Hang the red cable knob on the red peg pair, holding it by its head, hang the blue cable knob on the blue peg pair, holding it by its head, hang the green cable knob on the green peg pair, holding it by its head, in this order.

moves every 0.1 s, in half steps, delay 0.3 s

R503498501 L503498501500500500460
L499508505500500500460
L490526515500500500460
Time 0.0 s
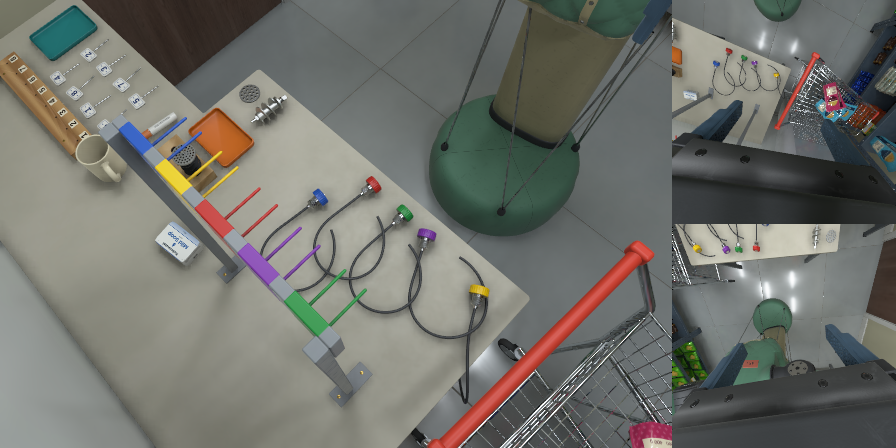C568 R522599445500600500420500560110e481559564 L572590321500600500580500440110e696558333

L478548525498502501462
L467568534498502504500e473506486
L458584542496504505500e467506485
R502498503 L452596548494506506500e459508483
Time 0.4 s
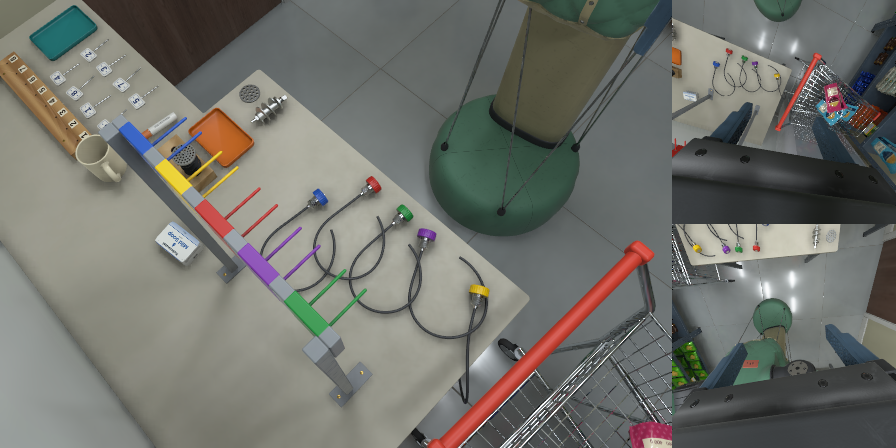C568 R522599445500600500420500560110e481559564 L571594323500600500580500440074e696559332

L450600549494506509500e454510481
L450602549494506509500e448510480
L450600549494508509500e441510480
L450600549494508509500e435510481
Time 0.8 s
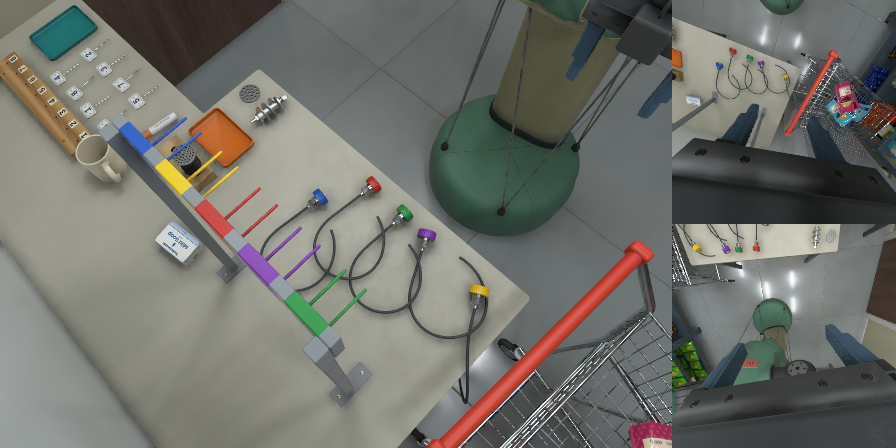C568 R521599445500600500420500560110e481559564 L561614332497600496578500437068e690560330

L448602550494508509500e429512482
L449600547494506509500e422512484
L449600547494506509500e416512485
L452600548494506509500e411512488
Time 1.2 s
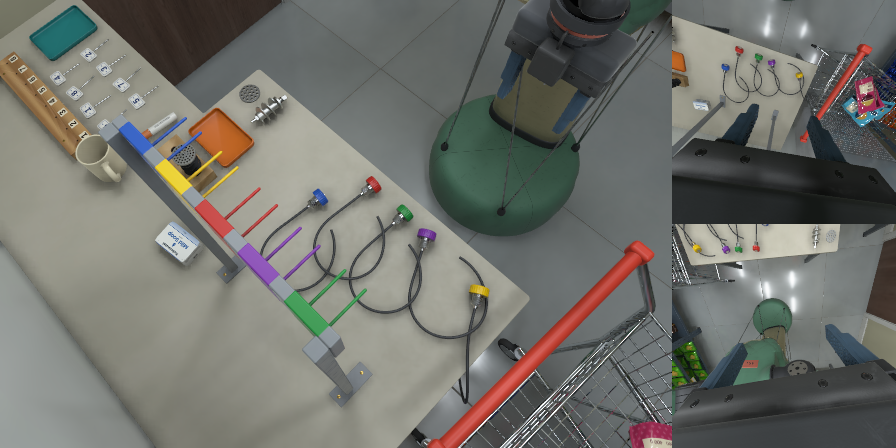C568 R521599445500600500420500560110e481559564 L549636343491599492574501433068e679561326

L452600548494508509500e405516490
L450600549492508510500e398518494
L449602547492506510500e391522498
L449602547494506509500e386526501
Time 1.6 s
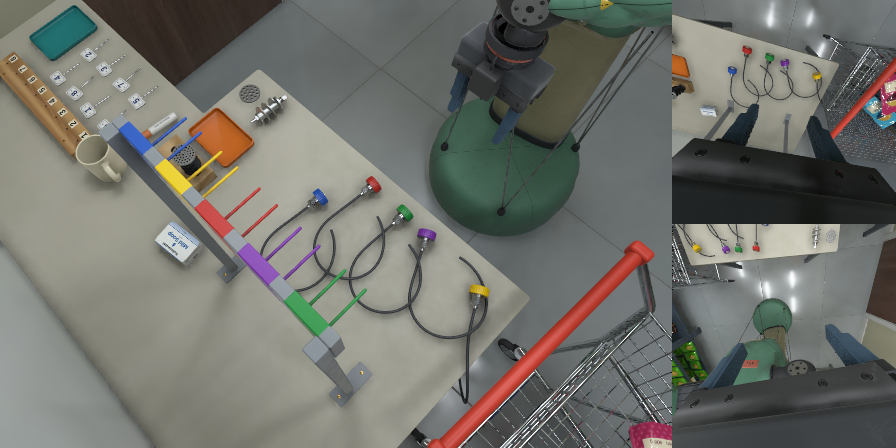C568 R521599445500600500420500560110e481559564 L538659353485598487571501429068e662562325

L449598547494508509500e384530505
L447602548494508509500e379538508
L449600547494506509500
L451600546492506510500
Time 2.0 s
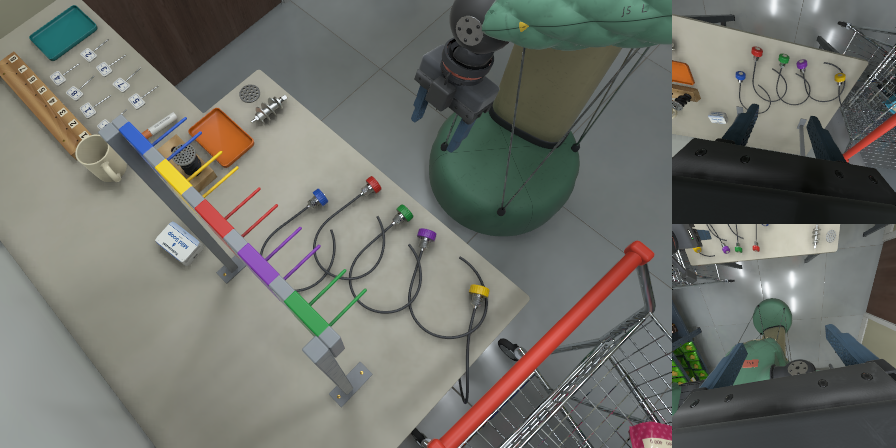C568 R521599445500600500420500560110e481559564 L526681363479596483567501426068e640565325

L452604545492508510500e382564513
L457606540494508509500e391572512
L464614533492506507500e398586505
L469616526492506507500e408598502
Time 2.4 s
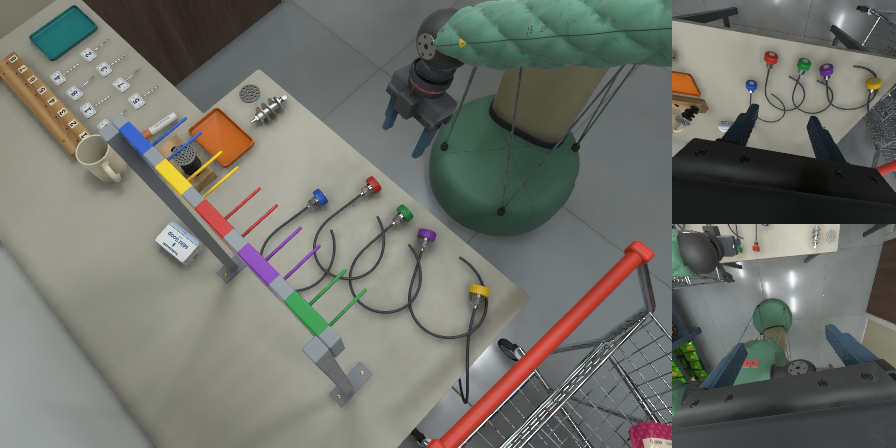C568 R521599445500600500420500560110e481559564 L515704374473594479563501422068e615574328

L480608517495504508500e427596499
L488600512496502505500e441592498
L496582505498502504500e466592486
L499560503e490596471
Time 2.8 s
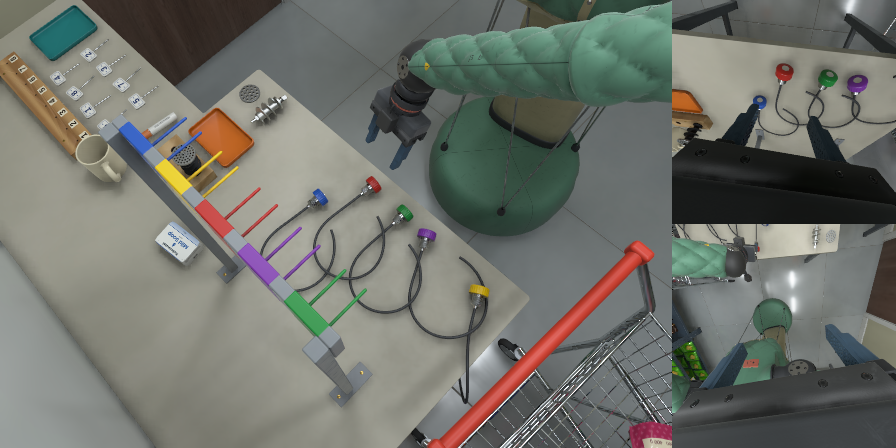C568 R521599445500600500420500560110e482558563 L507729381468592477559500419068e594590330

L502532499e504574472
L503512501e500538488
L503500501e496512500
Le495506503
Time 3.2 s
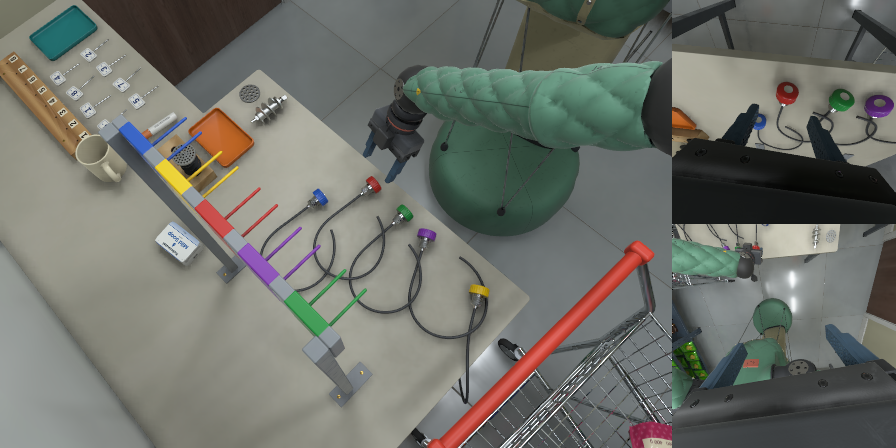C568 R521599445500600500420500560110e482558563 L505745382466591476558500418068e587609326

hold
hold
hold
L506496499
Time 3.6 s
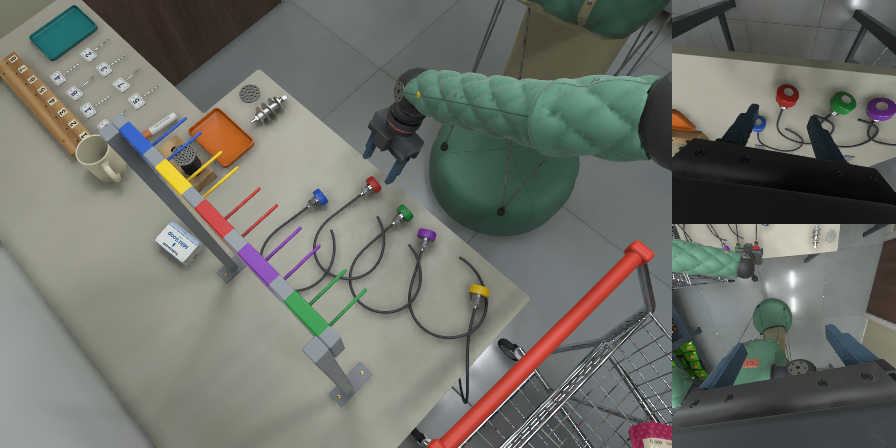C568 R521599446500600500420500560110e482559564 L505746382465591476558500418068e588613325

L506494499
hold
hold
hold
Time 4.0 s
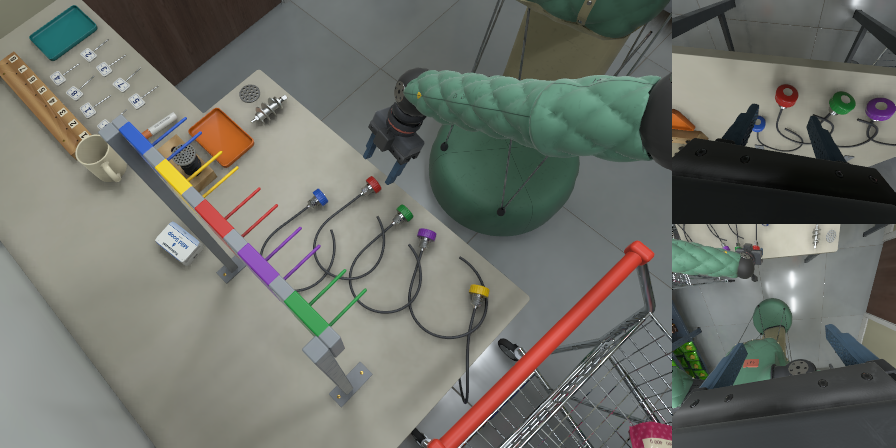C568 R521599445500600500420500560110e482558563 L506746381465591476558500418068e588612324

L503514501
L502530499
L500544496e488556496
L496552493497500499500e499586482
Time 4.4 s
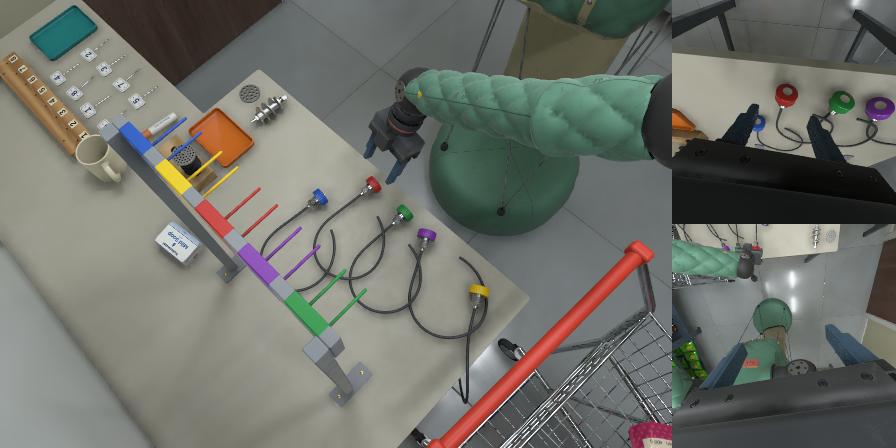C568 R521599445500600500420500560110e482559564 L506746382465591476558500418068e588612324

L493550492e500582484
L493536492500500500500
L493522497
L497516499
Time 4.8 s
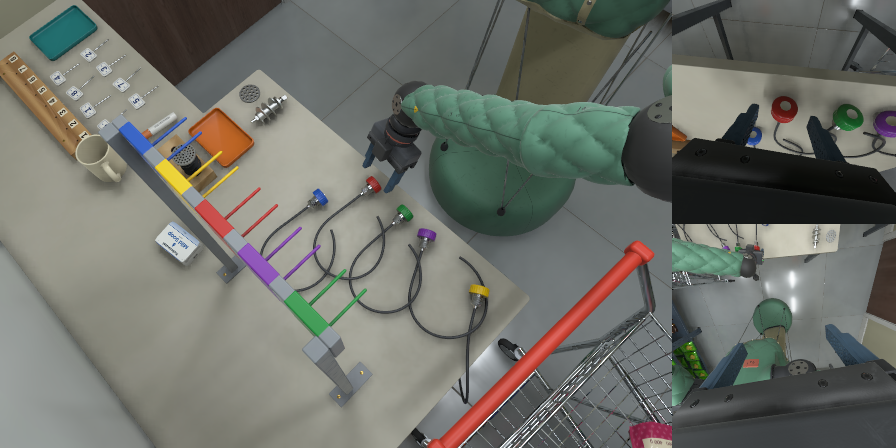C568 R521599445500600500420500560110e482558563 L505756381466591475558499418068e588624322

hold
L502500499
L502498499500500500460
L503498501500500500460
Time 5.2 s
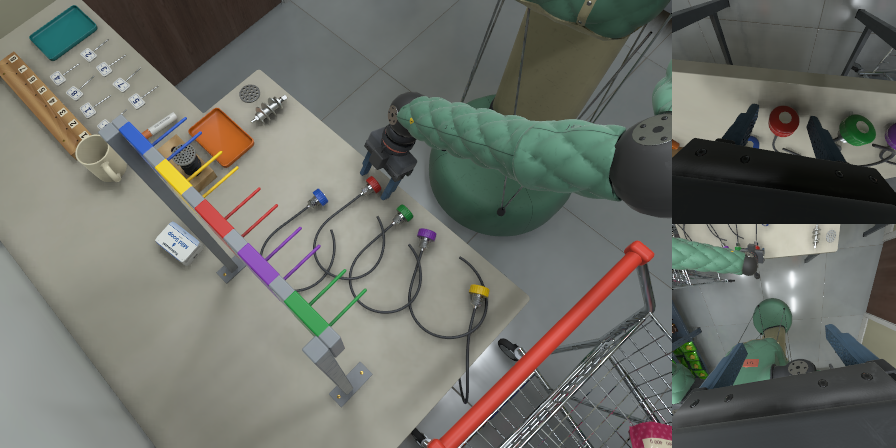C568 R521599446500600500420500560110e482559564 L503762380466591475558499418068e587631321

L503496501501500502460
L503498501501500502460
L503498501500500500461
hold
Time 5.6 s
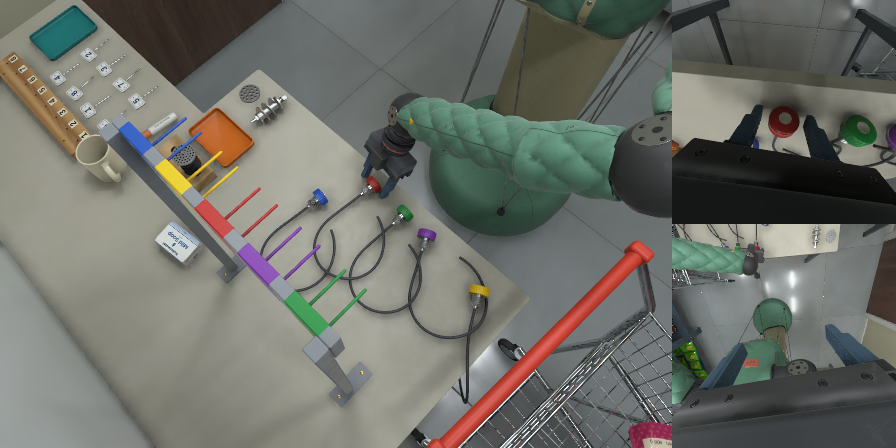C568 R521599445500600500420500560110e482559564 L503762379466591476558500418039e587632321

hold
hold
hold
L501476502e496484505
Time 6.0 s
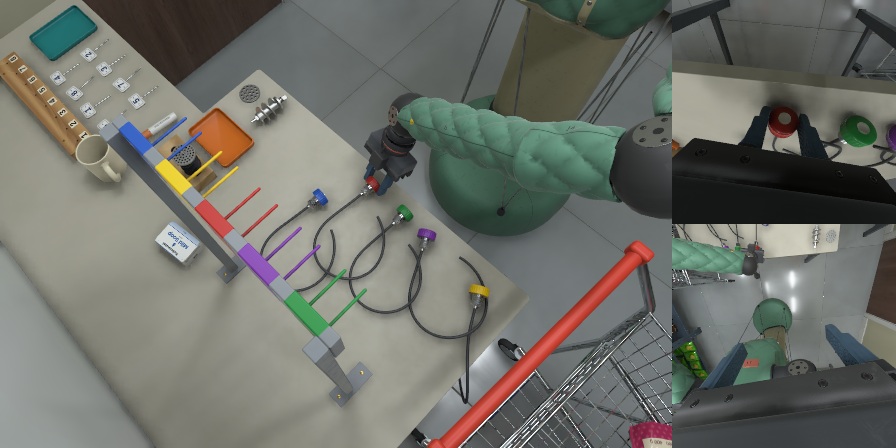C568 R521599445500600500420500560110e482559564 L503762380466591475558500418038e587632321

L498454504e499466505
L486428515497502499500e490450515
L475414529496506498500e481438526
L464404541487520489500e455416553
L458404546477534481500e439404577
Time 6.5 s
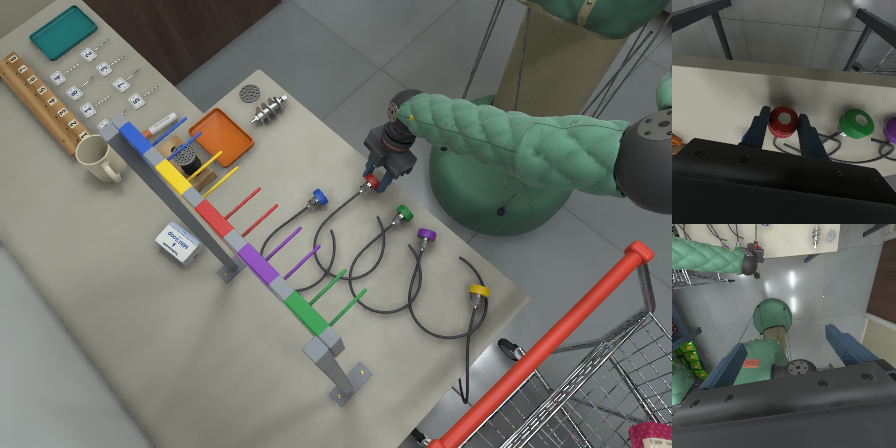C568 R521599445500600500420500560110e482558564 L503757380466591476558500418038e588627321

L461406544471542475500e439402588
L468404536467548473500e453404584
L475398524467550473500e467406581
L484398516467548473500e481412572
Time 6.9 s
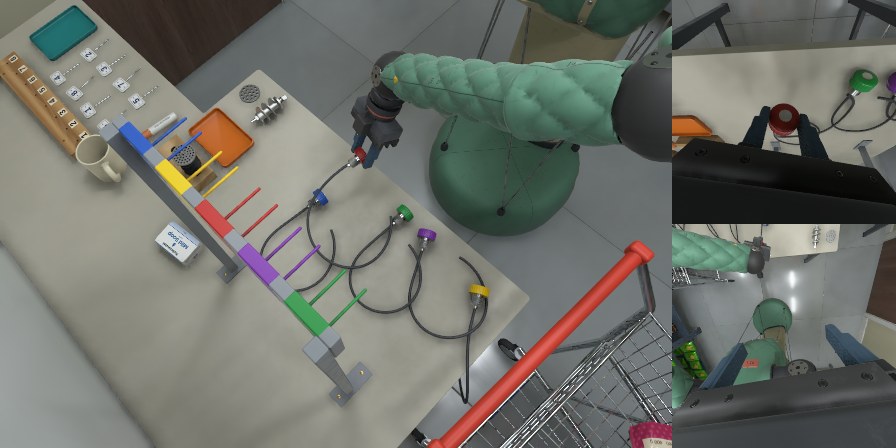C568 R521599445500600500420500560110e482559564 L495739387469591471545488412039e580610332

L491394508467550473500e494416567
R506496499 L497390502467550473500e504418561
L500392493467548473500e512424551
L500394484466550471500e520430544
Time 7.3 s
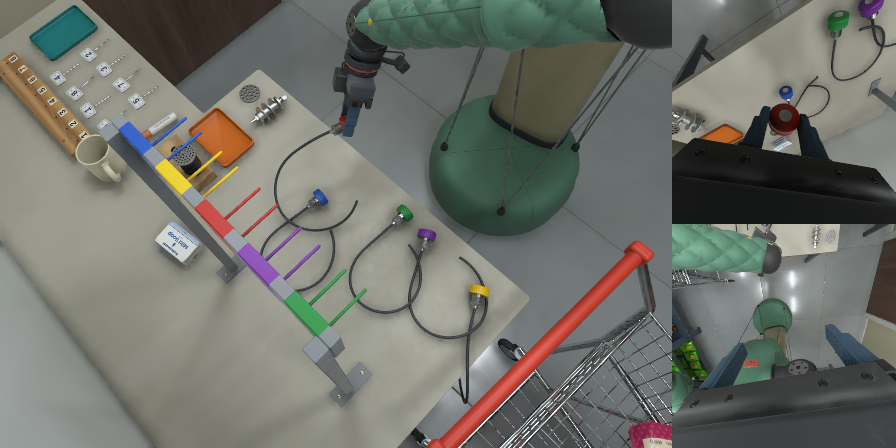C568 R521599445500600500420500560110e482558563 L489715394475587458501457410039e574583353

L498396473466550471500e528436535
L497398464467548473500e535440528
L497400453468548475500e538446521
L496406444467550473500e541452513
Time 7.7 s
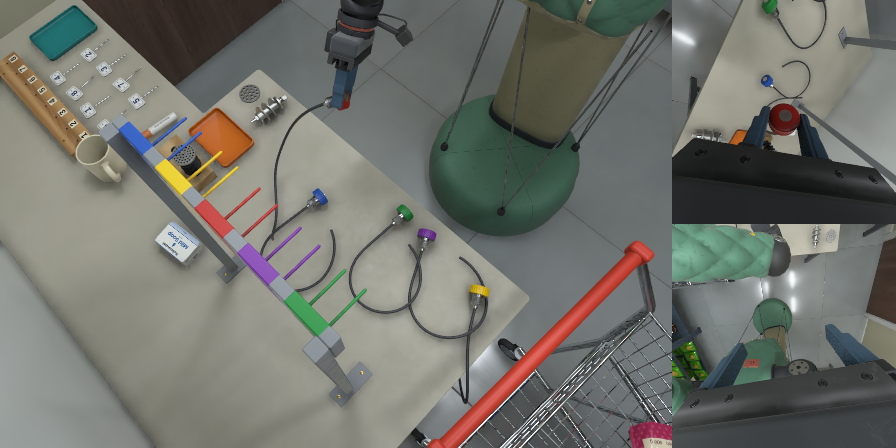C568 R521599445500600500420500560110e482558563 L488693392475581447459442430039e580565362

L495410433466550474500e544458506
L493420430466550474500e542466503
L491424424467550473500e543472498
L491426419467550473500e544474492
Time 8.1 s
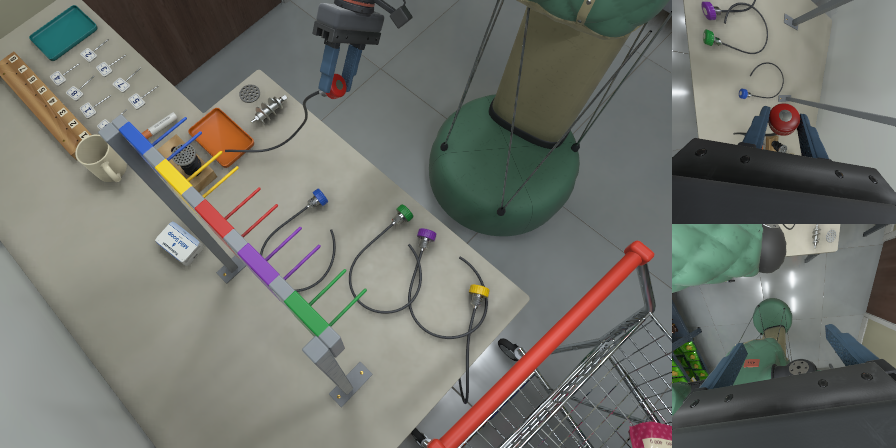C568 R521599445500600500420500560110e482558563 L487675382470574439430440461039e589555365

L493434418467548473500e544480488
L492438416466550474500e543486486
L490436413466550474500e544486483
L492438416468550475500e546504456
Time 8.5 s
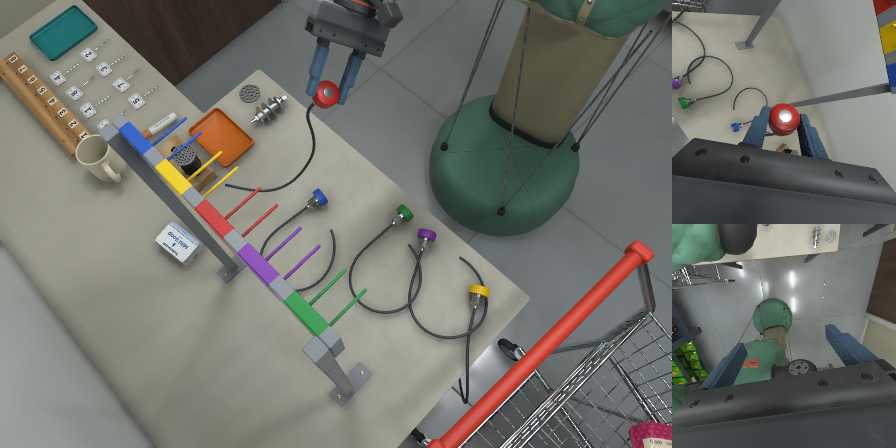C568 R521599445500600500420500560110e482558563 L484659366461565435413452504039e601546364

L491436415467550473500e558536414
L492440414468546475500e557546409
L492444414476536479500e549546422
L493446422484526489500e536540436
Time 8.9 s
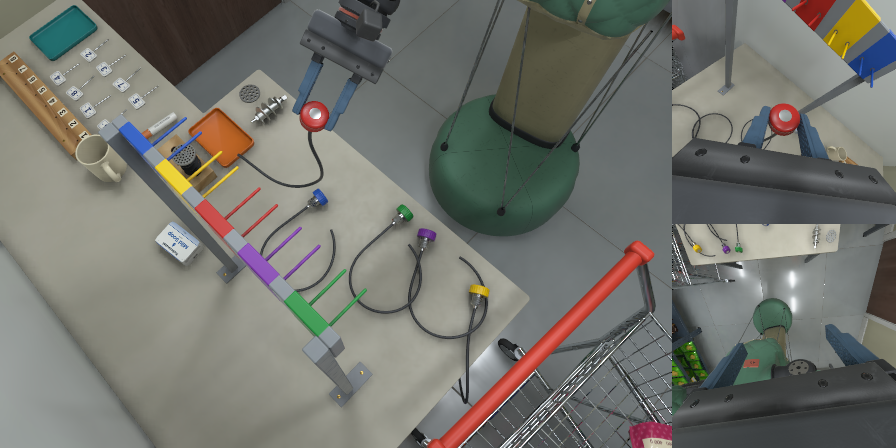C568 R521599445500600500420500560110e482558563 L481644346448558437416480551039e616545354

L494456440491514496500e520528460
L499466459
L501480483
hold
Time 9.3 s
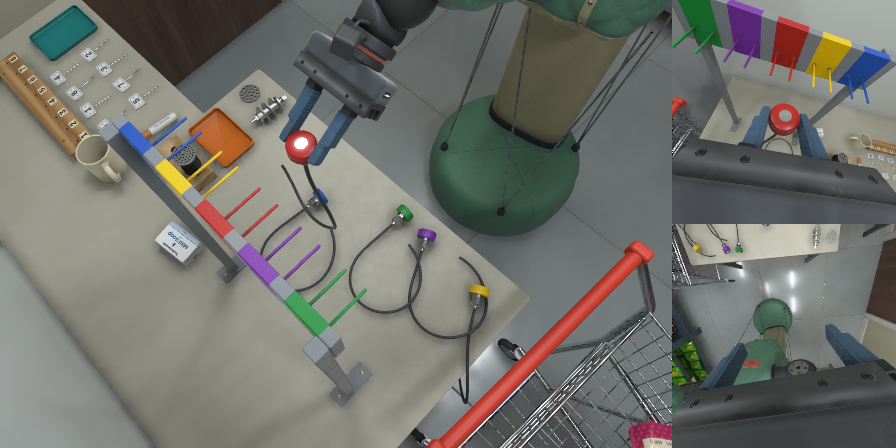C568 R522599445500600500420500560110e482558563 L479634329441556442429499570039e625551343

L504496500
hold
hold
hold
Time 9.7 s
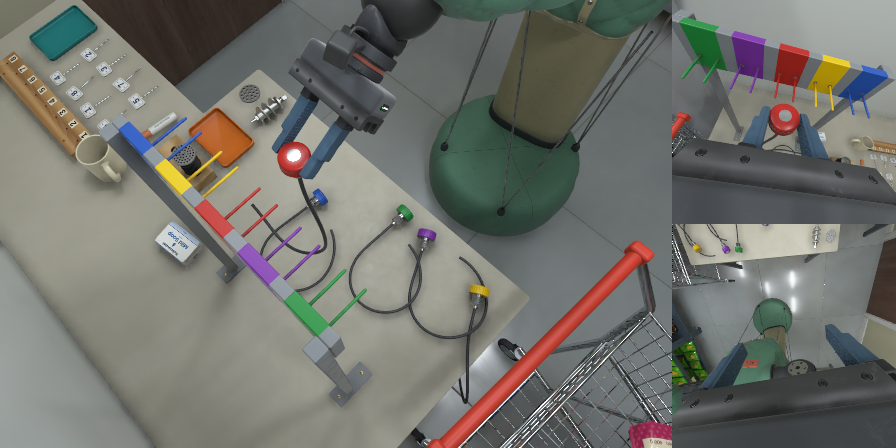C568 R521599446500600500420500560110e481558564 L478630324440555442430500572039e628552340

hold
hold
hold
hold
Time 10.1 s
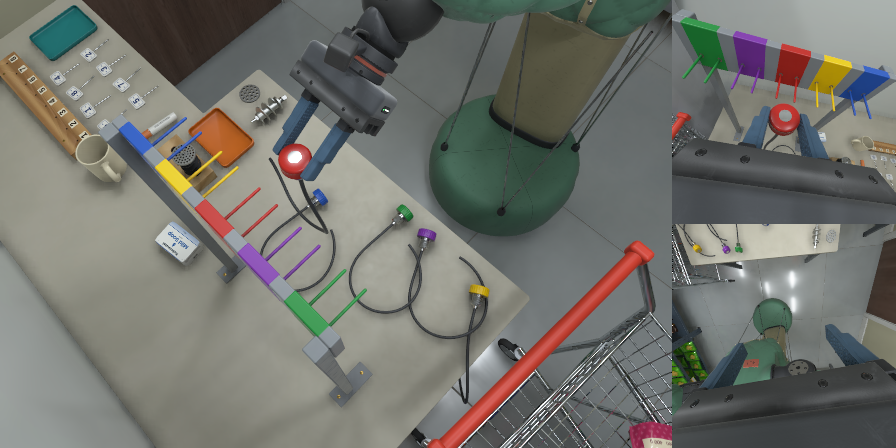C568 R522599445500600500420500560110e482558564 L478630323440555442430500572039e628552340

hold
hold
hold
L491498489
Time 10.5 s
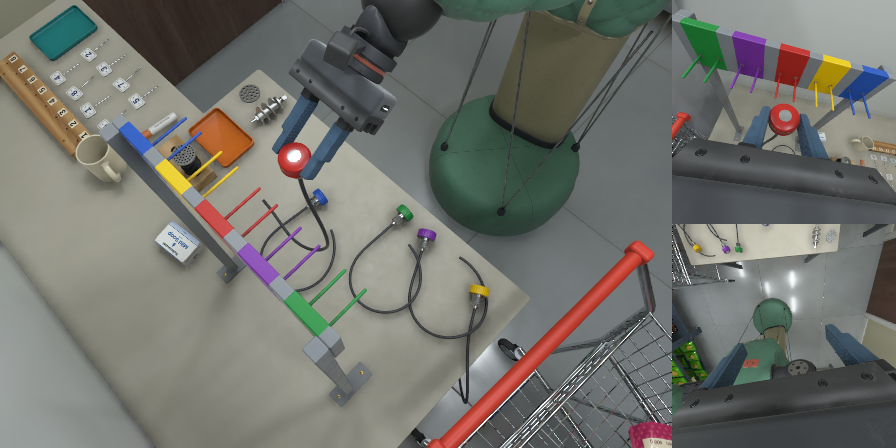C568 R521599445500600500420500560110e482558564 L478630324440555442430500572039e628552340

L475500478502500499500
L465502470
L464502463500498500500
L465502461e456528496
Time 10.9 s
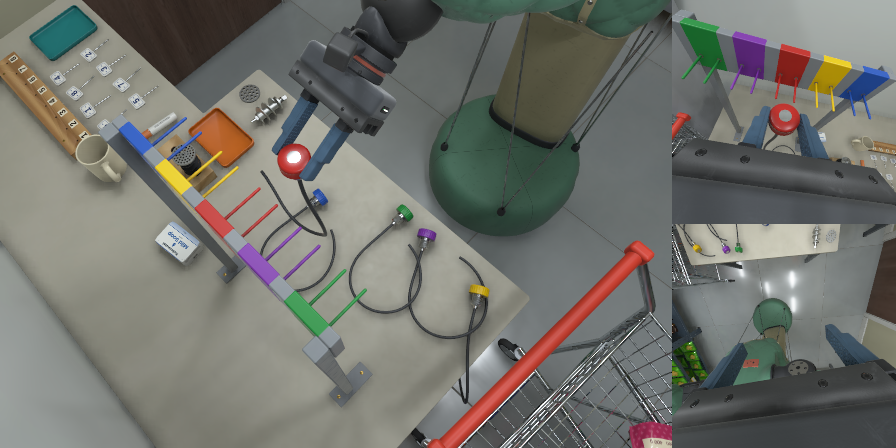C568 R522599445500600500420500560110e482558564 L476630322440555442430500572039e626553340

L466500462
L474500472e463534485
L484504482e474540476
L494508490e482540474
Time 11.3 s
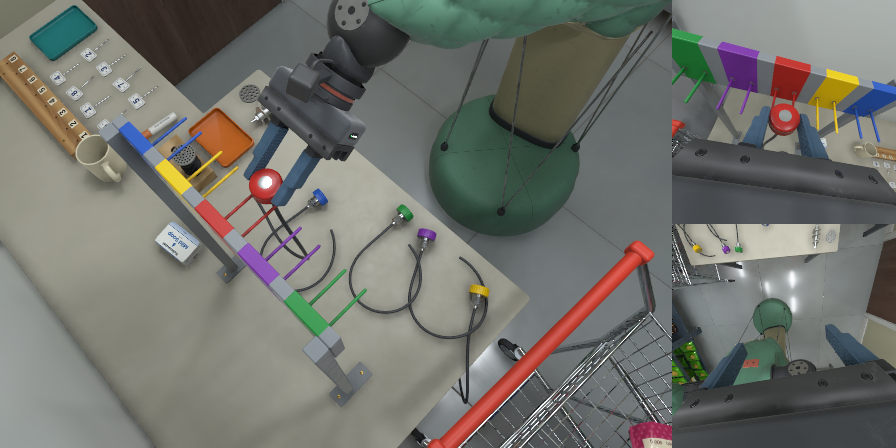C568 R521599445500600500420500560110e482558563 L468632315441556442430500571039e620557339

L501510495500500500519e486538476
Le486526485
hold
L501496502
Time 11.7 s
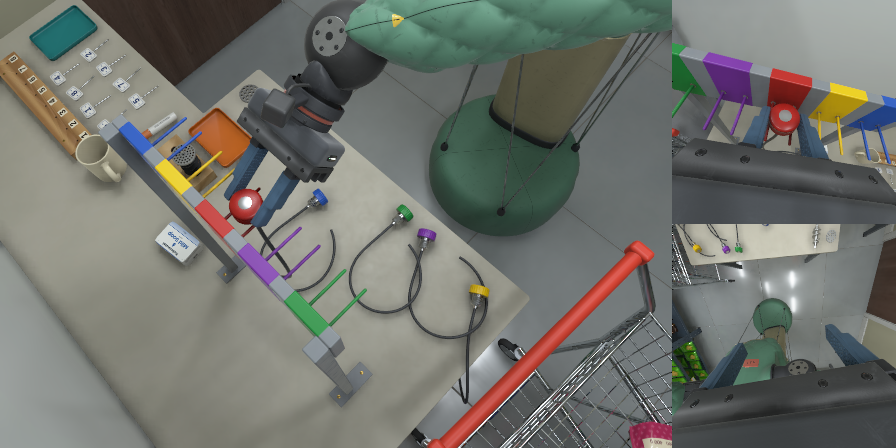C568 R522599445500600500420500560110e482558564 L464634310441556442430500571039e617564335

hold
hold
hold
hold
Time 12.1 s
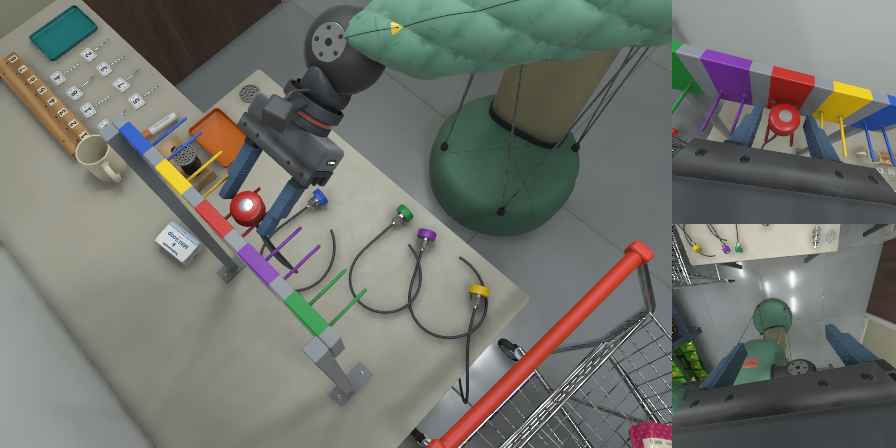C568 R521599445500600500420500560110e482559564 L463634310441556442430500571058e617564334

hold
hold
hold
hold
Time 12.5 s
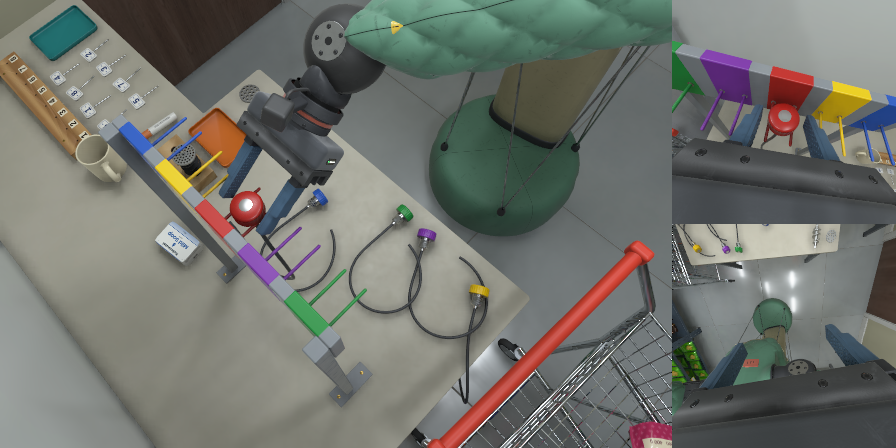C568 R522599445500600500420500560110e482558564 L463634310441556442430500571058e617564334

hold
hold
hold
hold
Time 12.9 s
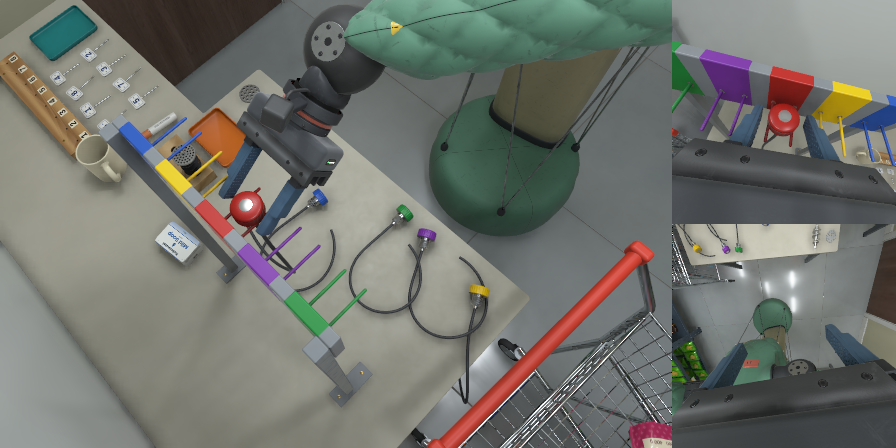C568 R521599445500600500420500560110e482559564 L463634310441556442430500571058e617564334

hold
hold
hold
hold
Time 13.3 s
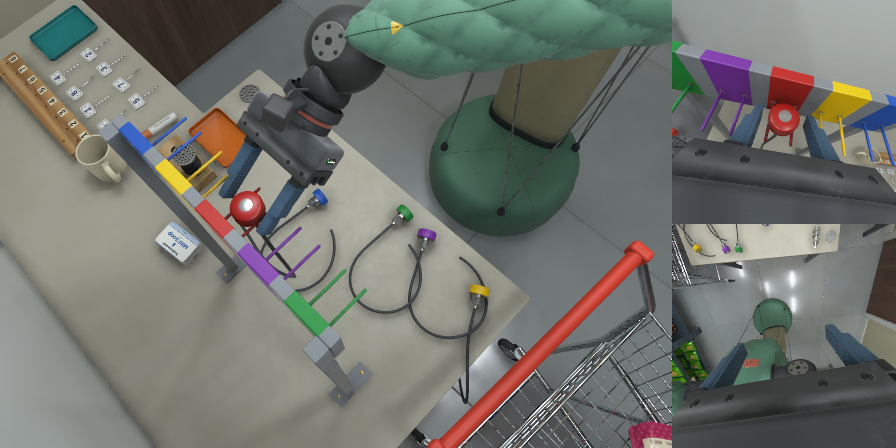C568 R521599445500600500420500560110e482558564 L463634310441556442430500571058e617564334

hold
hold
hold
hold
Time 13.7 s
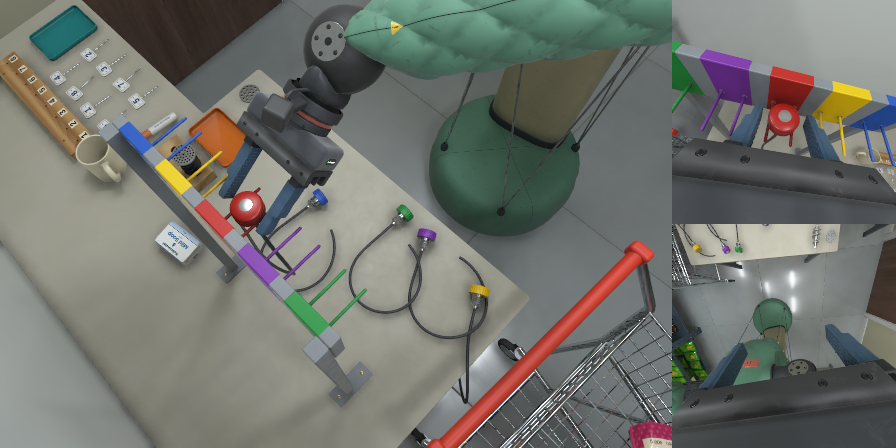C568 R521599445500600500420500560110e482559564 L463634310441556442430500571058e617564334

hold
hold
hold
L517496513
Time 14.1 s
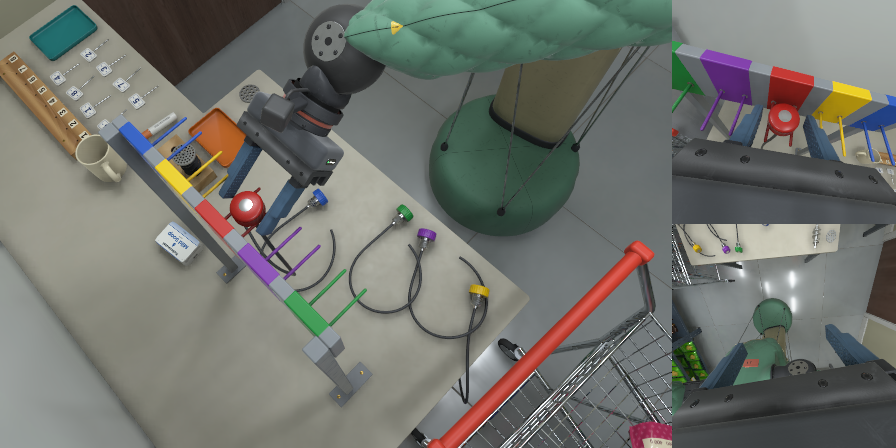C568 R521599445500600500420500560110e482559564 L463634310441556442430500571058e617564334

L531494528
L546488542
L556490555501500502510e524482504
L566498567506490506500e523480507
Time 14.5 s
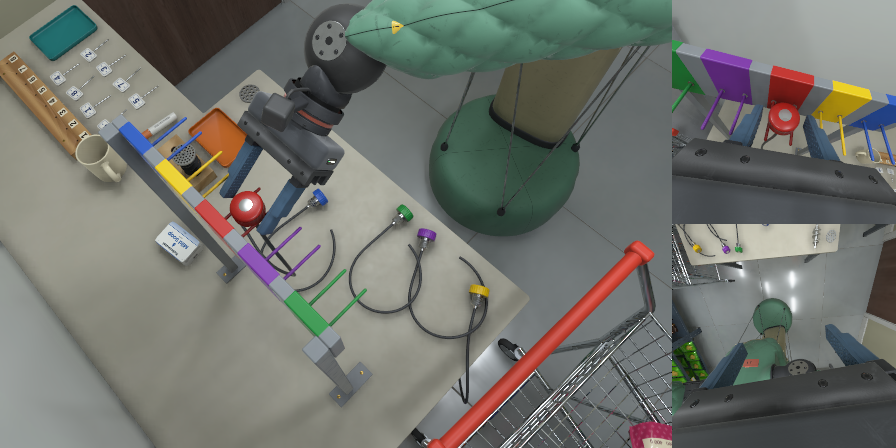C568 R521599445500600500420500560110e482559564 L465634312441556442430500571058e619563334

L571512579513478511500e513486506
L554536575526462519500e485506502
L531560563533450527500
L511580554536444529500
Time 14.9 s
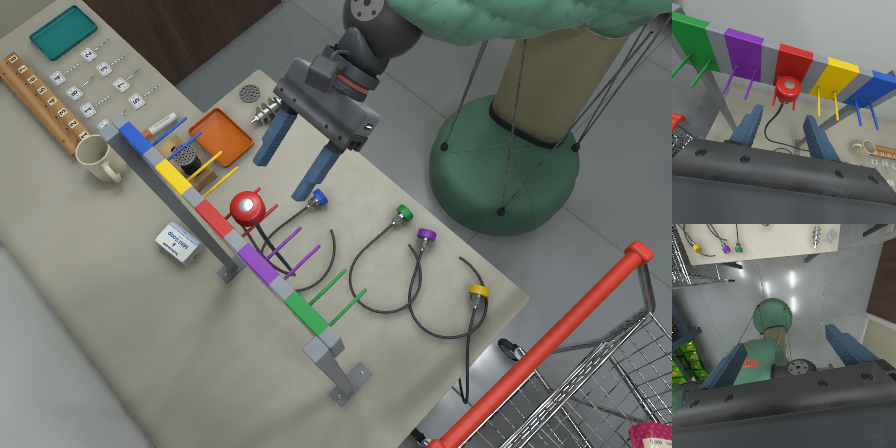C568 R522599445500600500420500560110e482558564 L475633322441556441428497569058e625559335

L501584544537444531500e425554487
R504498500 L499588540538442533500e425562487
L500586542537442531500e427566488
L499584545537444531500e431572486
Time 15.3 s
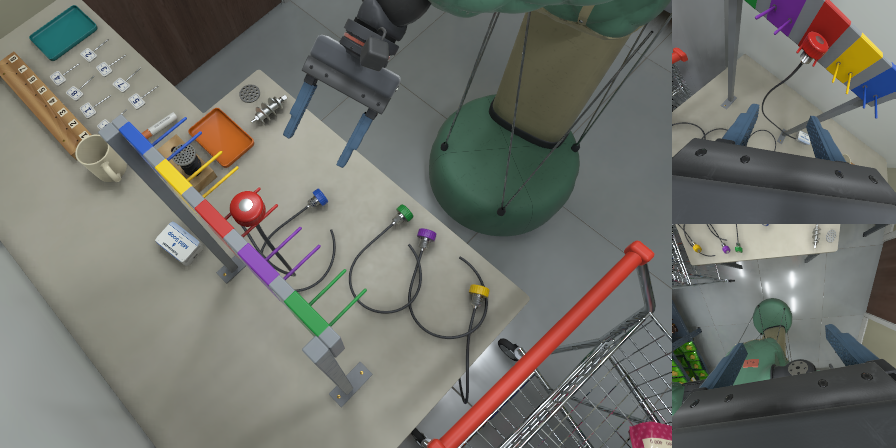C568 R521599445500600500420500560110e481559563 L483645336451559436413471539068e620562335

L497584546537444531500e432578485
L495586543537444531500e439582483
L495588545537444531500
L495588545537442531500
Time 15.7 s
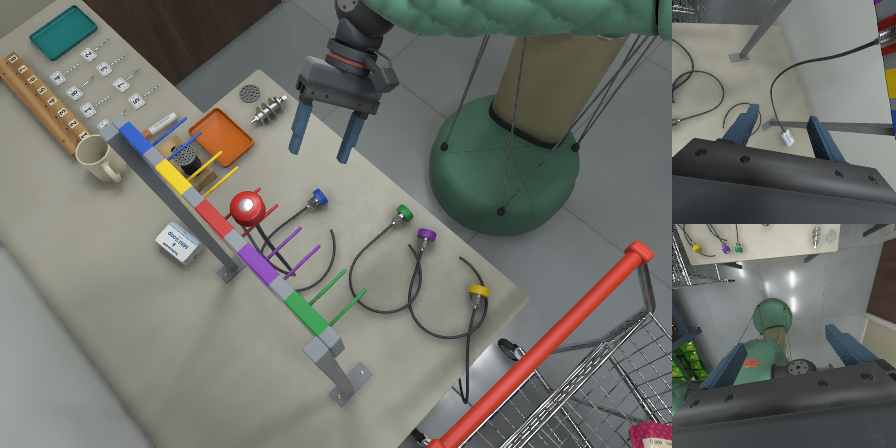C568 R521599445500600500420500560110e482558563 L482664345464568436417446489068e606574332

L493586546536442532500e454596481
L493586546536442532500e458592485
L493586546538444533500e468596482
L494586544538444533500e476602479
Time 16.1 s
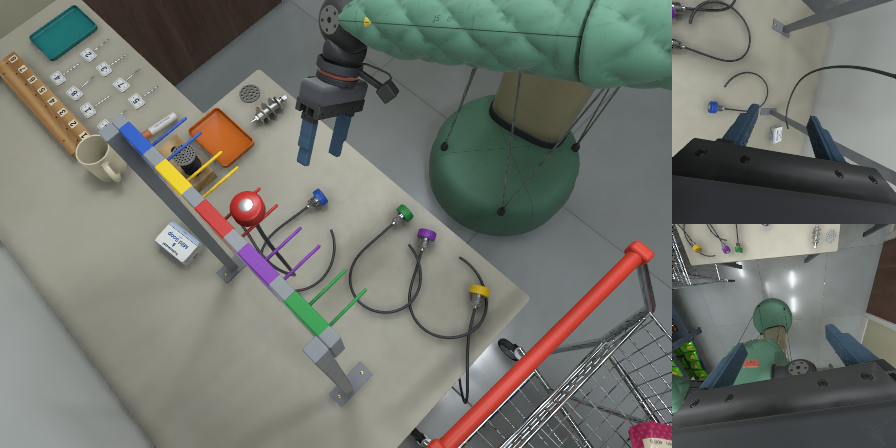C568 R521599445500600500420500560110e482558563 L480684355473578443445439442068e596591328

L494588541537444531500e482610478
L494590536536444532500e488612479
L494592532537442534500e497616479
L495590526537444534500e501614483
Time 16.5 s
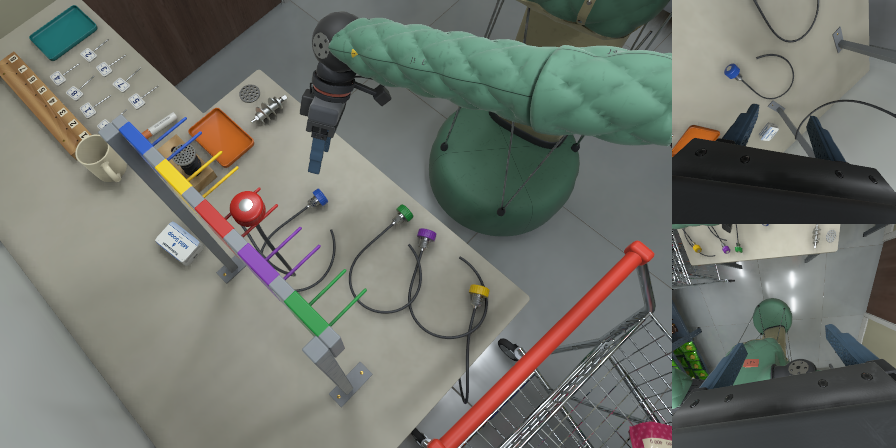C568 R521599445500600500420500560110e482558563 L478703365476586456490452413068e590610324

L496592524535448530500
L497592518528460523500
L498584513518474515500e498592501
Re490498492 L501570506508488509500e496562505
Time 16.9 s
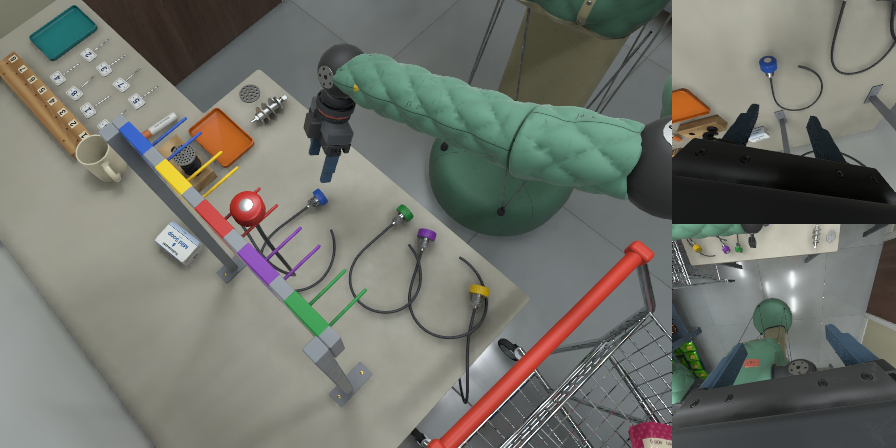C568 R521599445500600500420500560110e482558563 L476723372471590469538481409068e590633319

L502546503502496503500
L504524502
hold
hold
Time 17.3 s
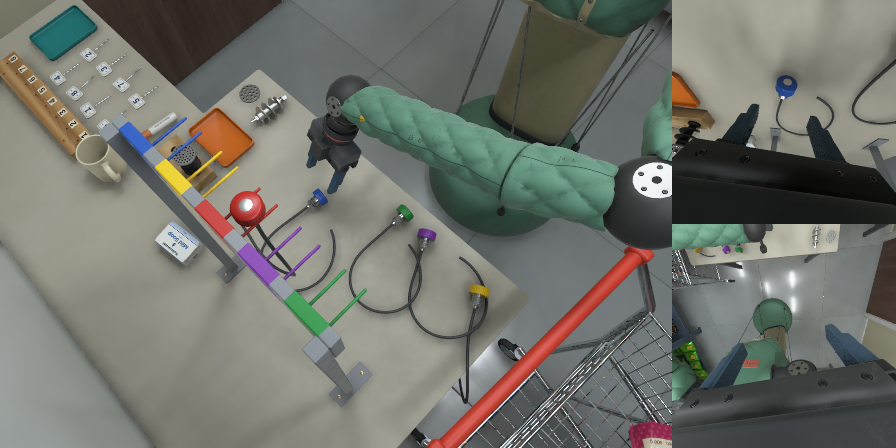C568 R521598445500600500420500560110e482557564 L475741374466591475558499418068e591650318

hold
L502512499500502500500
L502530499
L501548497501504502500
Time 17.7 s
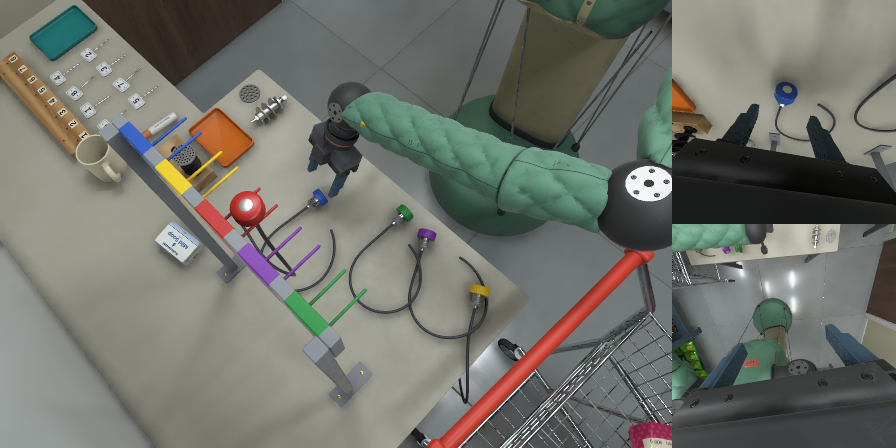C568 R522599445500600500420500560110e482558563 L475745374466591475558499419068e590653318

L498554497e494538509
L497552495e490534511
L494538494e488528512
L495526496
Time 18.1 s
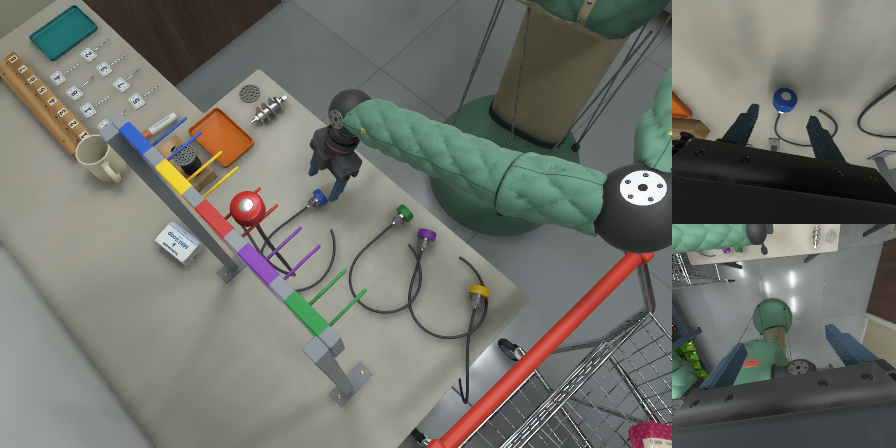C568 R521599445500600500420500560110e482558563 L475751374466591476557500418068e591657319

L498516497
L501508497
L502500499
hold
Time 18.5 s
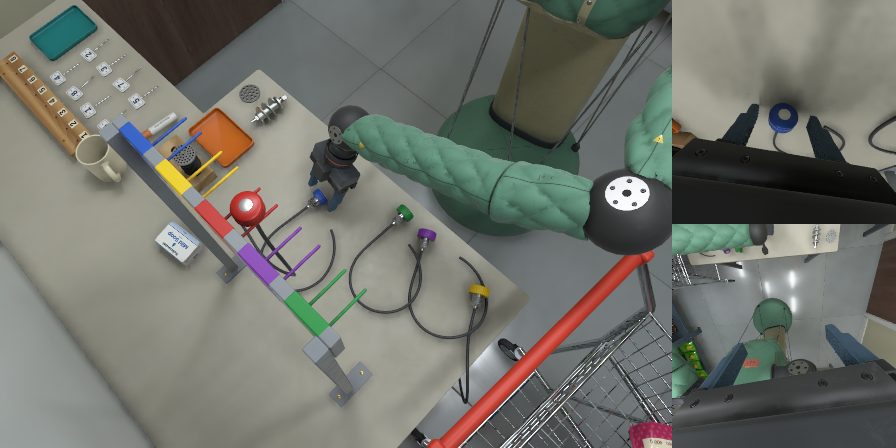C568 R521599445500600500420500560110e482558564 L473761373465591477556500417068e589663320

L503496501498502501460
L503496501498502501460
L503496501500500500460
L503498501500498500460
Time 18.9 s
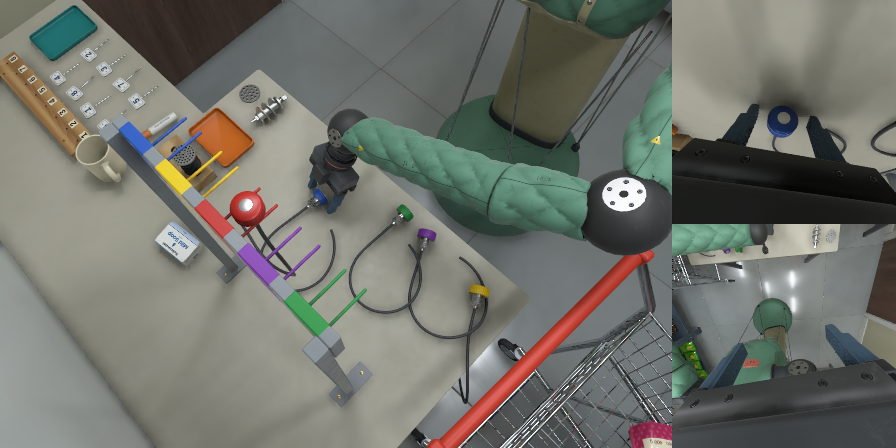C568 R521599445500600500420500560110e482558564 L473762372465591476556500417068e589664320

hold
hold
hold
L503478501
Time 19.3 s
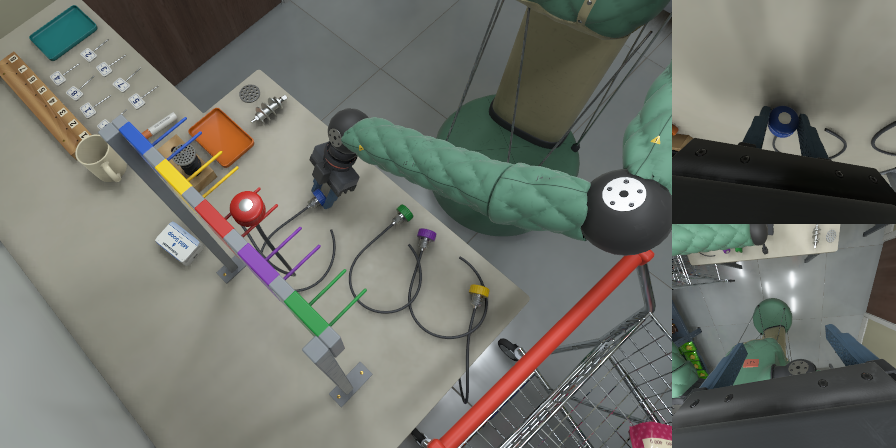C568 R521599445500600500420500560110e482558564 L473762372465591476556500417038e589664320

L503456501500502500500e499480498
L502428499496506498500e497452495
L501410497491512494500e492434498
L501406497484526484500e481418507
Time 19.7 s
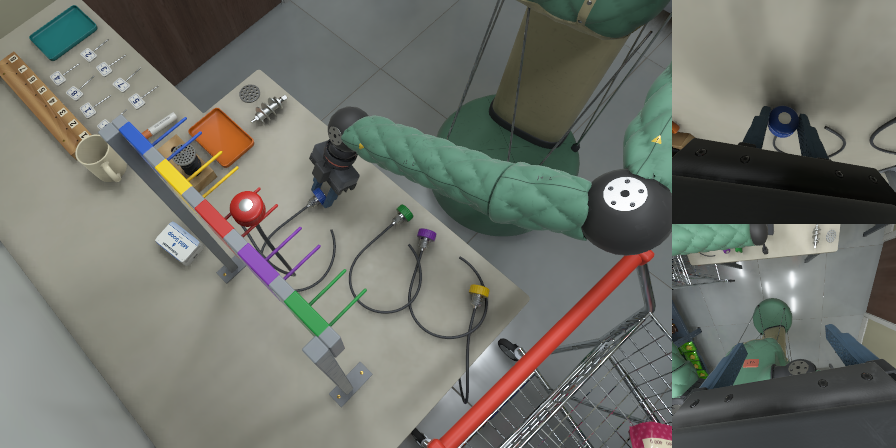C568 R521599445500600500420500560110e482558563 L473759373465591476556500417038e589663320

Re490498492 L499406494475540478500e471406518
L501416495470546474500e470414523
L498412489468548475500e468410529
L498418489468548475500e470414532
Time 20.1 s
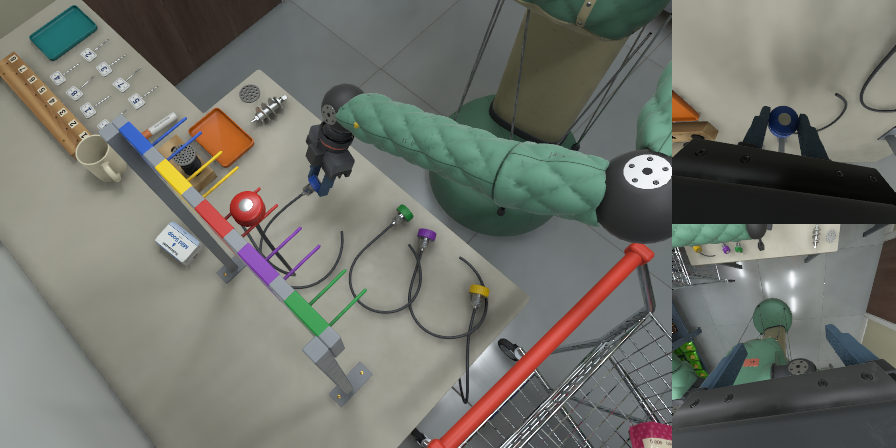C568 R522599445500600500420500560110e482559564 L473740372469591472538485409038e587644321

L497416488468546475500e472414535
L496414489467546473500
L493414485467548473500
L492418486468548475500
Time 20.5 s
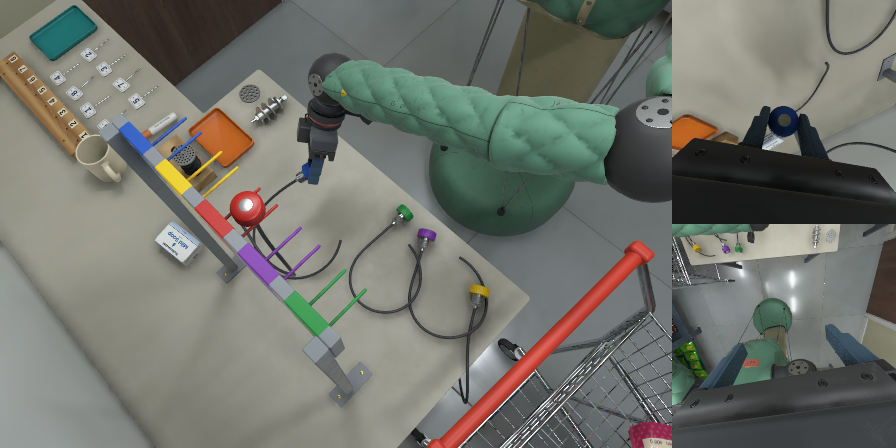C568 R521599445500600500420500560110e482558563 L472722369474588460500459409038e582623326

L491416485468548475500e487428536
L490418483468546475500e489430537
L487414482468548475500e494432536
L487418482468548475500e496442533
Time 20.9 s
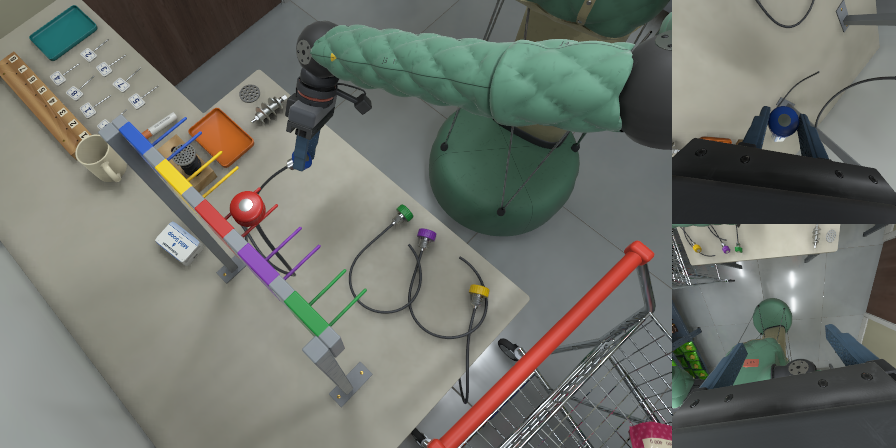C568 R521599445500600500420500560110e482558563 L470707367475583451465444425038e581610331

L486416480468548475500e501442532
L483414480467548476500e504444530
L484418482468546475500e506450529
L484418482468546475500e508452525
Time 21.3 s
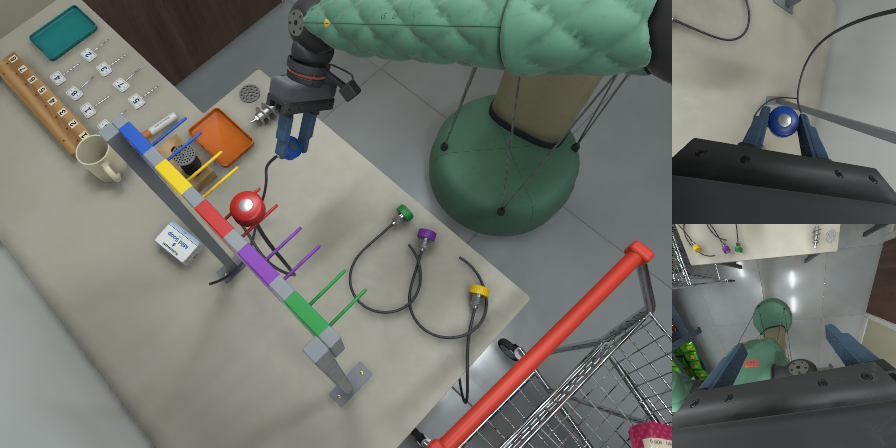C568 R521599445500600500420500560110e482558563 L466687362470574440428441463039e582589340

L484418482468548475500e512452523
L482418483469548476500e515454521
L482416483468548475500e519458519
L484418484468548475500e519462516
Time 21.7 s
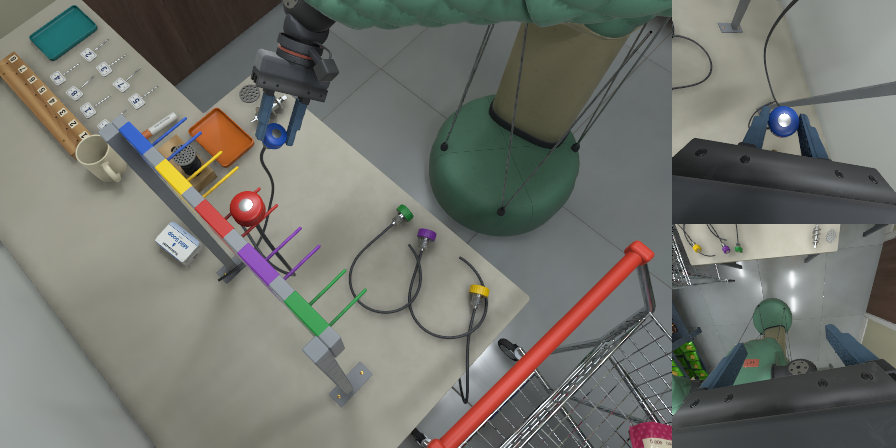C568 R521599445500600500420500560110e482558563 L462672358463567436413451499039e584579344

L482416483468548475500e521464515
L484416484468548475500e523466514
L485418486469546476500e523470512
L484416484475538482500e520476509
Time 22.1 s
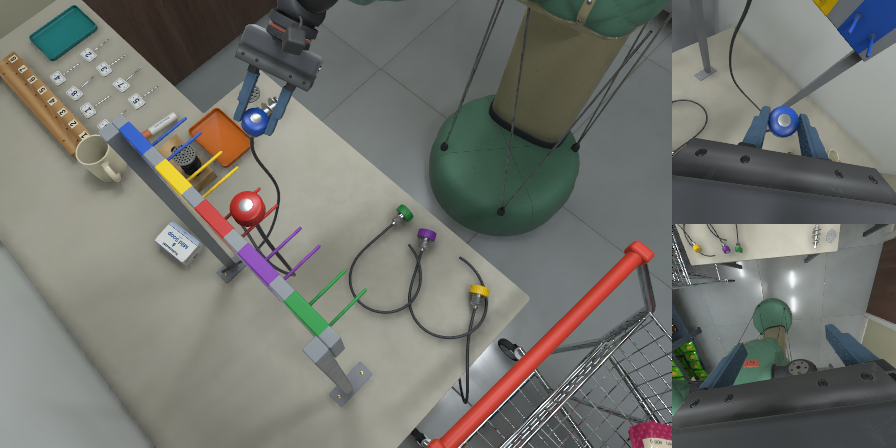C568 R521599445500600500420500560110e482558563 L457653354450560437414476545039e592565350

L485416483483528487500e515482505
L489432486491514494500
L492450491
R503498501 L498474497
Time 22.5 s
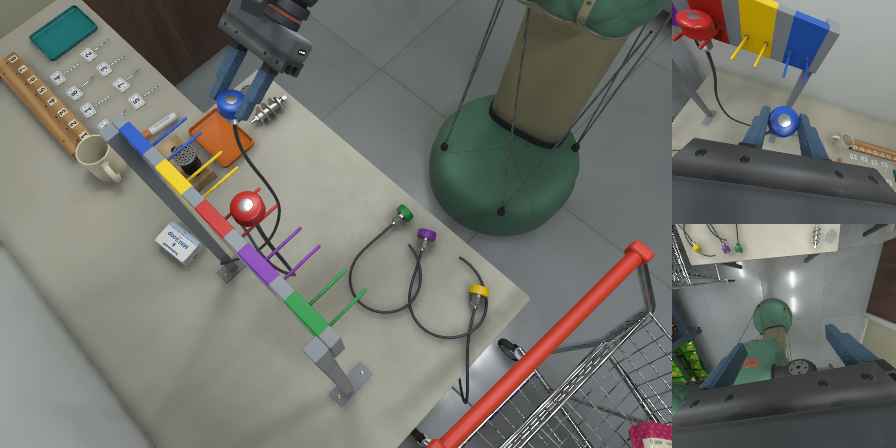C568 R522599445500600500420500560110e482558563 L453638351442556441427497568039e597559352

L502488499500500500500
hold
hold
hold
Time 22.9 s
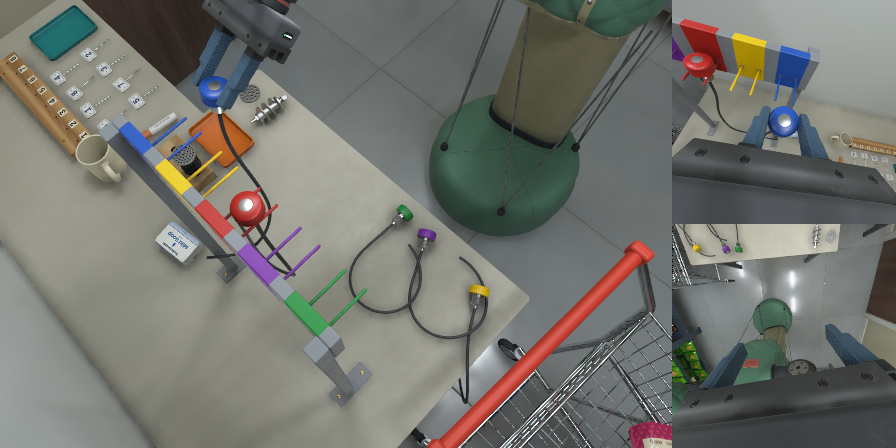C568 R521599445500600500420500560110e482558563 L451630349441556442430500571039e600556352

hold
hold
L504496502
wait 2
L505496501
hold
L500496496504502495500
L489500486512502488500
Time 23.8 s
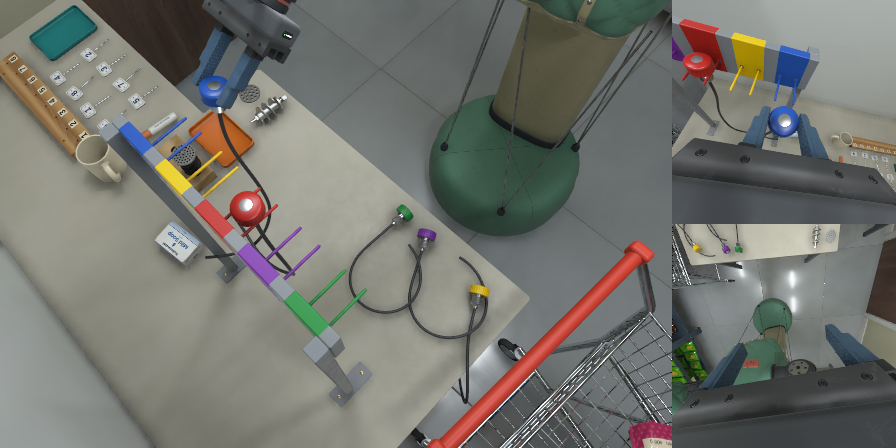C568 R521599445500600500420500560110e482558563 L451630349441556442430500571039e600556352

L478502476519500481500
L472504470523500479500
L469502467518500484500e455550487
L466500462e454544497
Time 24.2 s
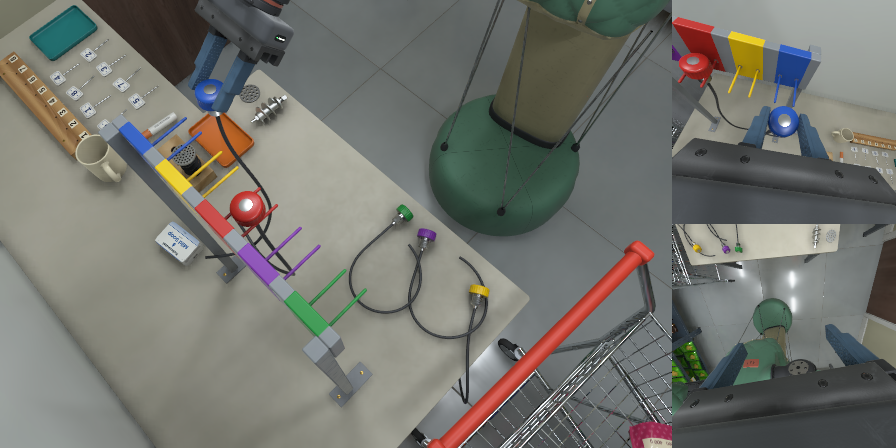C568 R522599445500600500420500560110e482558563 L448630347446565447430501572039e598560350

L469500467e458540500
L476504472498502501500e463538497
L484506482
L494508490
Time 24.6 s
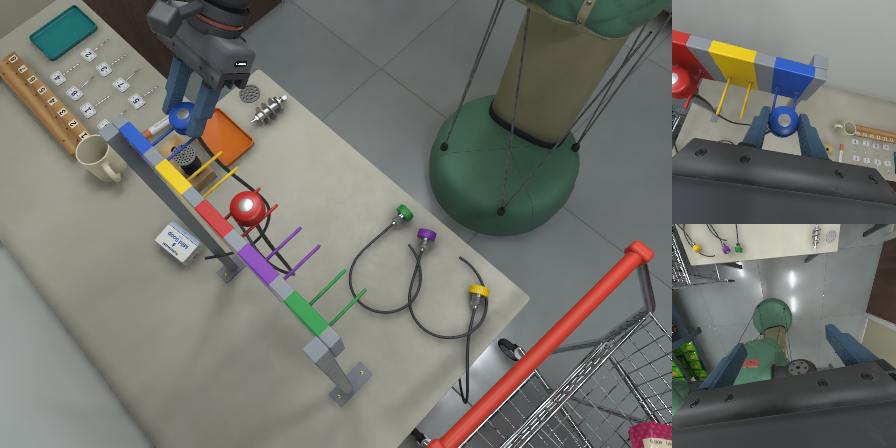C568 R521599445500600500420500560110e482558563 L441632340452574453430500571039e593566348

L501506497500498500520
L504502500
L503502501500500500500
hold
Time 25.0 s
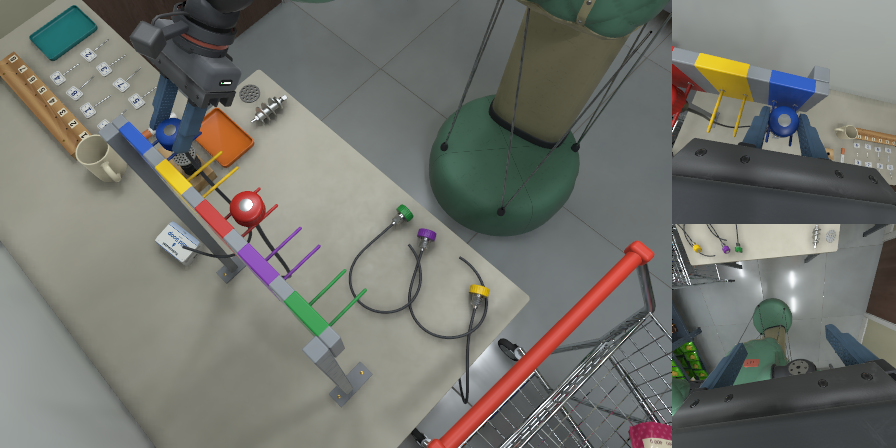C568 R521599445500600500420500560110e482558563 L438633336451573453431500572039e590570347

hold
hold
L517492513
L533490527
L546488542e516480504
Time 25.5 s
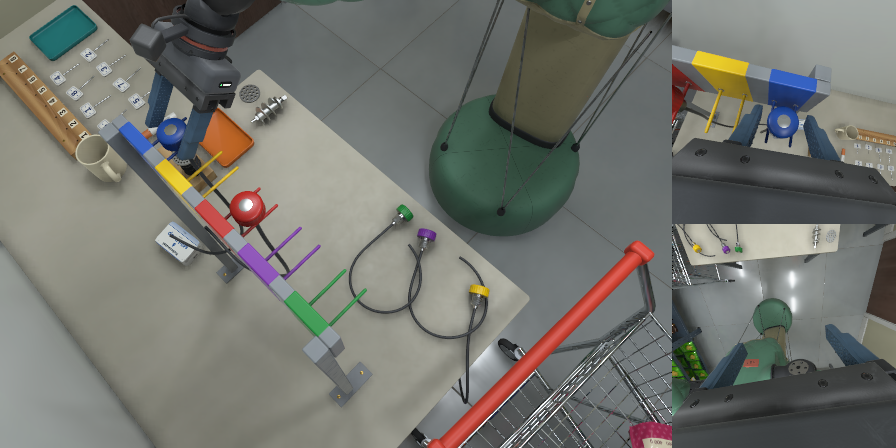C568 R521599445500600500420500560110e482558563 L437634336451573452430500572059e589570347

L558492554501498502497e521472508
L576498564506490506500e530468507
L588510568512478509500e532470506
L590532556521460515500e523480503
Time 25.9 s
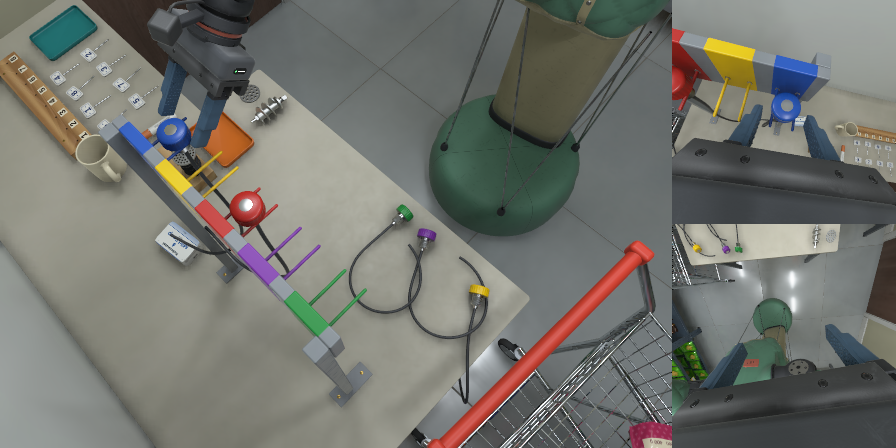C568 R521599445500600500420500560110e482558563 L443633341451573452430500572059e593566348

L585554537530444522500e512494497
L578576521533438527500e503508489
L571584509533436527500e496520481
L568586504533436527500e494526475
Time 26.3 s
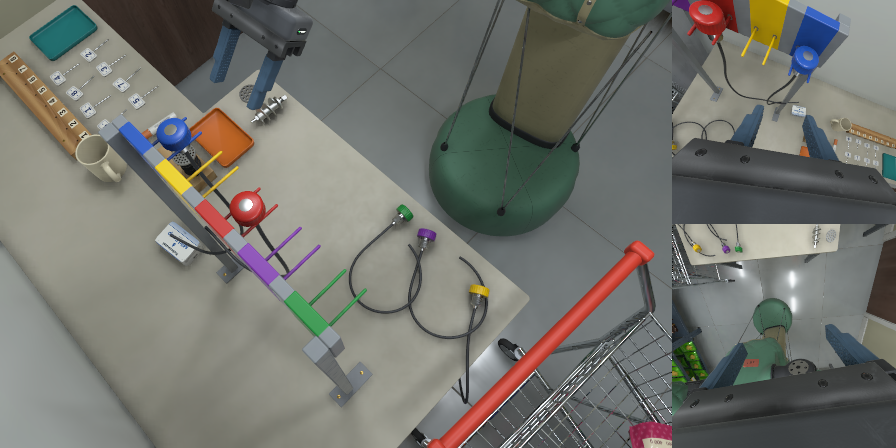C568 R522599446500600500420500560110e482558563 L460636354453573451420489559056e603557349

L569586505534436526500e495530473
L570586507533436527500e496534470
L571586509533436527500e497540464
L568582508533438527500e500544461
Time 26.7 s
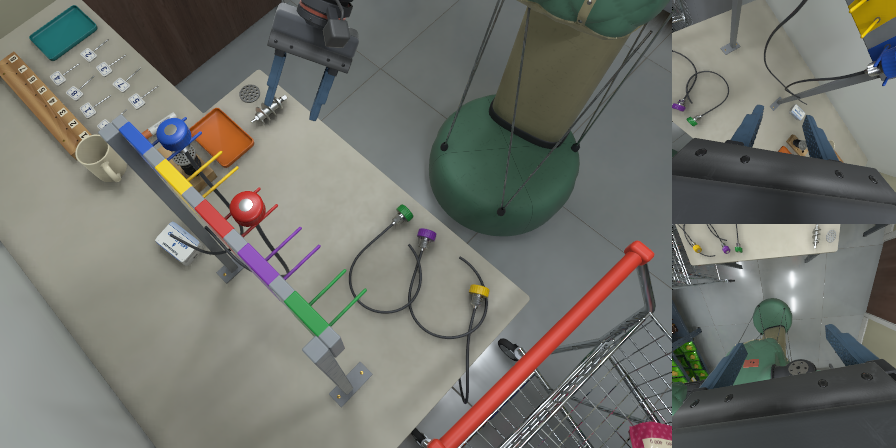C568 R521599445500600500420500560110e482558563 L475653357462577449408462512056e605559346

L567584506533438527500e502550457
L565586507533438527500e504556456
L566586509533436527500e508560451
L566586509533436527500e510564450
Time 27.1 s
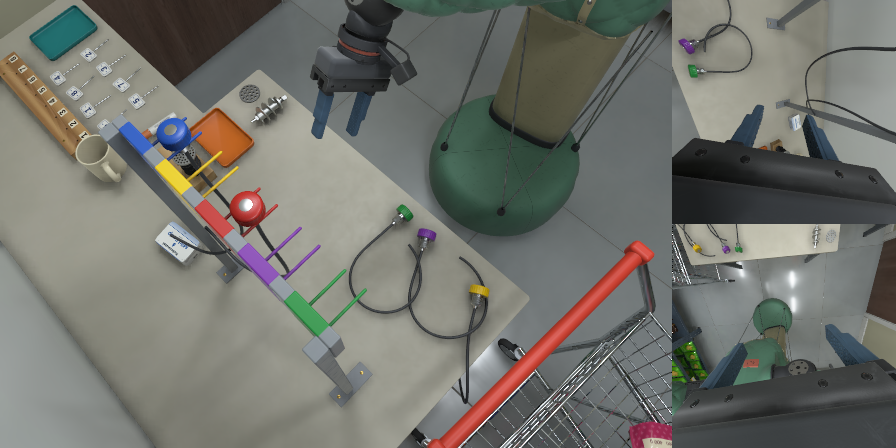C568 R521599445500600500420500560110e482558563 L489672358469582452425448460056e607565339

L565584507531436528500
L563584508531438528500
L562588509534436529500
L554590507533438527500e523598442
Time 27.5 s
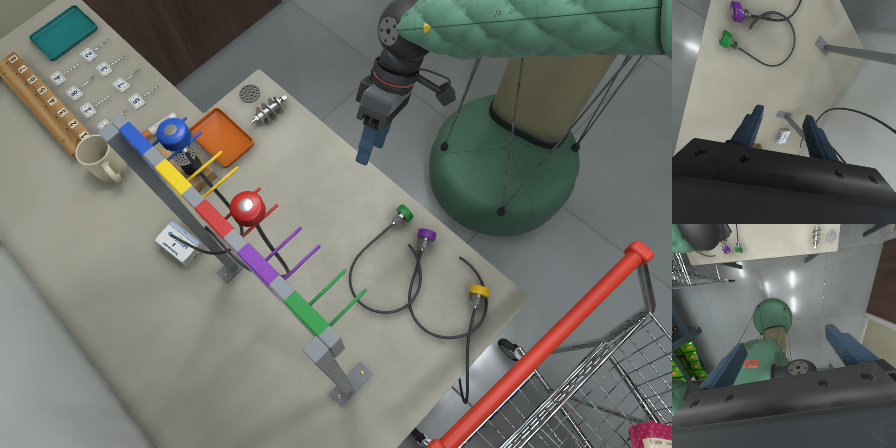C568 R521599445500600500420500560110e481559563 L504694360473587460470453417056e611579326

L546596507533438527500e523608444
L537598508533438527500e524622446
L532602506531440528500e526632450
L524598504522454522500e515620463
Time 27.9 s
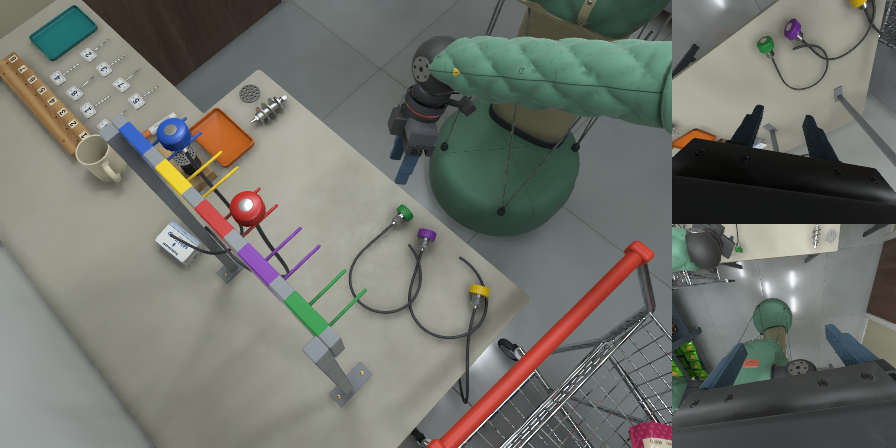C568 R522599445500600500420500560110e481559564 L515711361472590467515470406056e616593316

L515590502514472512500e503600477
L508570502506488506500e494574490
L505548501e492544495
L504522502
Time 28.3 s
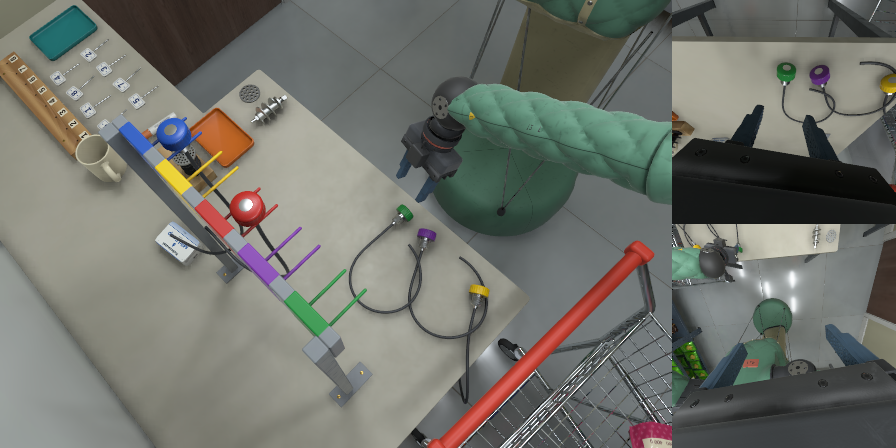C568 R521599445500600500420500560110e481559564 L521733362467591474555496417056e621618306

L503504501500500500500
hold
hold
hold
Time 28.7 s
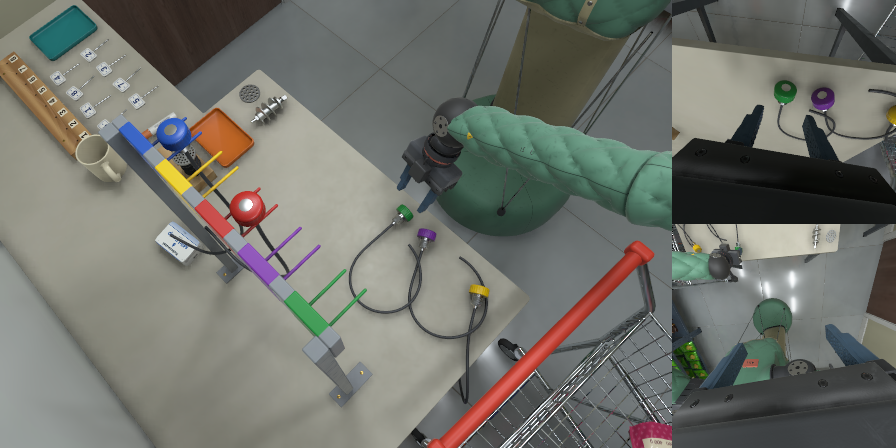C568 R521599445500600500420500560110e481559564 L522744363466591474560500420056e620628305

hold
hold
L500498500
hold
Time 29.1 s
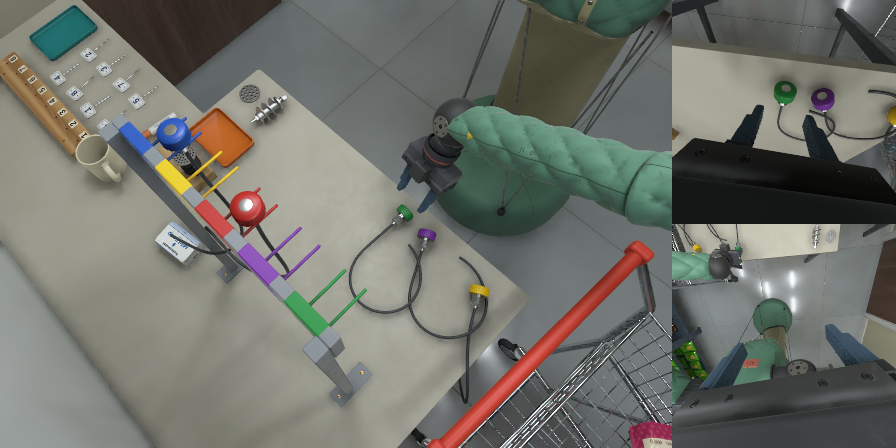C568 R521599445500600500420500560110e481559564 L522745363467591475560500420056e620629305

hold
hold
L503512501501498502500
L504530502501496502500
L500550500500494500500e480546502
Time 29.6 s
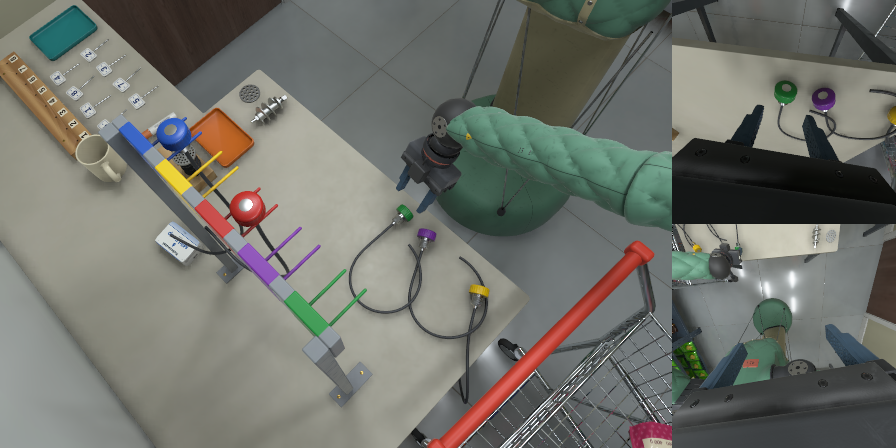C568 R521599445500600500420500560110e481559564 L522745362467591474560500420056e620629305

L496558498500492500500e475552506
L495552496e480546505
L494538494e489536502
L495526496e491522501
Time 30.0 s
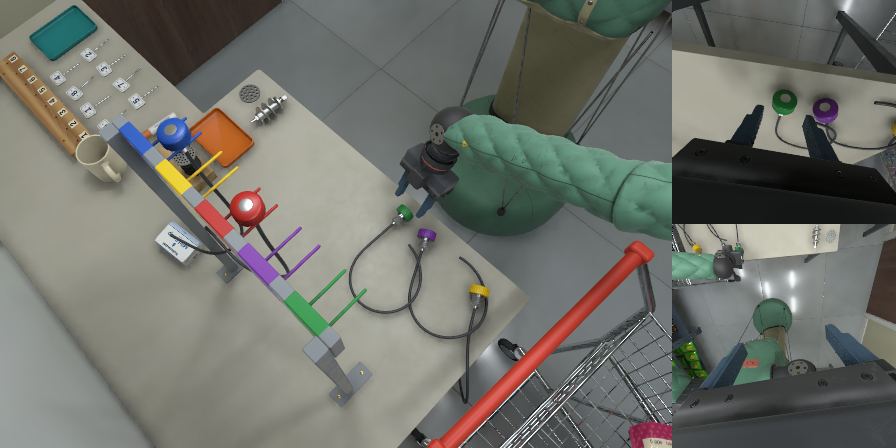C568 R521599445500600500420500560110e481559564 L522753362467591474563500422056e619634305

Re495498491 L498518497e490516503
L502508499
hold
hold
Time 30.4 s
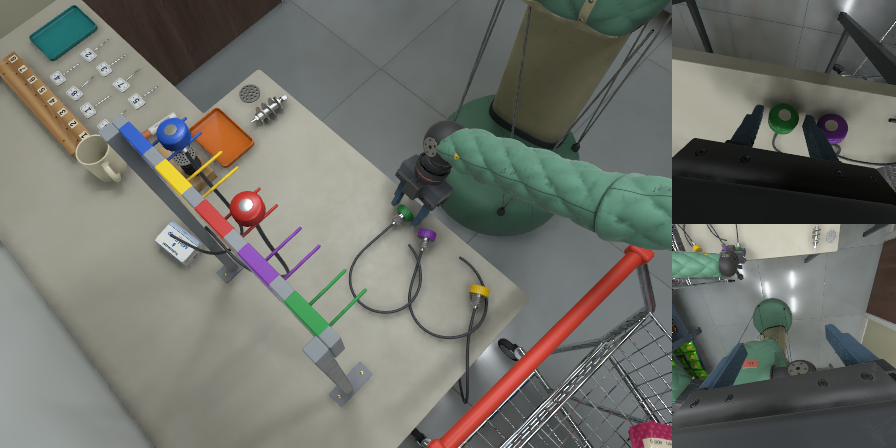C568 R521599445500600500420500560110e481558564 L520761361468591473564500423056e616642305

L503498501500500500460
L503498501500500500460
L503498501500500500460
L503498501500500500460
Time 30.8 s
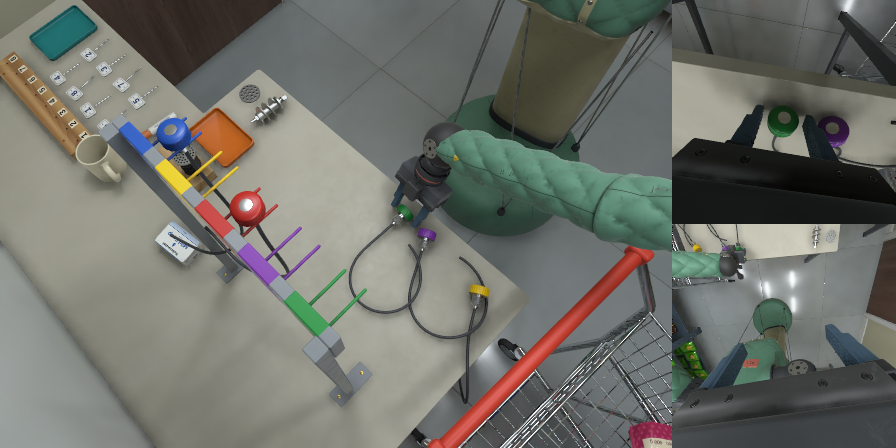C568 R521599445500600500420500560110e481559564 L520762361468591473564500423056e616642305

L503498501500500500490
L501498502500500500490
L503498501500500500490
hold
hold
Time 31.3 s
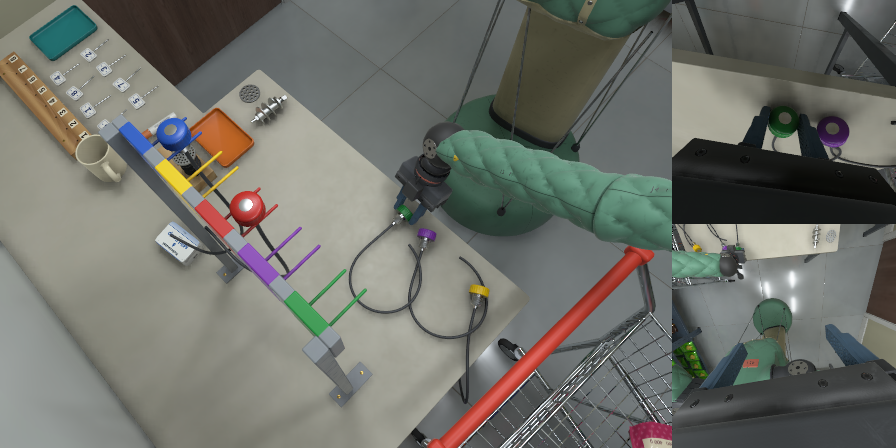C568 R521599445500600500420500560110e481559564 L520762361468591473564500423039e616643305

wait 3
L499478503
L497454507
L487428517498502501500e485454509
L474410530496506498500e468434517
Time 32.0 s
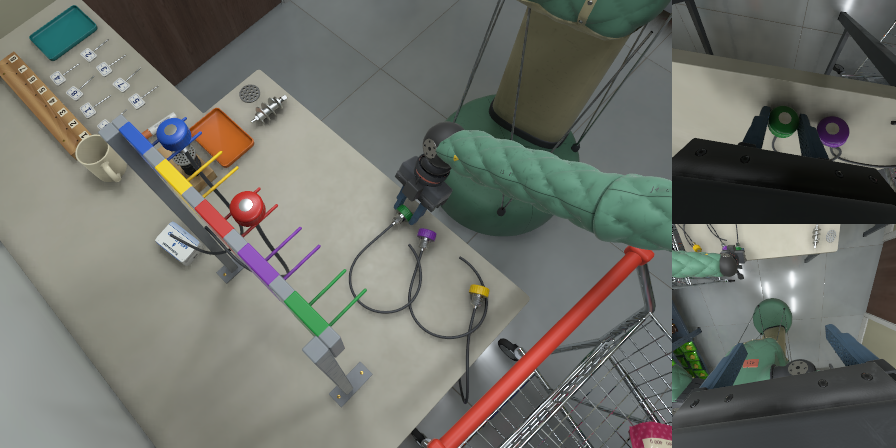C568 R521599445500600500420500560110e481559564 L520762361468591473564500423039e616643305

L460402543487520489500e436412536
L454400548479534480500e415398553
L457400545470546474500e412386567
L467398534468550470500e427384572
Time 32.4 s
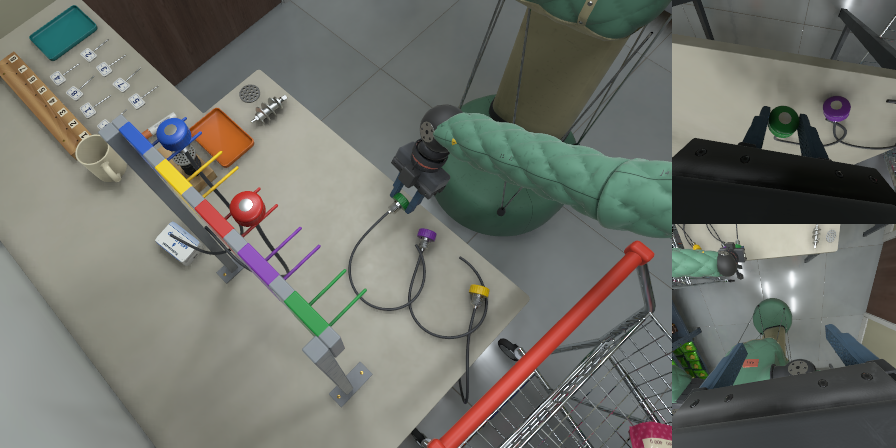C568 R522599445500600500420500560110e481559564 L517749364468591473562499422039e613633307

L478394525468550470500e446382572
L486390515468550470500
L492386507466552471500
L499388498467550473500e497402558
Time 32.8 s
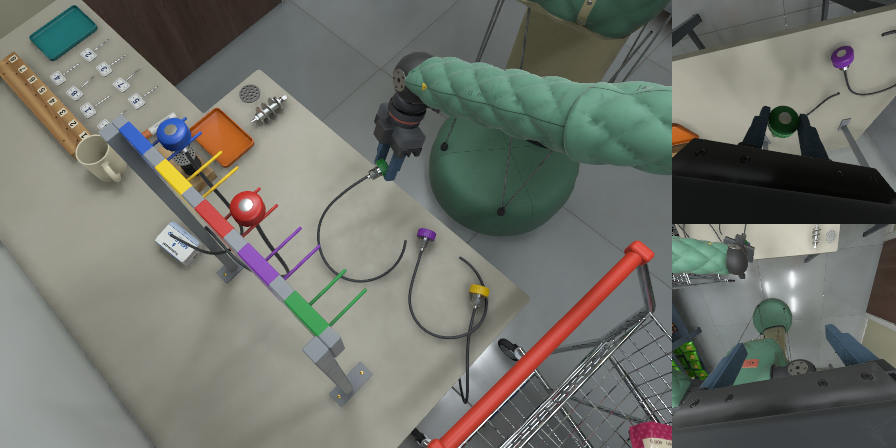C568 R521599446500600500420500560110e482559564 L507725374475589463528470409039e595602324

L500386488469550472500e510402555
L501388478468550470500e522410548
L500390465466552471500e533418539
L502398452467550473500e542430531
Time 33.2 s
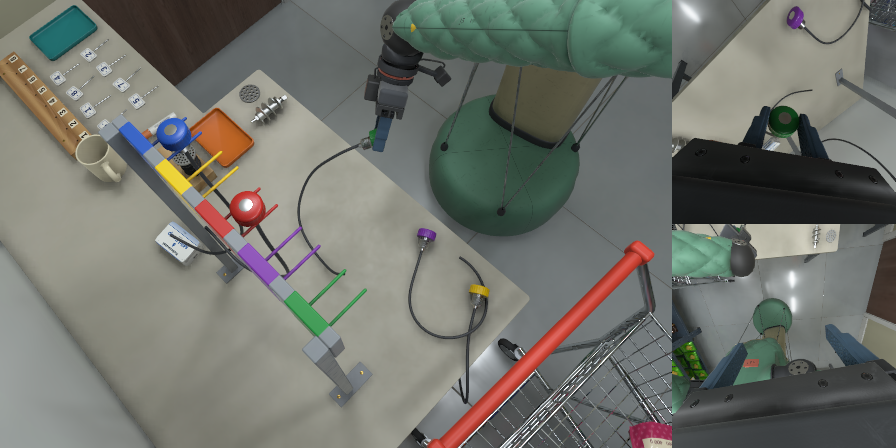C568 R522599445500600500420500560110e482558563 L505705375477585452490449415039e594584333

L502400438466550471500e549436524
L504408432468550470500e553446517
L501416425468550470500e554456512
L502420417466552471500e557462505
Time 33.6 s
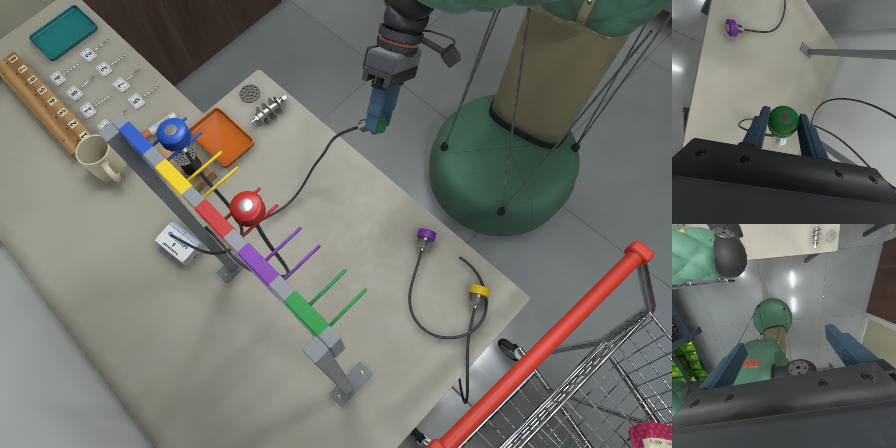C568 R521599446500600500420500560110e482558563 L505682368474577442450438440039e603564342

L499428414467552473500e557470501
L500434411467550473500e555476497
L501438408467550473500e562502472
L500438407466552471500e575538431
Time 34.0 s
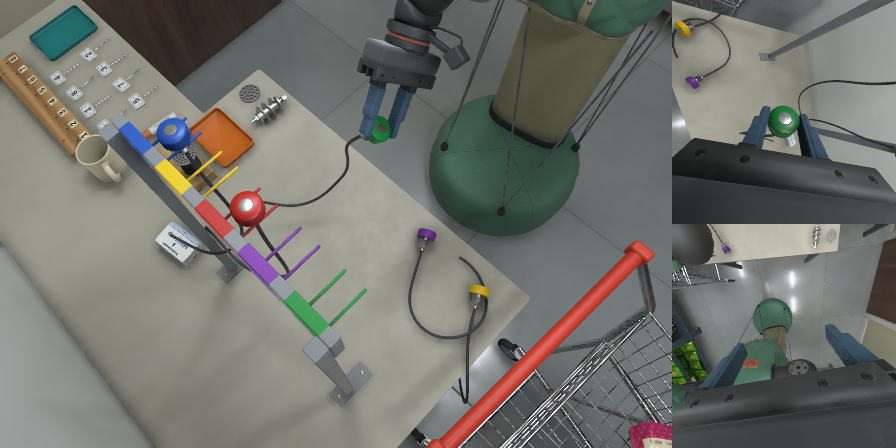C568 R521599445500600500420500560110e482558563 L504664352467569435420443480039e617553345

L502442406466552471500e578554420
L503442405467550473500e576556429
L502442406467550473500e569540451
L500440411470548474500e563540457
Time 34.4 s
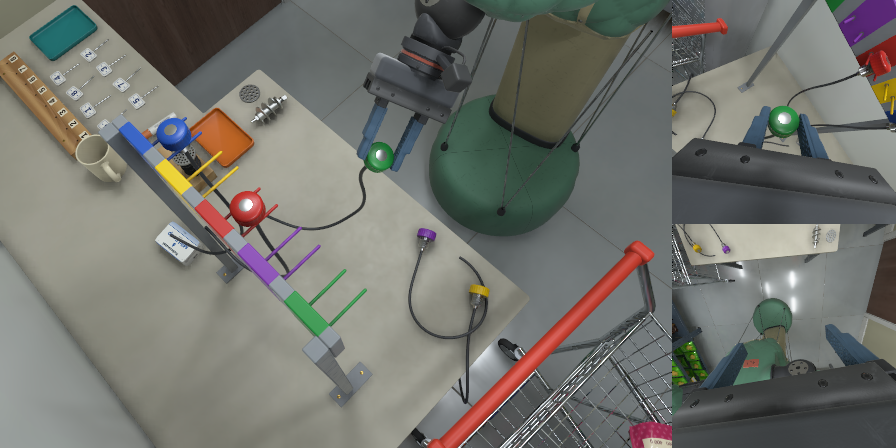C568 R521599446500600500420500560110e482558563 L503649330454560435411465530038e637555335

L501440413475538478500e552532466
L503446419483526487500e539536467
L504456432491514494500e526542466
L505472450e512536474
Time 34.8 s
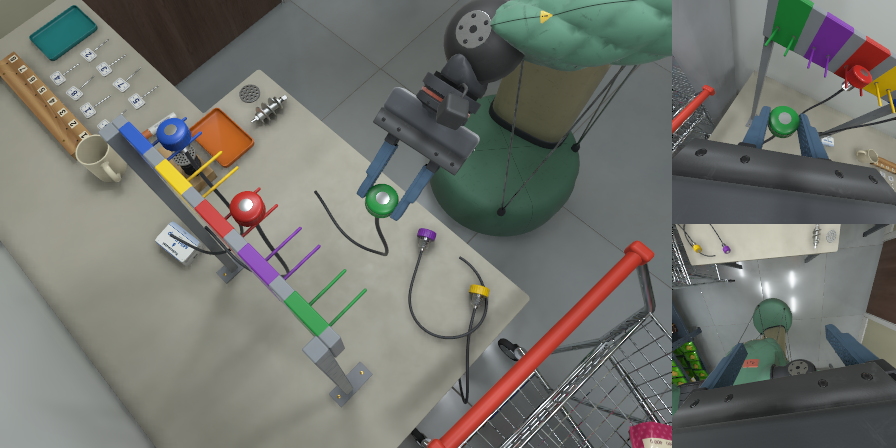C568 R522599445500600500420500560110e481559564 L503639312444557439422490562038e650560327

L504486476
hold
hold
hold
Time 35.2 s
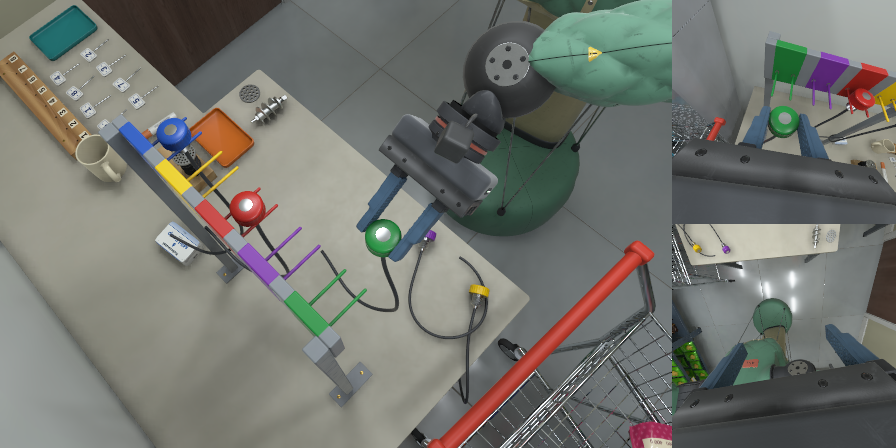C568 R521599445500600500420500560110e481559564 L503630296441556442430500571038e658567321

L505496501
hold
hold
L506498499
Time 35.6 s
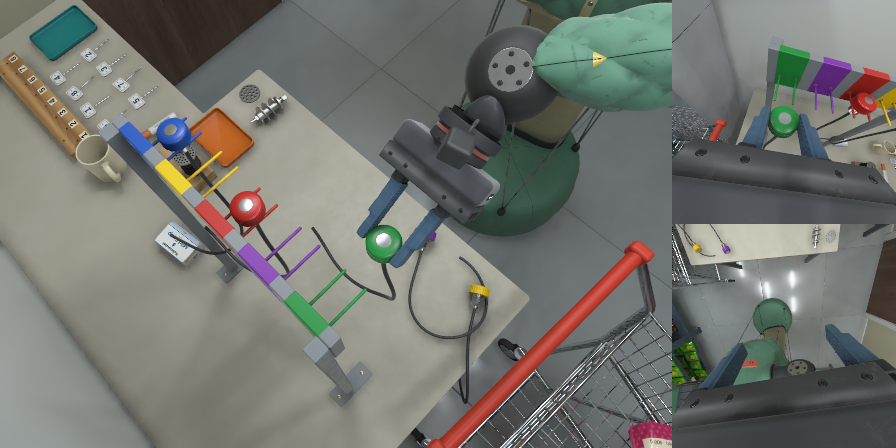C568 R521599445500600500420500560110e481559564 L503630297441556442430500571038e658567322

hold
hold
hold
hold
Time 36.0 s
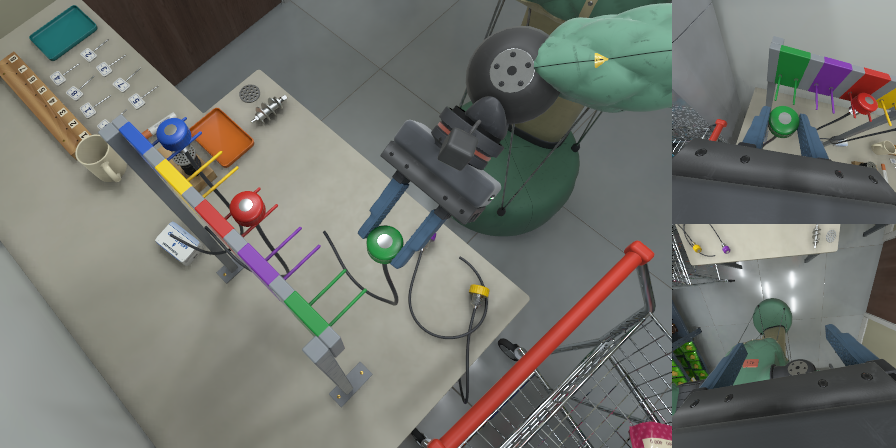C568 R521599445500600500420500560110e481559564 L503630296441556442430500571038e658567321

hold
hold
hold
hold
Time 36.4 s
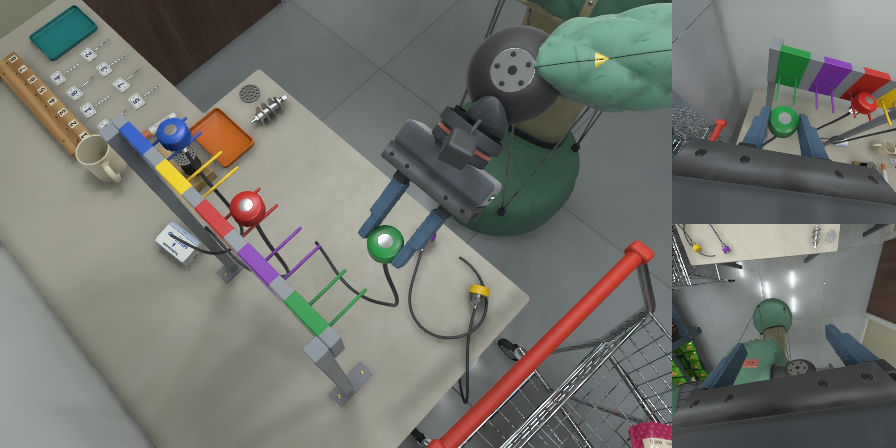C568 R521599445500600500420500560110e481559564 L503630296441556442430500571038e658567321

hold
hold
L491498489
L479500477
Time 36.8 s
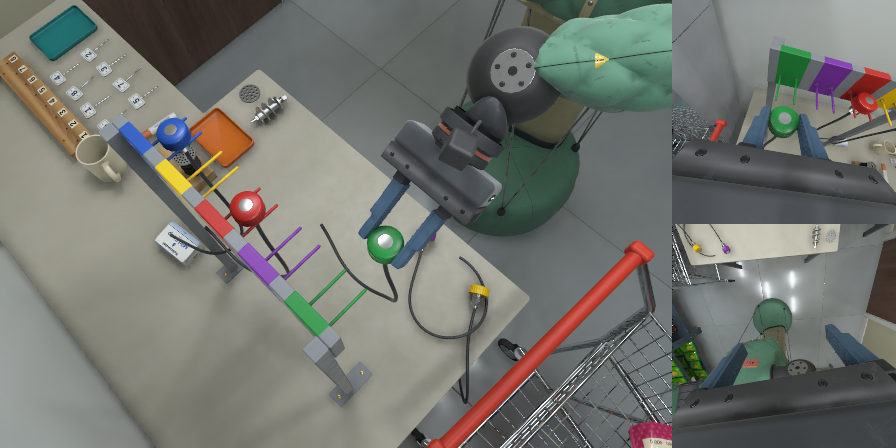C568 R521599445500600500420500560110e481559564 L503630296441556442430500571038e658567321

L469502467
L464500463
L464500463
L468498466e455514495
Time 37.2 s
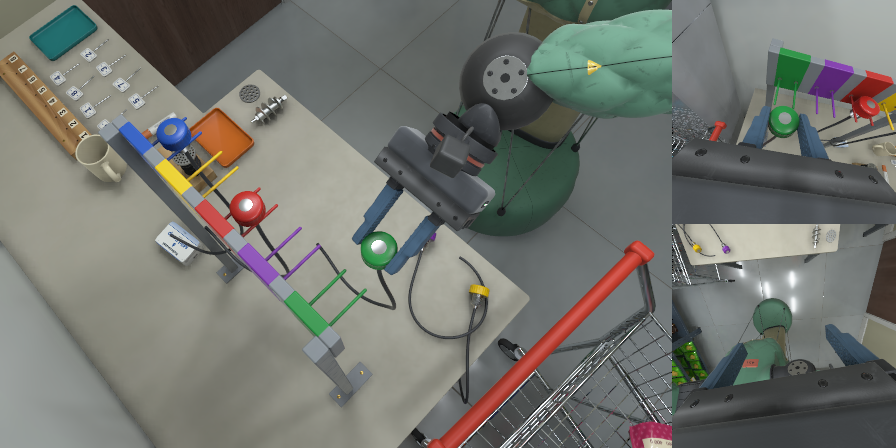C568 R521599445500600500420500560110e481559564 L500630293441556442430500571038e654569321

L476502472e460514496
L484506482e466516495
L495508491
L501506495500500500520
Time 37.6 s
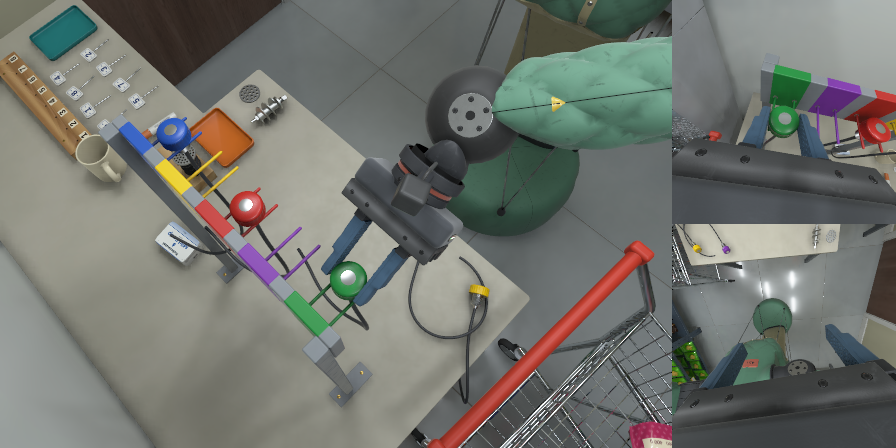C568 R521599445500600500420500560110e481559564 L492631286441557442430500571038e648570320

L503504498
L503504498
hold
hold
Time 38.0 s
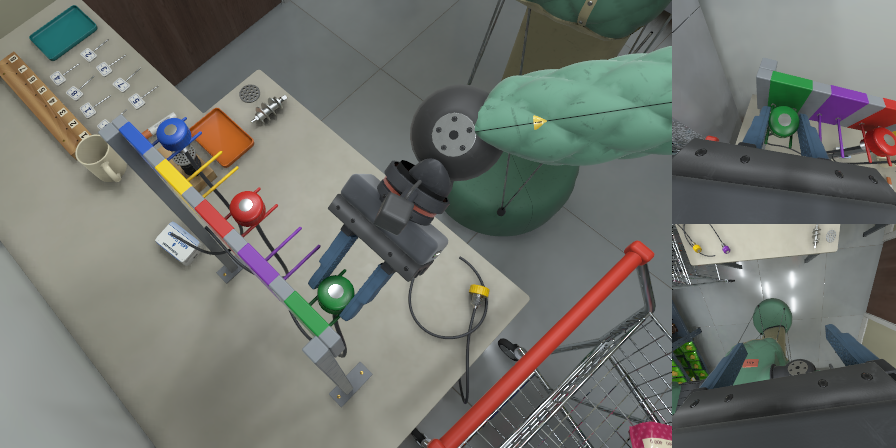C568 R521599445500600500420500560110e481559564 L489633283441556442430500571038e645572320

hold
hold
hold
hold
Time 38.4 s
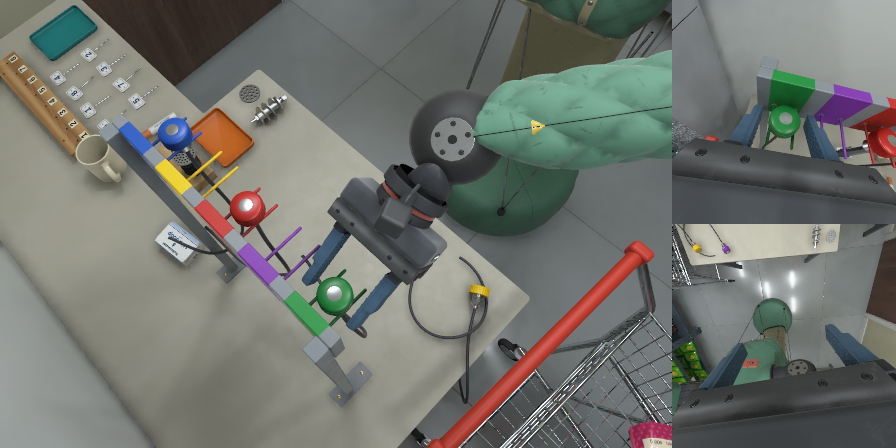C568 R521599445500600500420500560110e481559564 L489634283441556442430500571058e645572319

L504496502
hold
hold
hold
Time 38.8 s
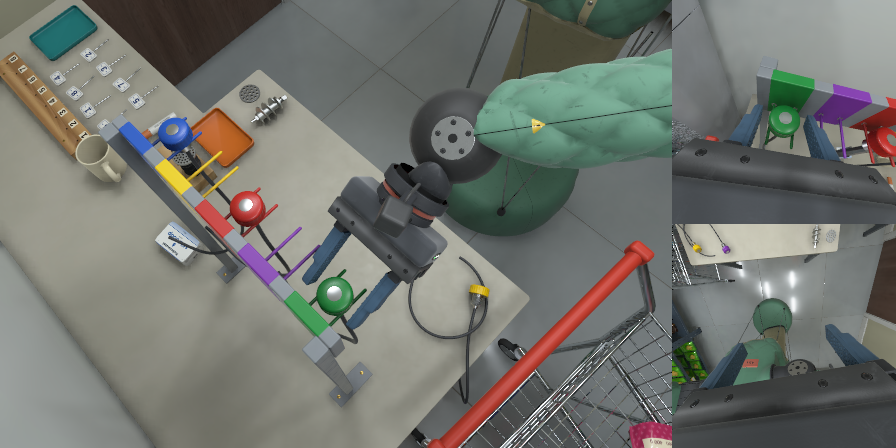C568 R521599445500600500420500560110e481559564 L489634283441556442430500571058e645572319

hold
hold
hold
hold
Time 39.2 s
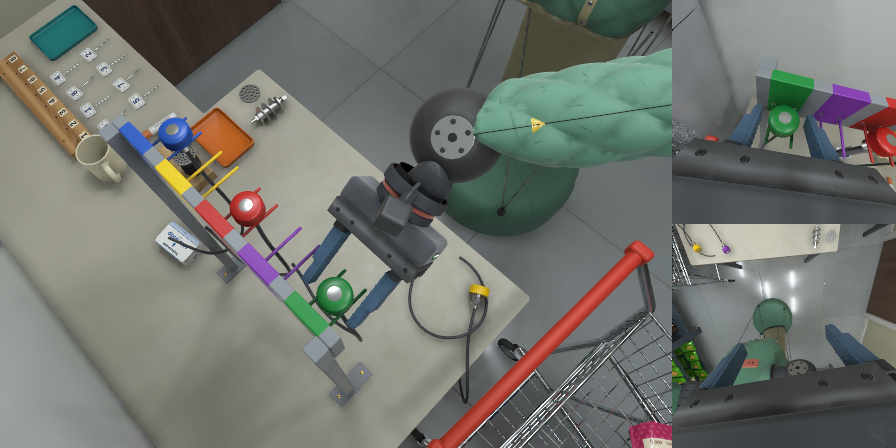C568 R521599445500600500420500560110e481559564 L489634283441556442430500571058e645572319

hold
hold
hold
hold
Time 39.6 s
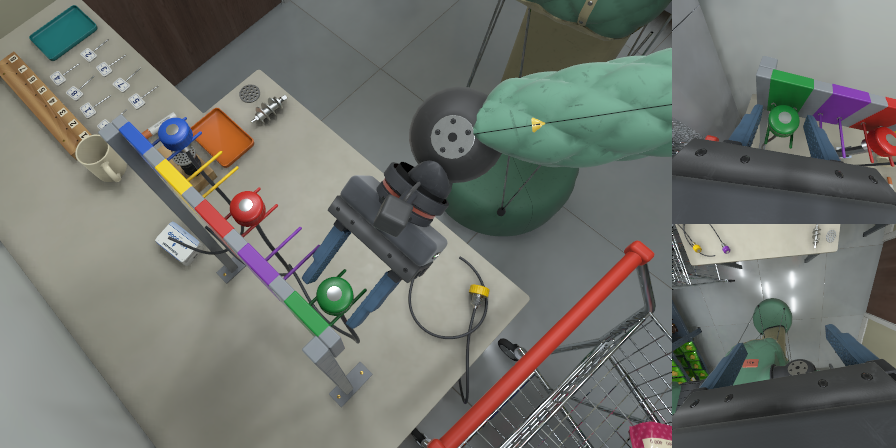C568 R521599445500600500420500560110e481559564 L489634283441556442430500571058e645572319

hold
hold
hold
hold
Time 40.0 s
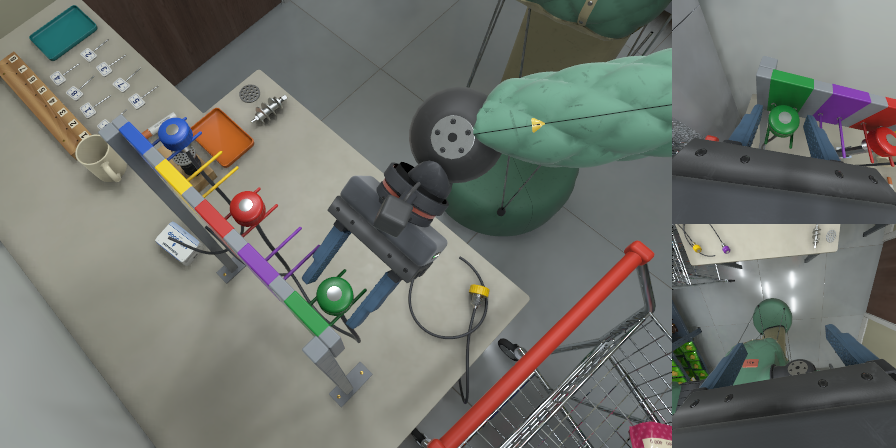C568 R521599445500600500420500560110e481559564 L489634283441556442430500571058e645572319

hold
hold
hold
hold
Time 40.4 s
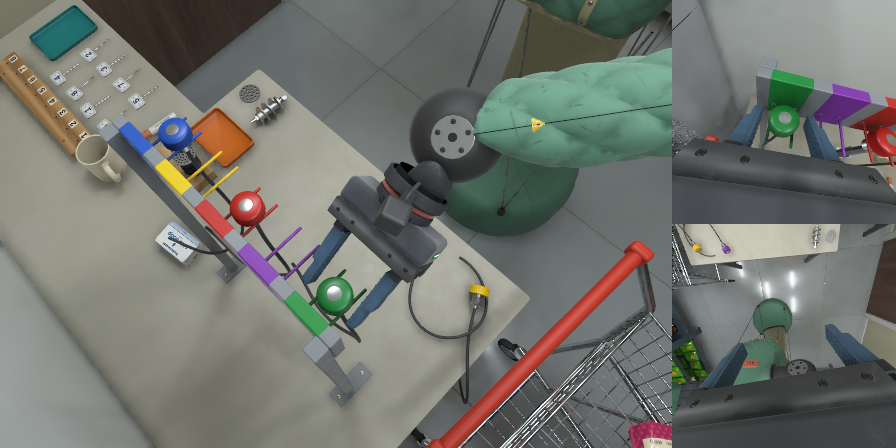C568 R521599445500600500420500560110e481559564 L489634283441556442430500571058e645572319

hold
hold
hold
hold
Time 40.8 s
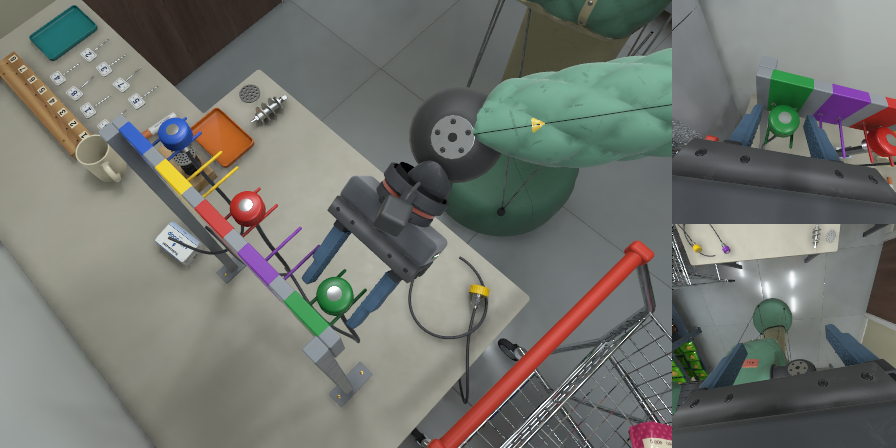C568 R521599445500600500420500560110e481559564 L489634283441556442430500571058e645572319

L514494512
L526490524
L538486533
L547486544
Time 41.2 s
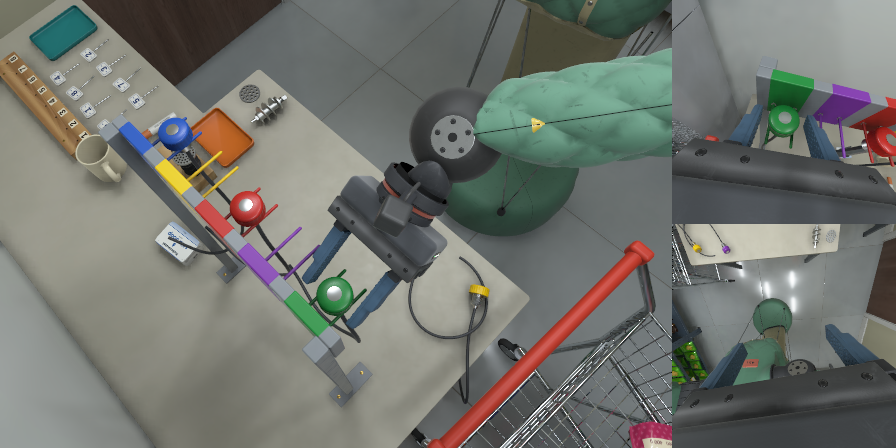C568 R521599445500600500420500560110e481559564 L489634283441556442430500571058e646572319

L556482555e536484506
L564482560e543480509
L561480559e541484510
L557484552500500500500e537488508
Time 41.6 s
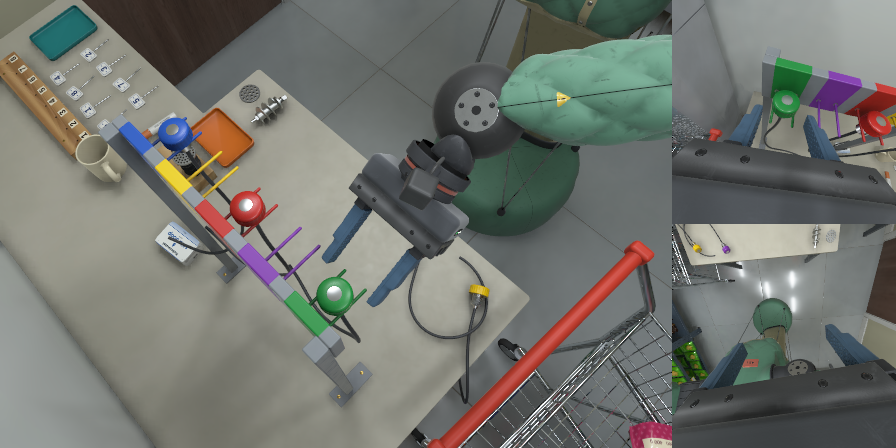C568 R521599445500600500420500560110e481559564 L497632291441556442430500571058e655568320

L545488543
L531490528
L516496516
L508496505
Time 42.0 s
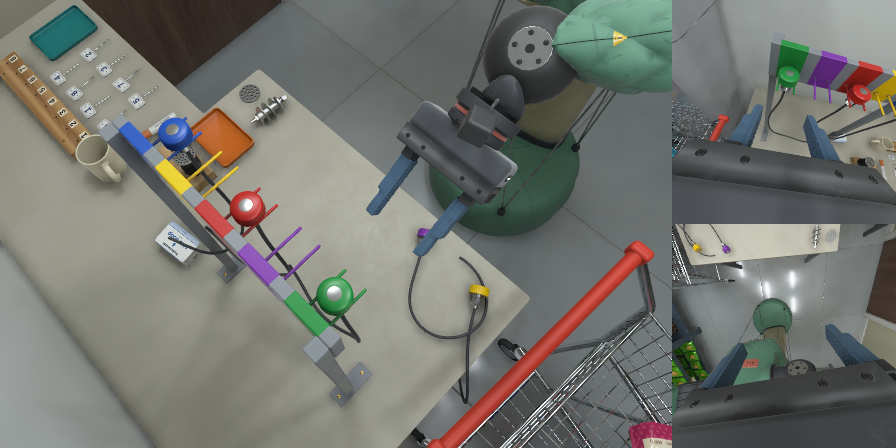C568 R521599445500600500420500560110e481559564 L509628302441556442430500572058e663565322

hold
hold
hold
hold
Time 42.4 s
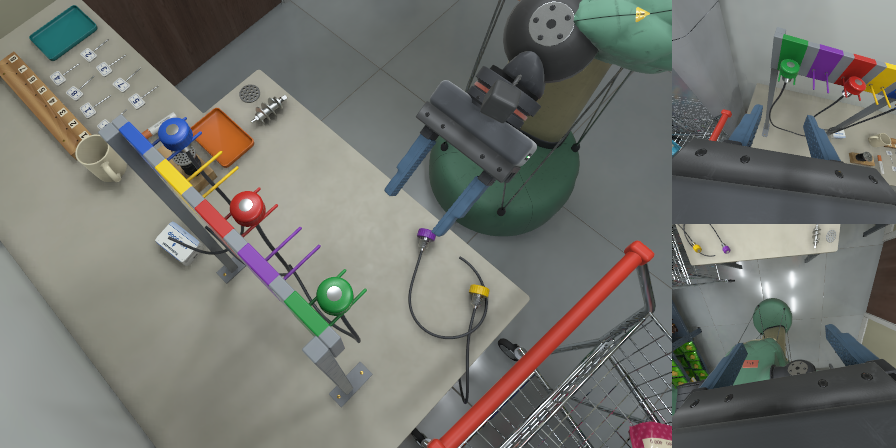C568 R521599445500600500420500560110e481559564 L512628306441556442430500571058e666564323

hold
hold
hold
hold
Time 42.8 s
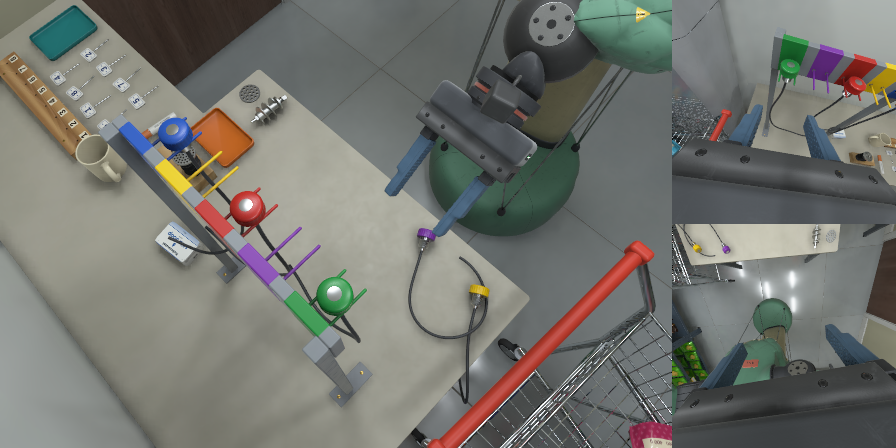C568 R521599445500600500420500560110e481559564 L512627306441556442430500571058e667564323

hold
hold
hold
hold
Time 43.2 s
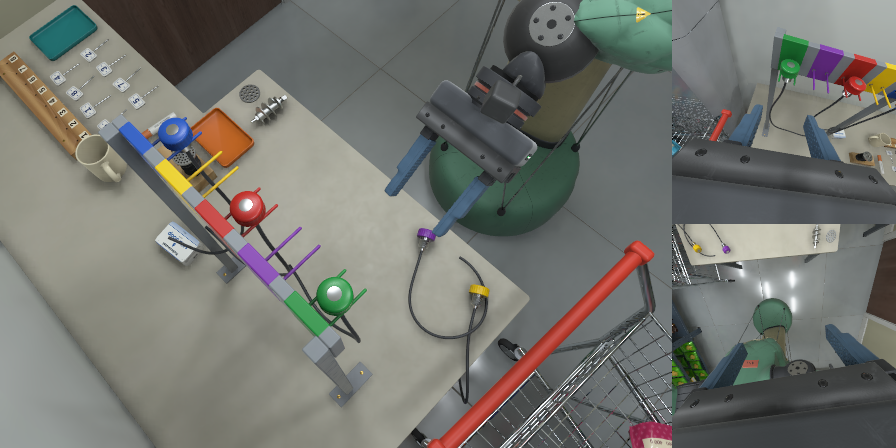C568 R521599445500600500420500560110e481559564 L512628306441556442430500571058e667564323

hold
hold
hold
hold
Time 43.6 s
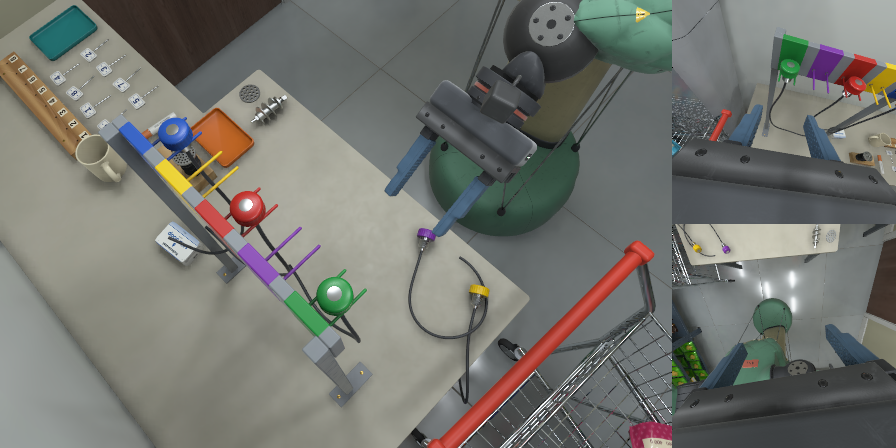C568 R521599445500600500420500560110e481559564 L512627306441556442430500571058e667564323

done
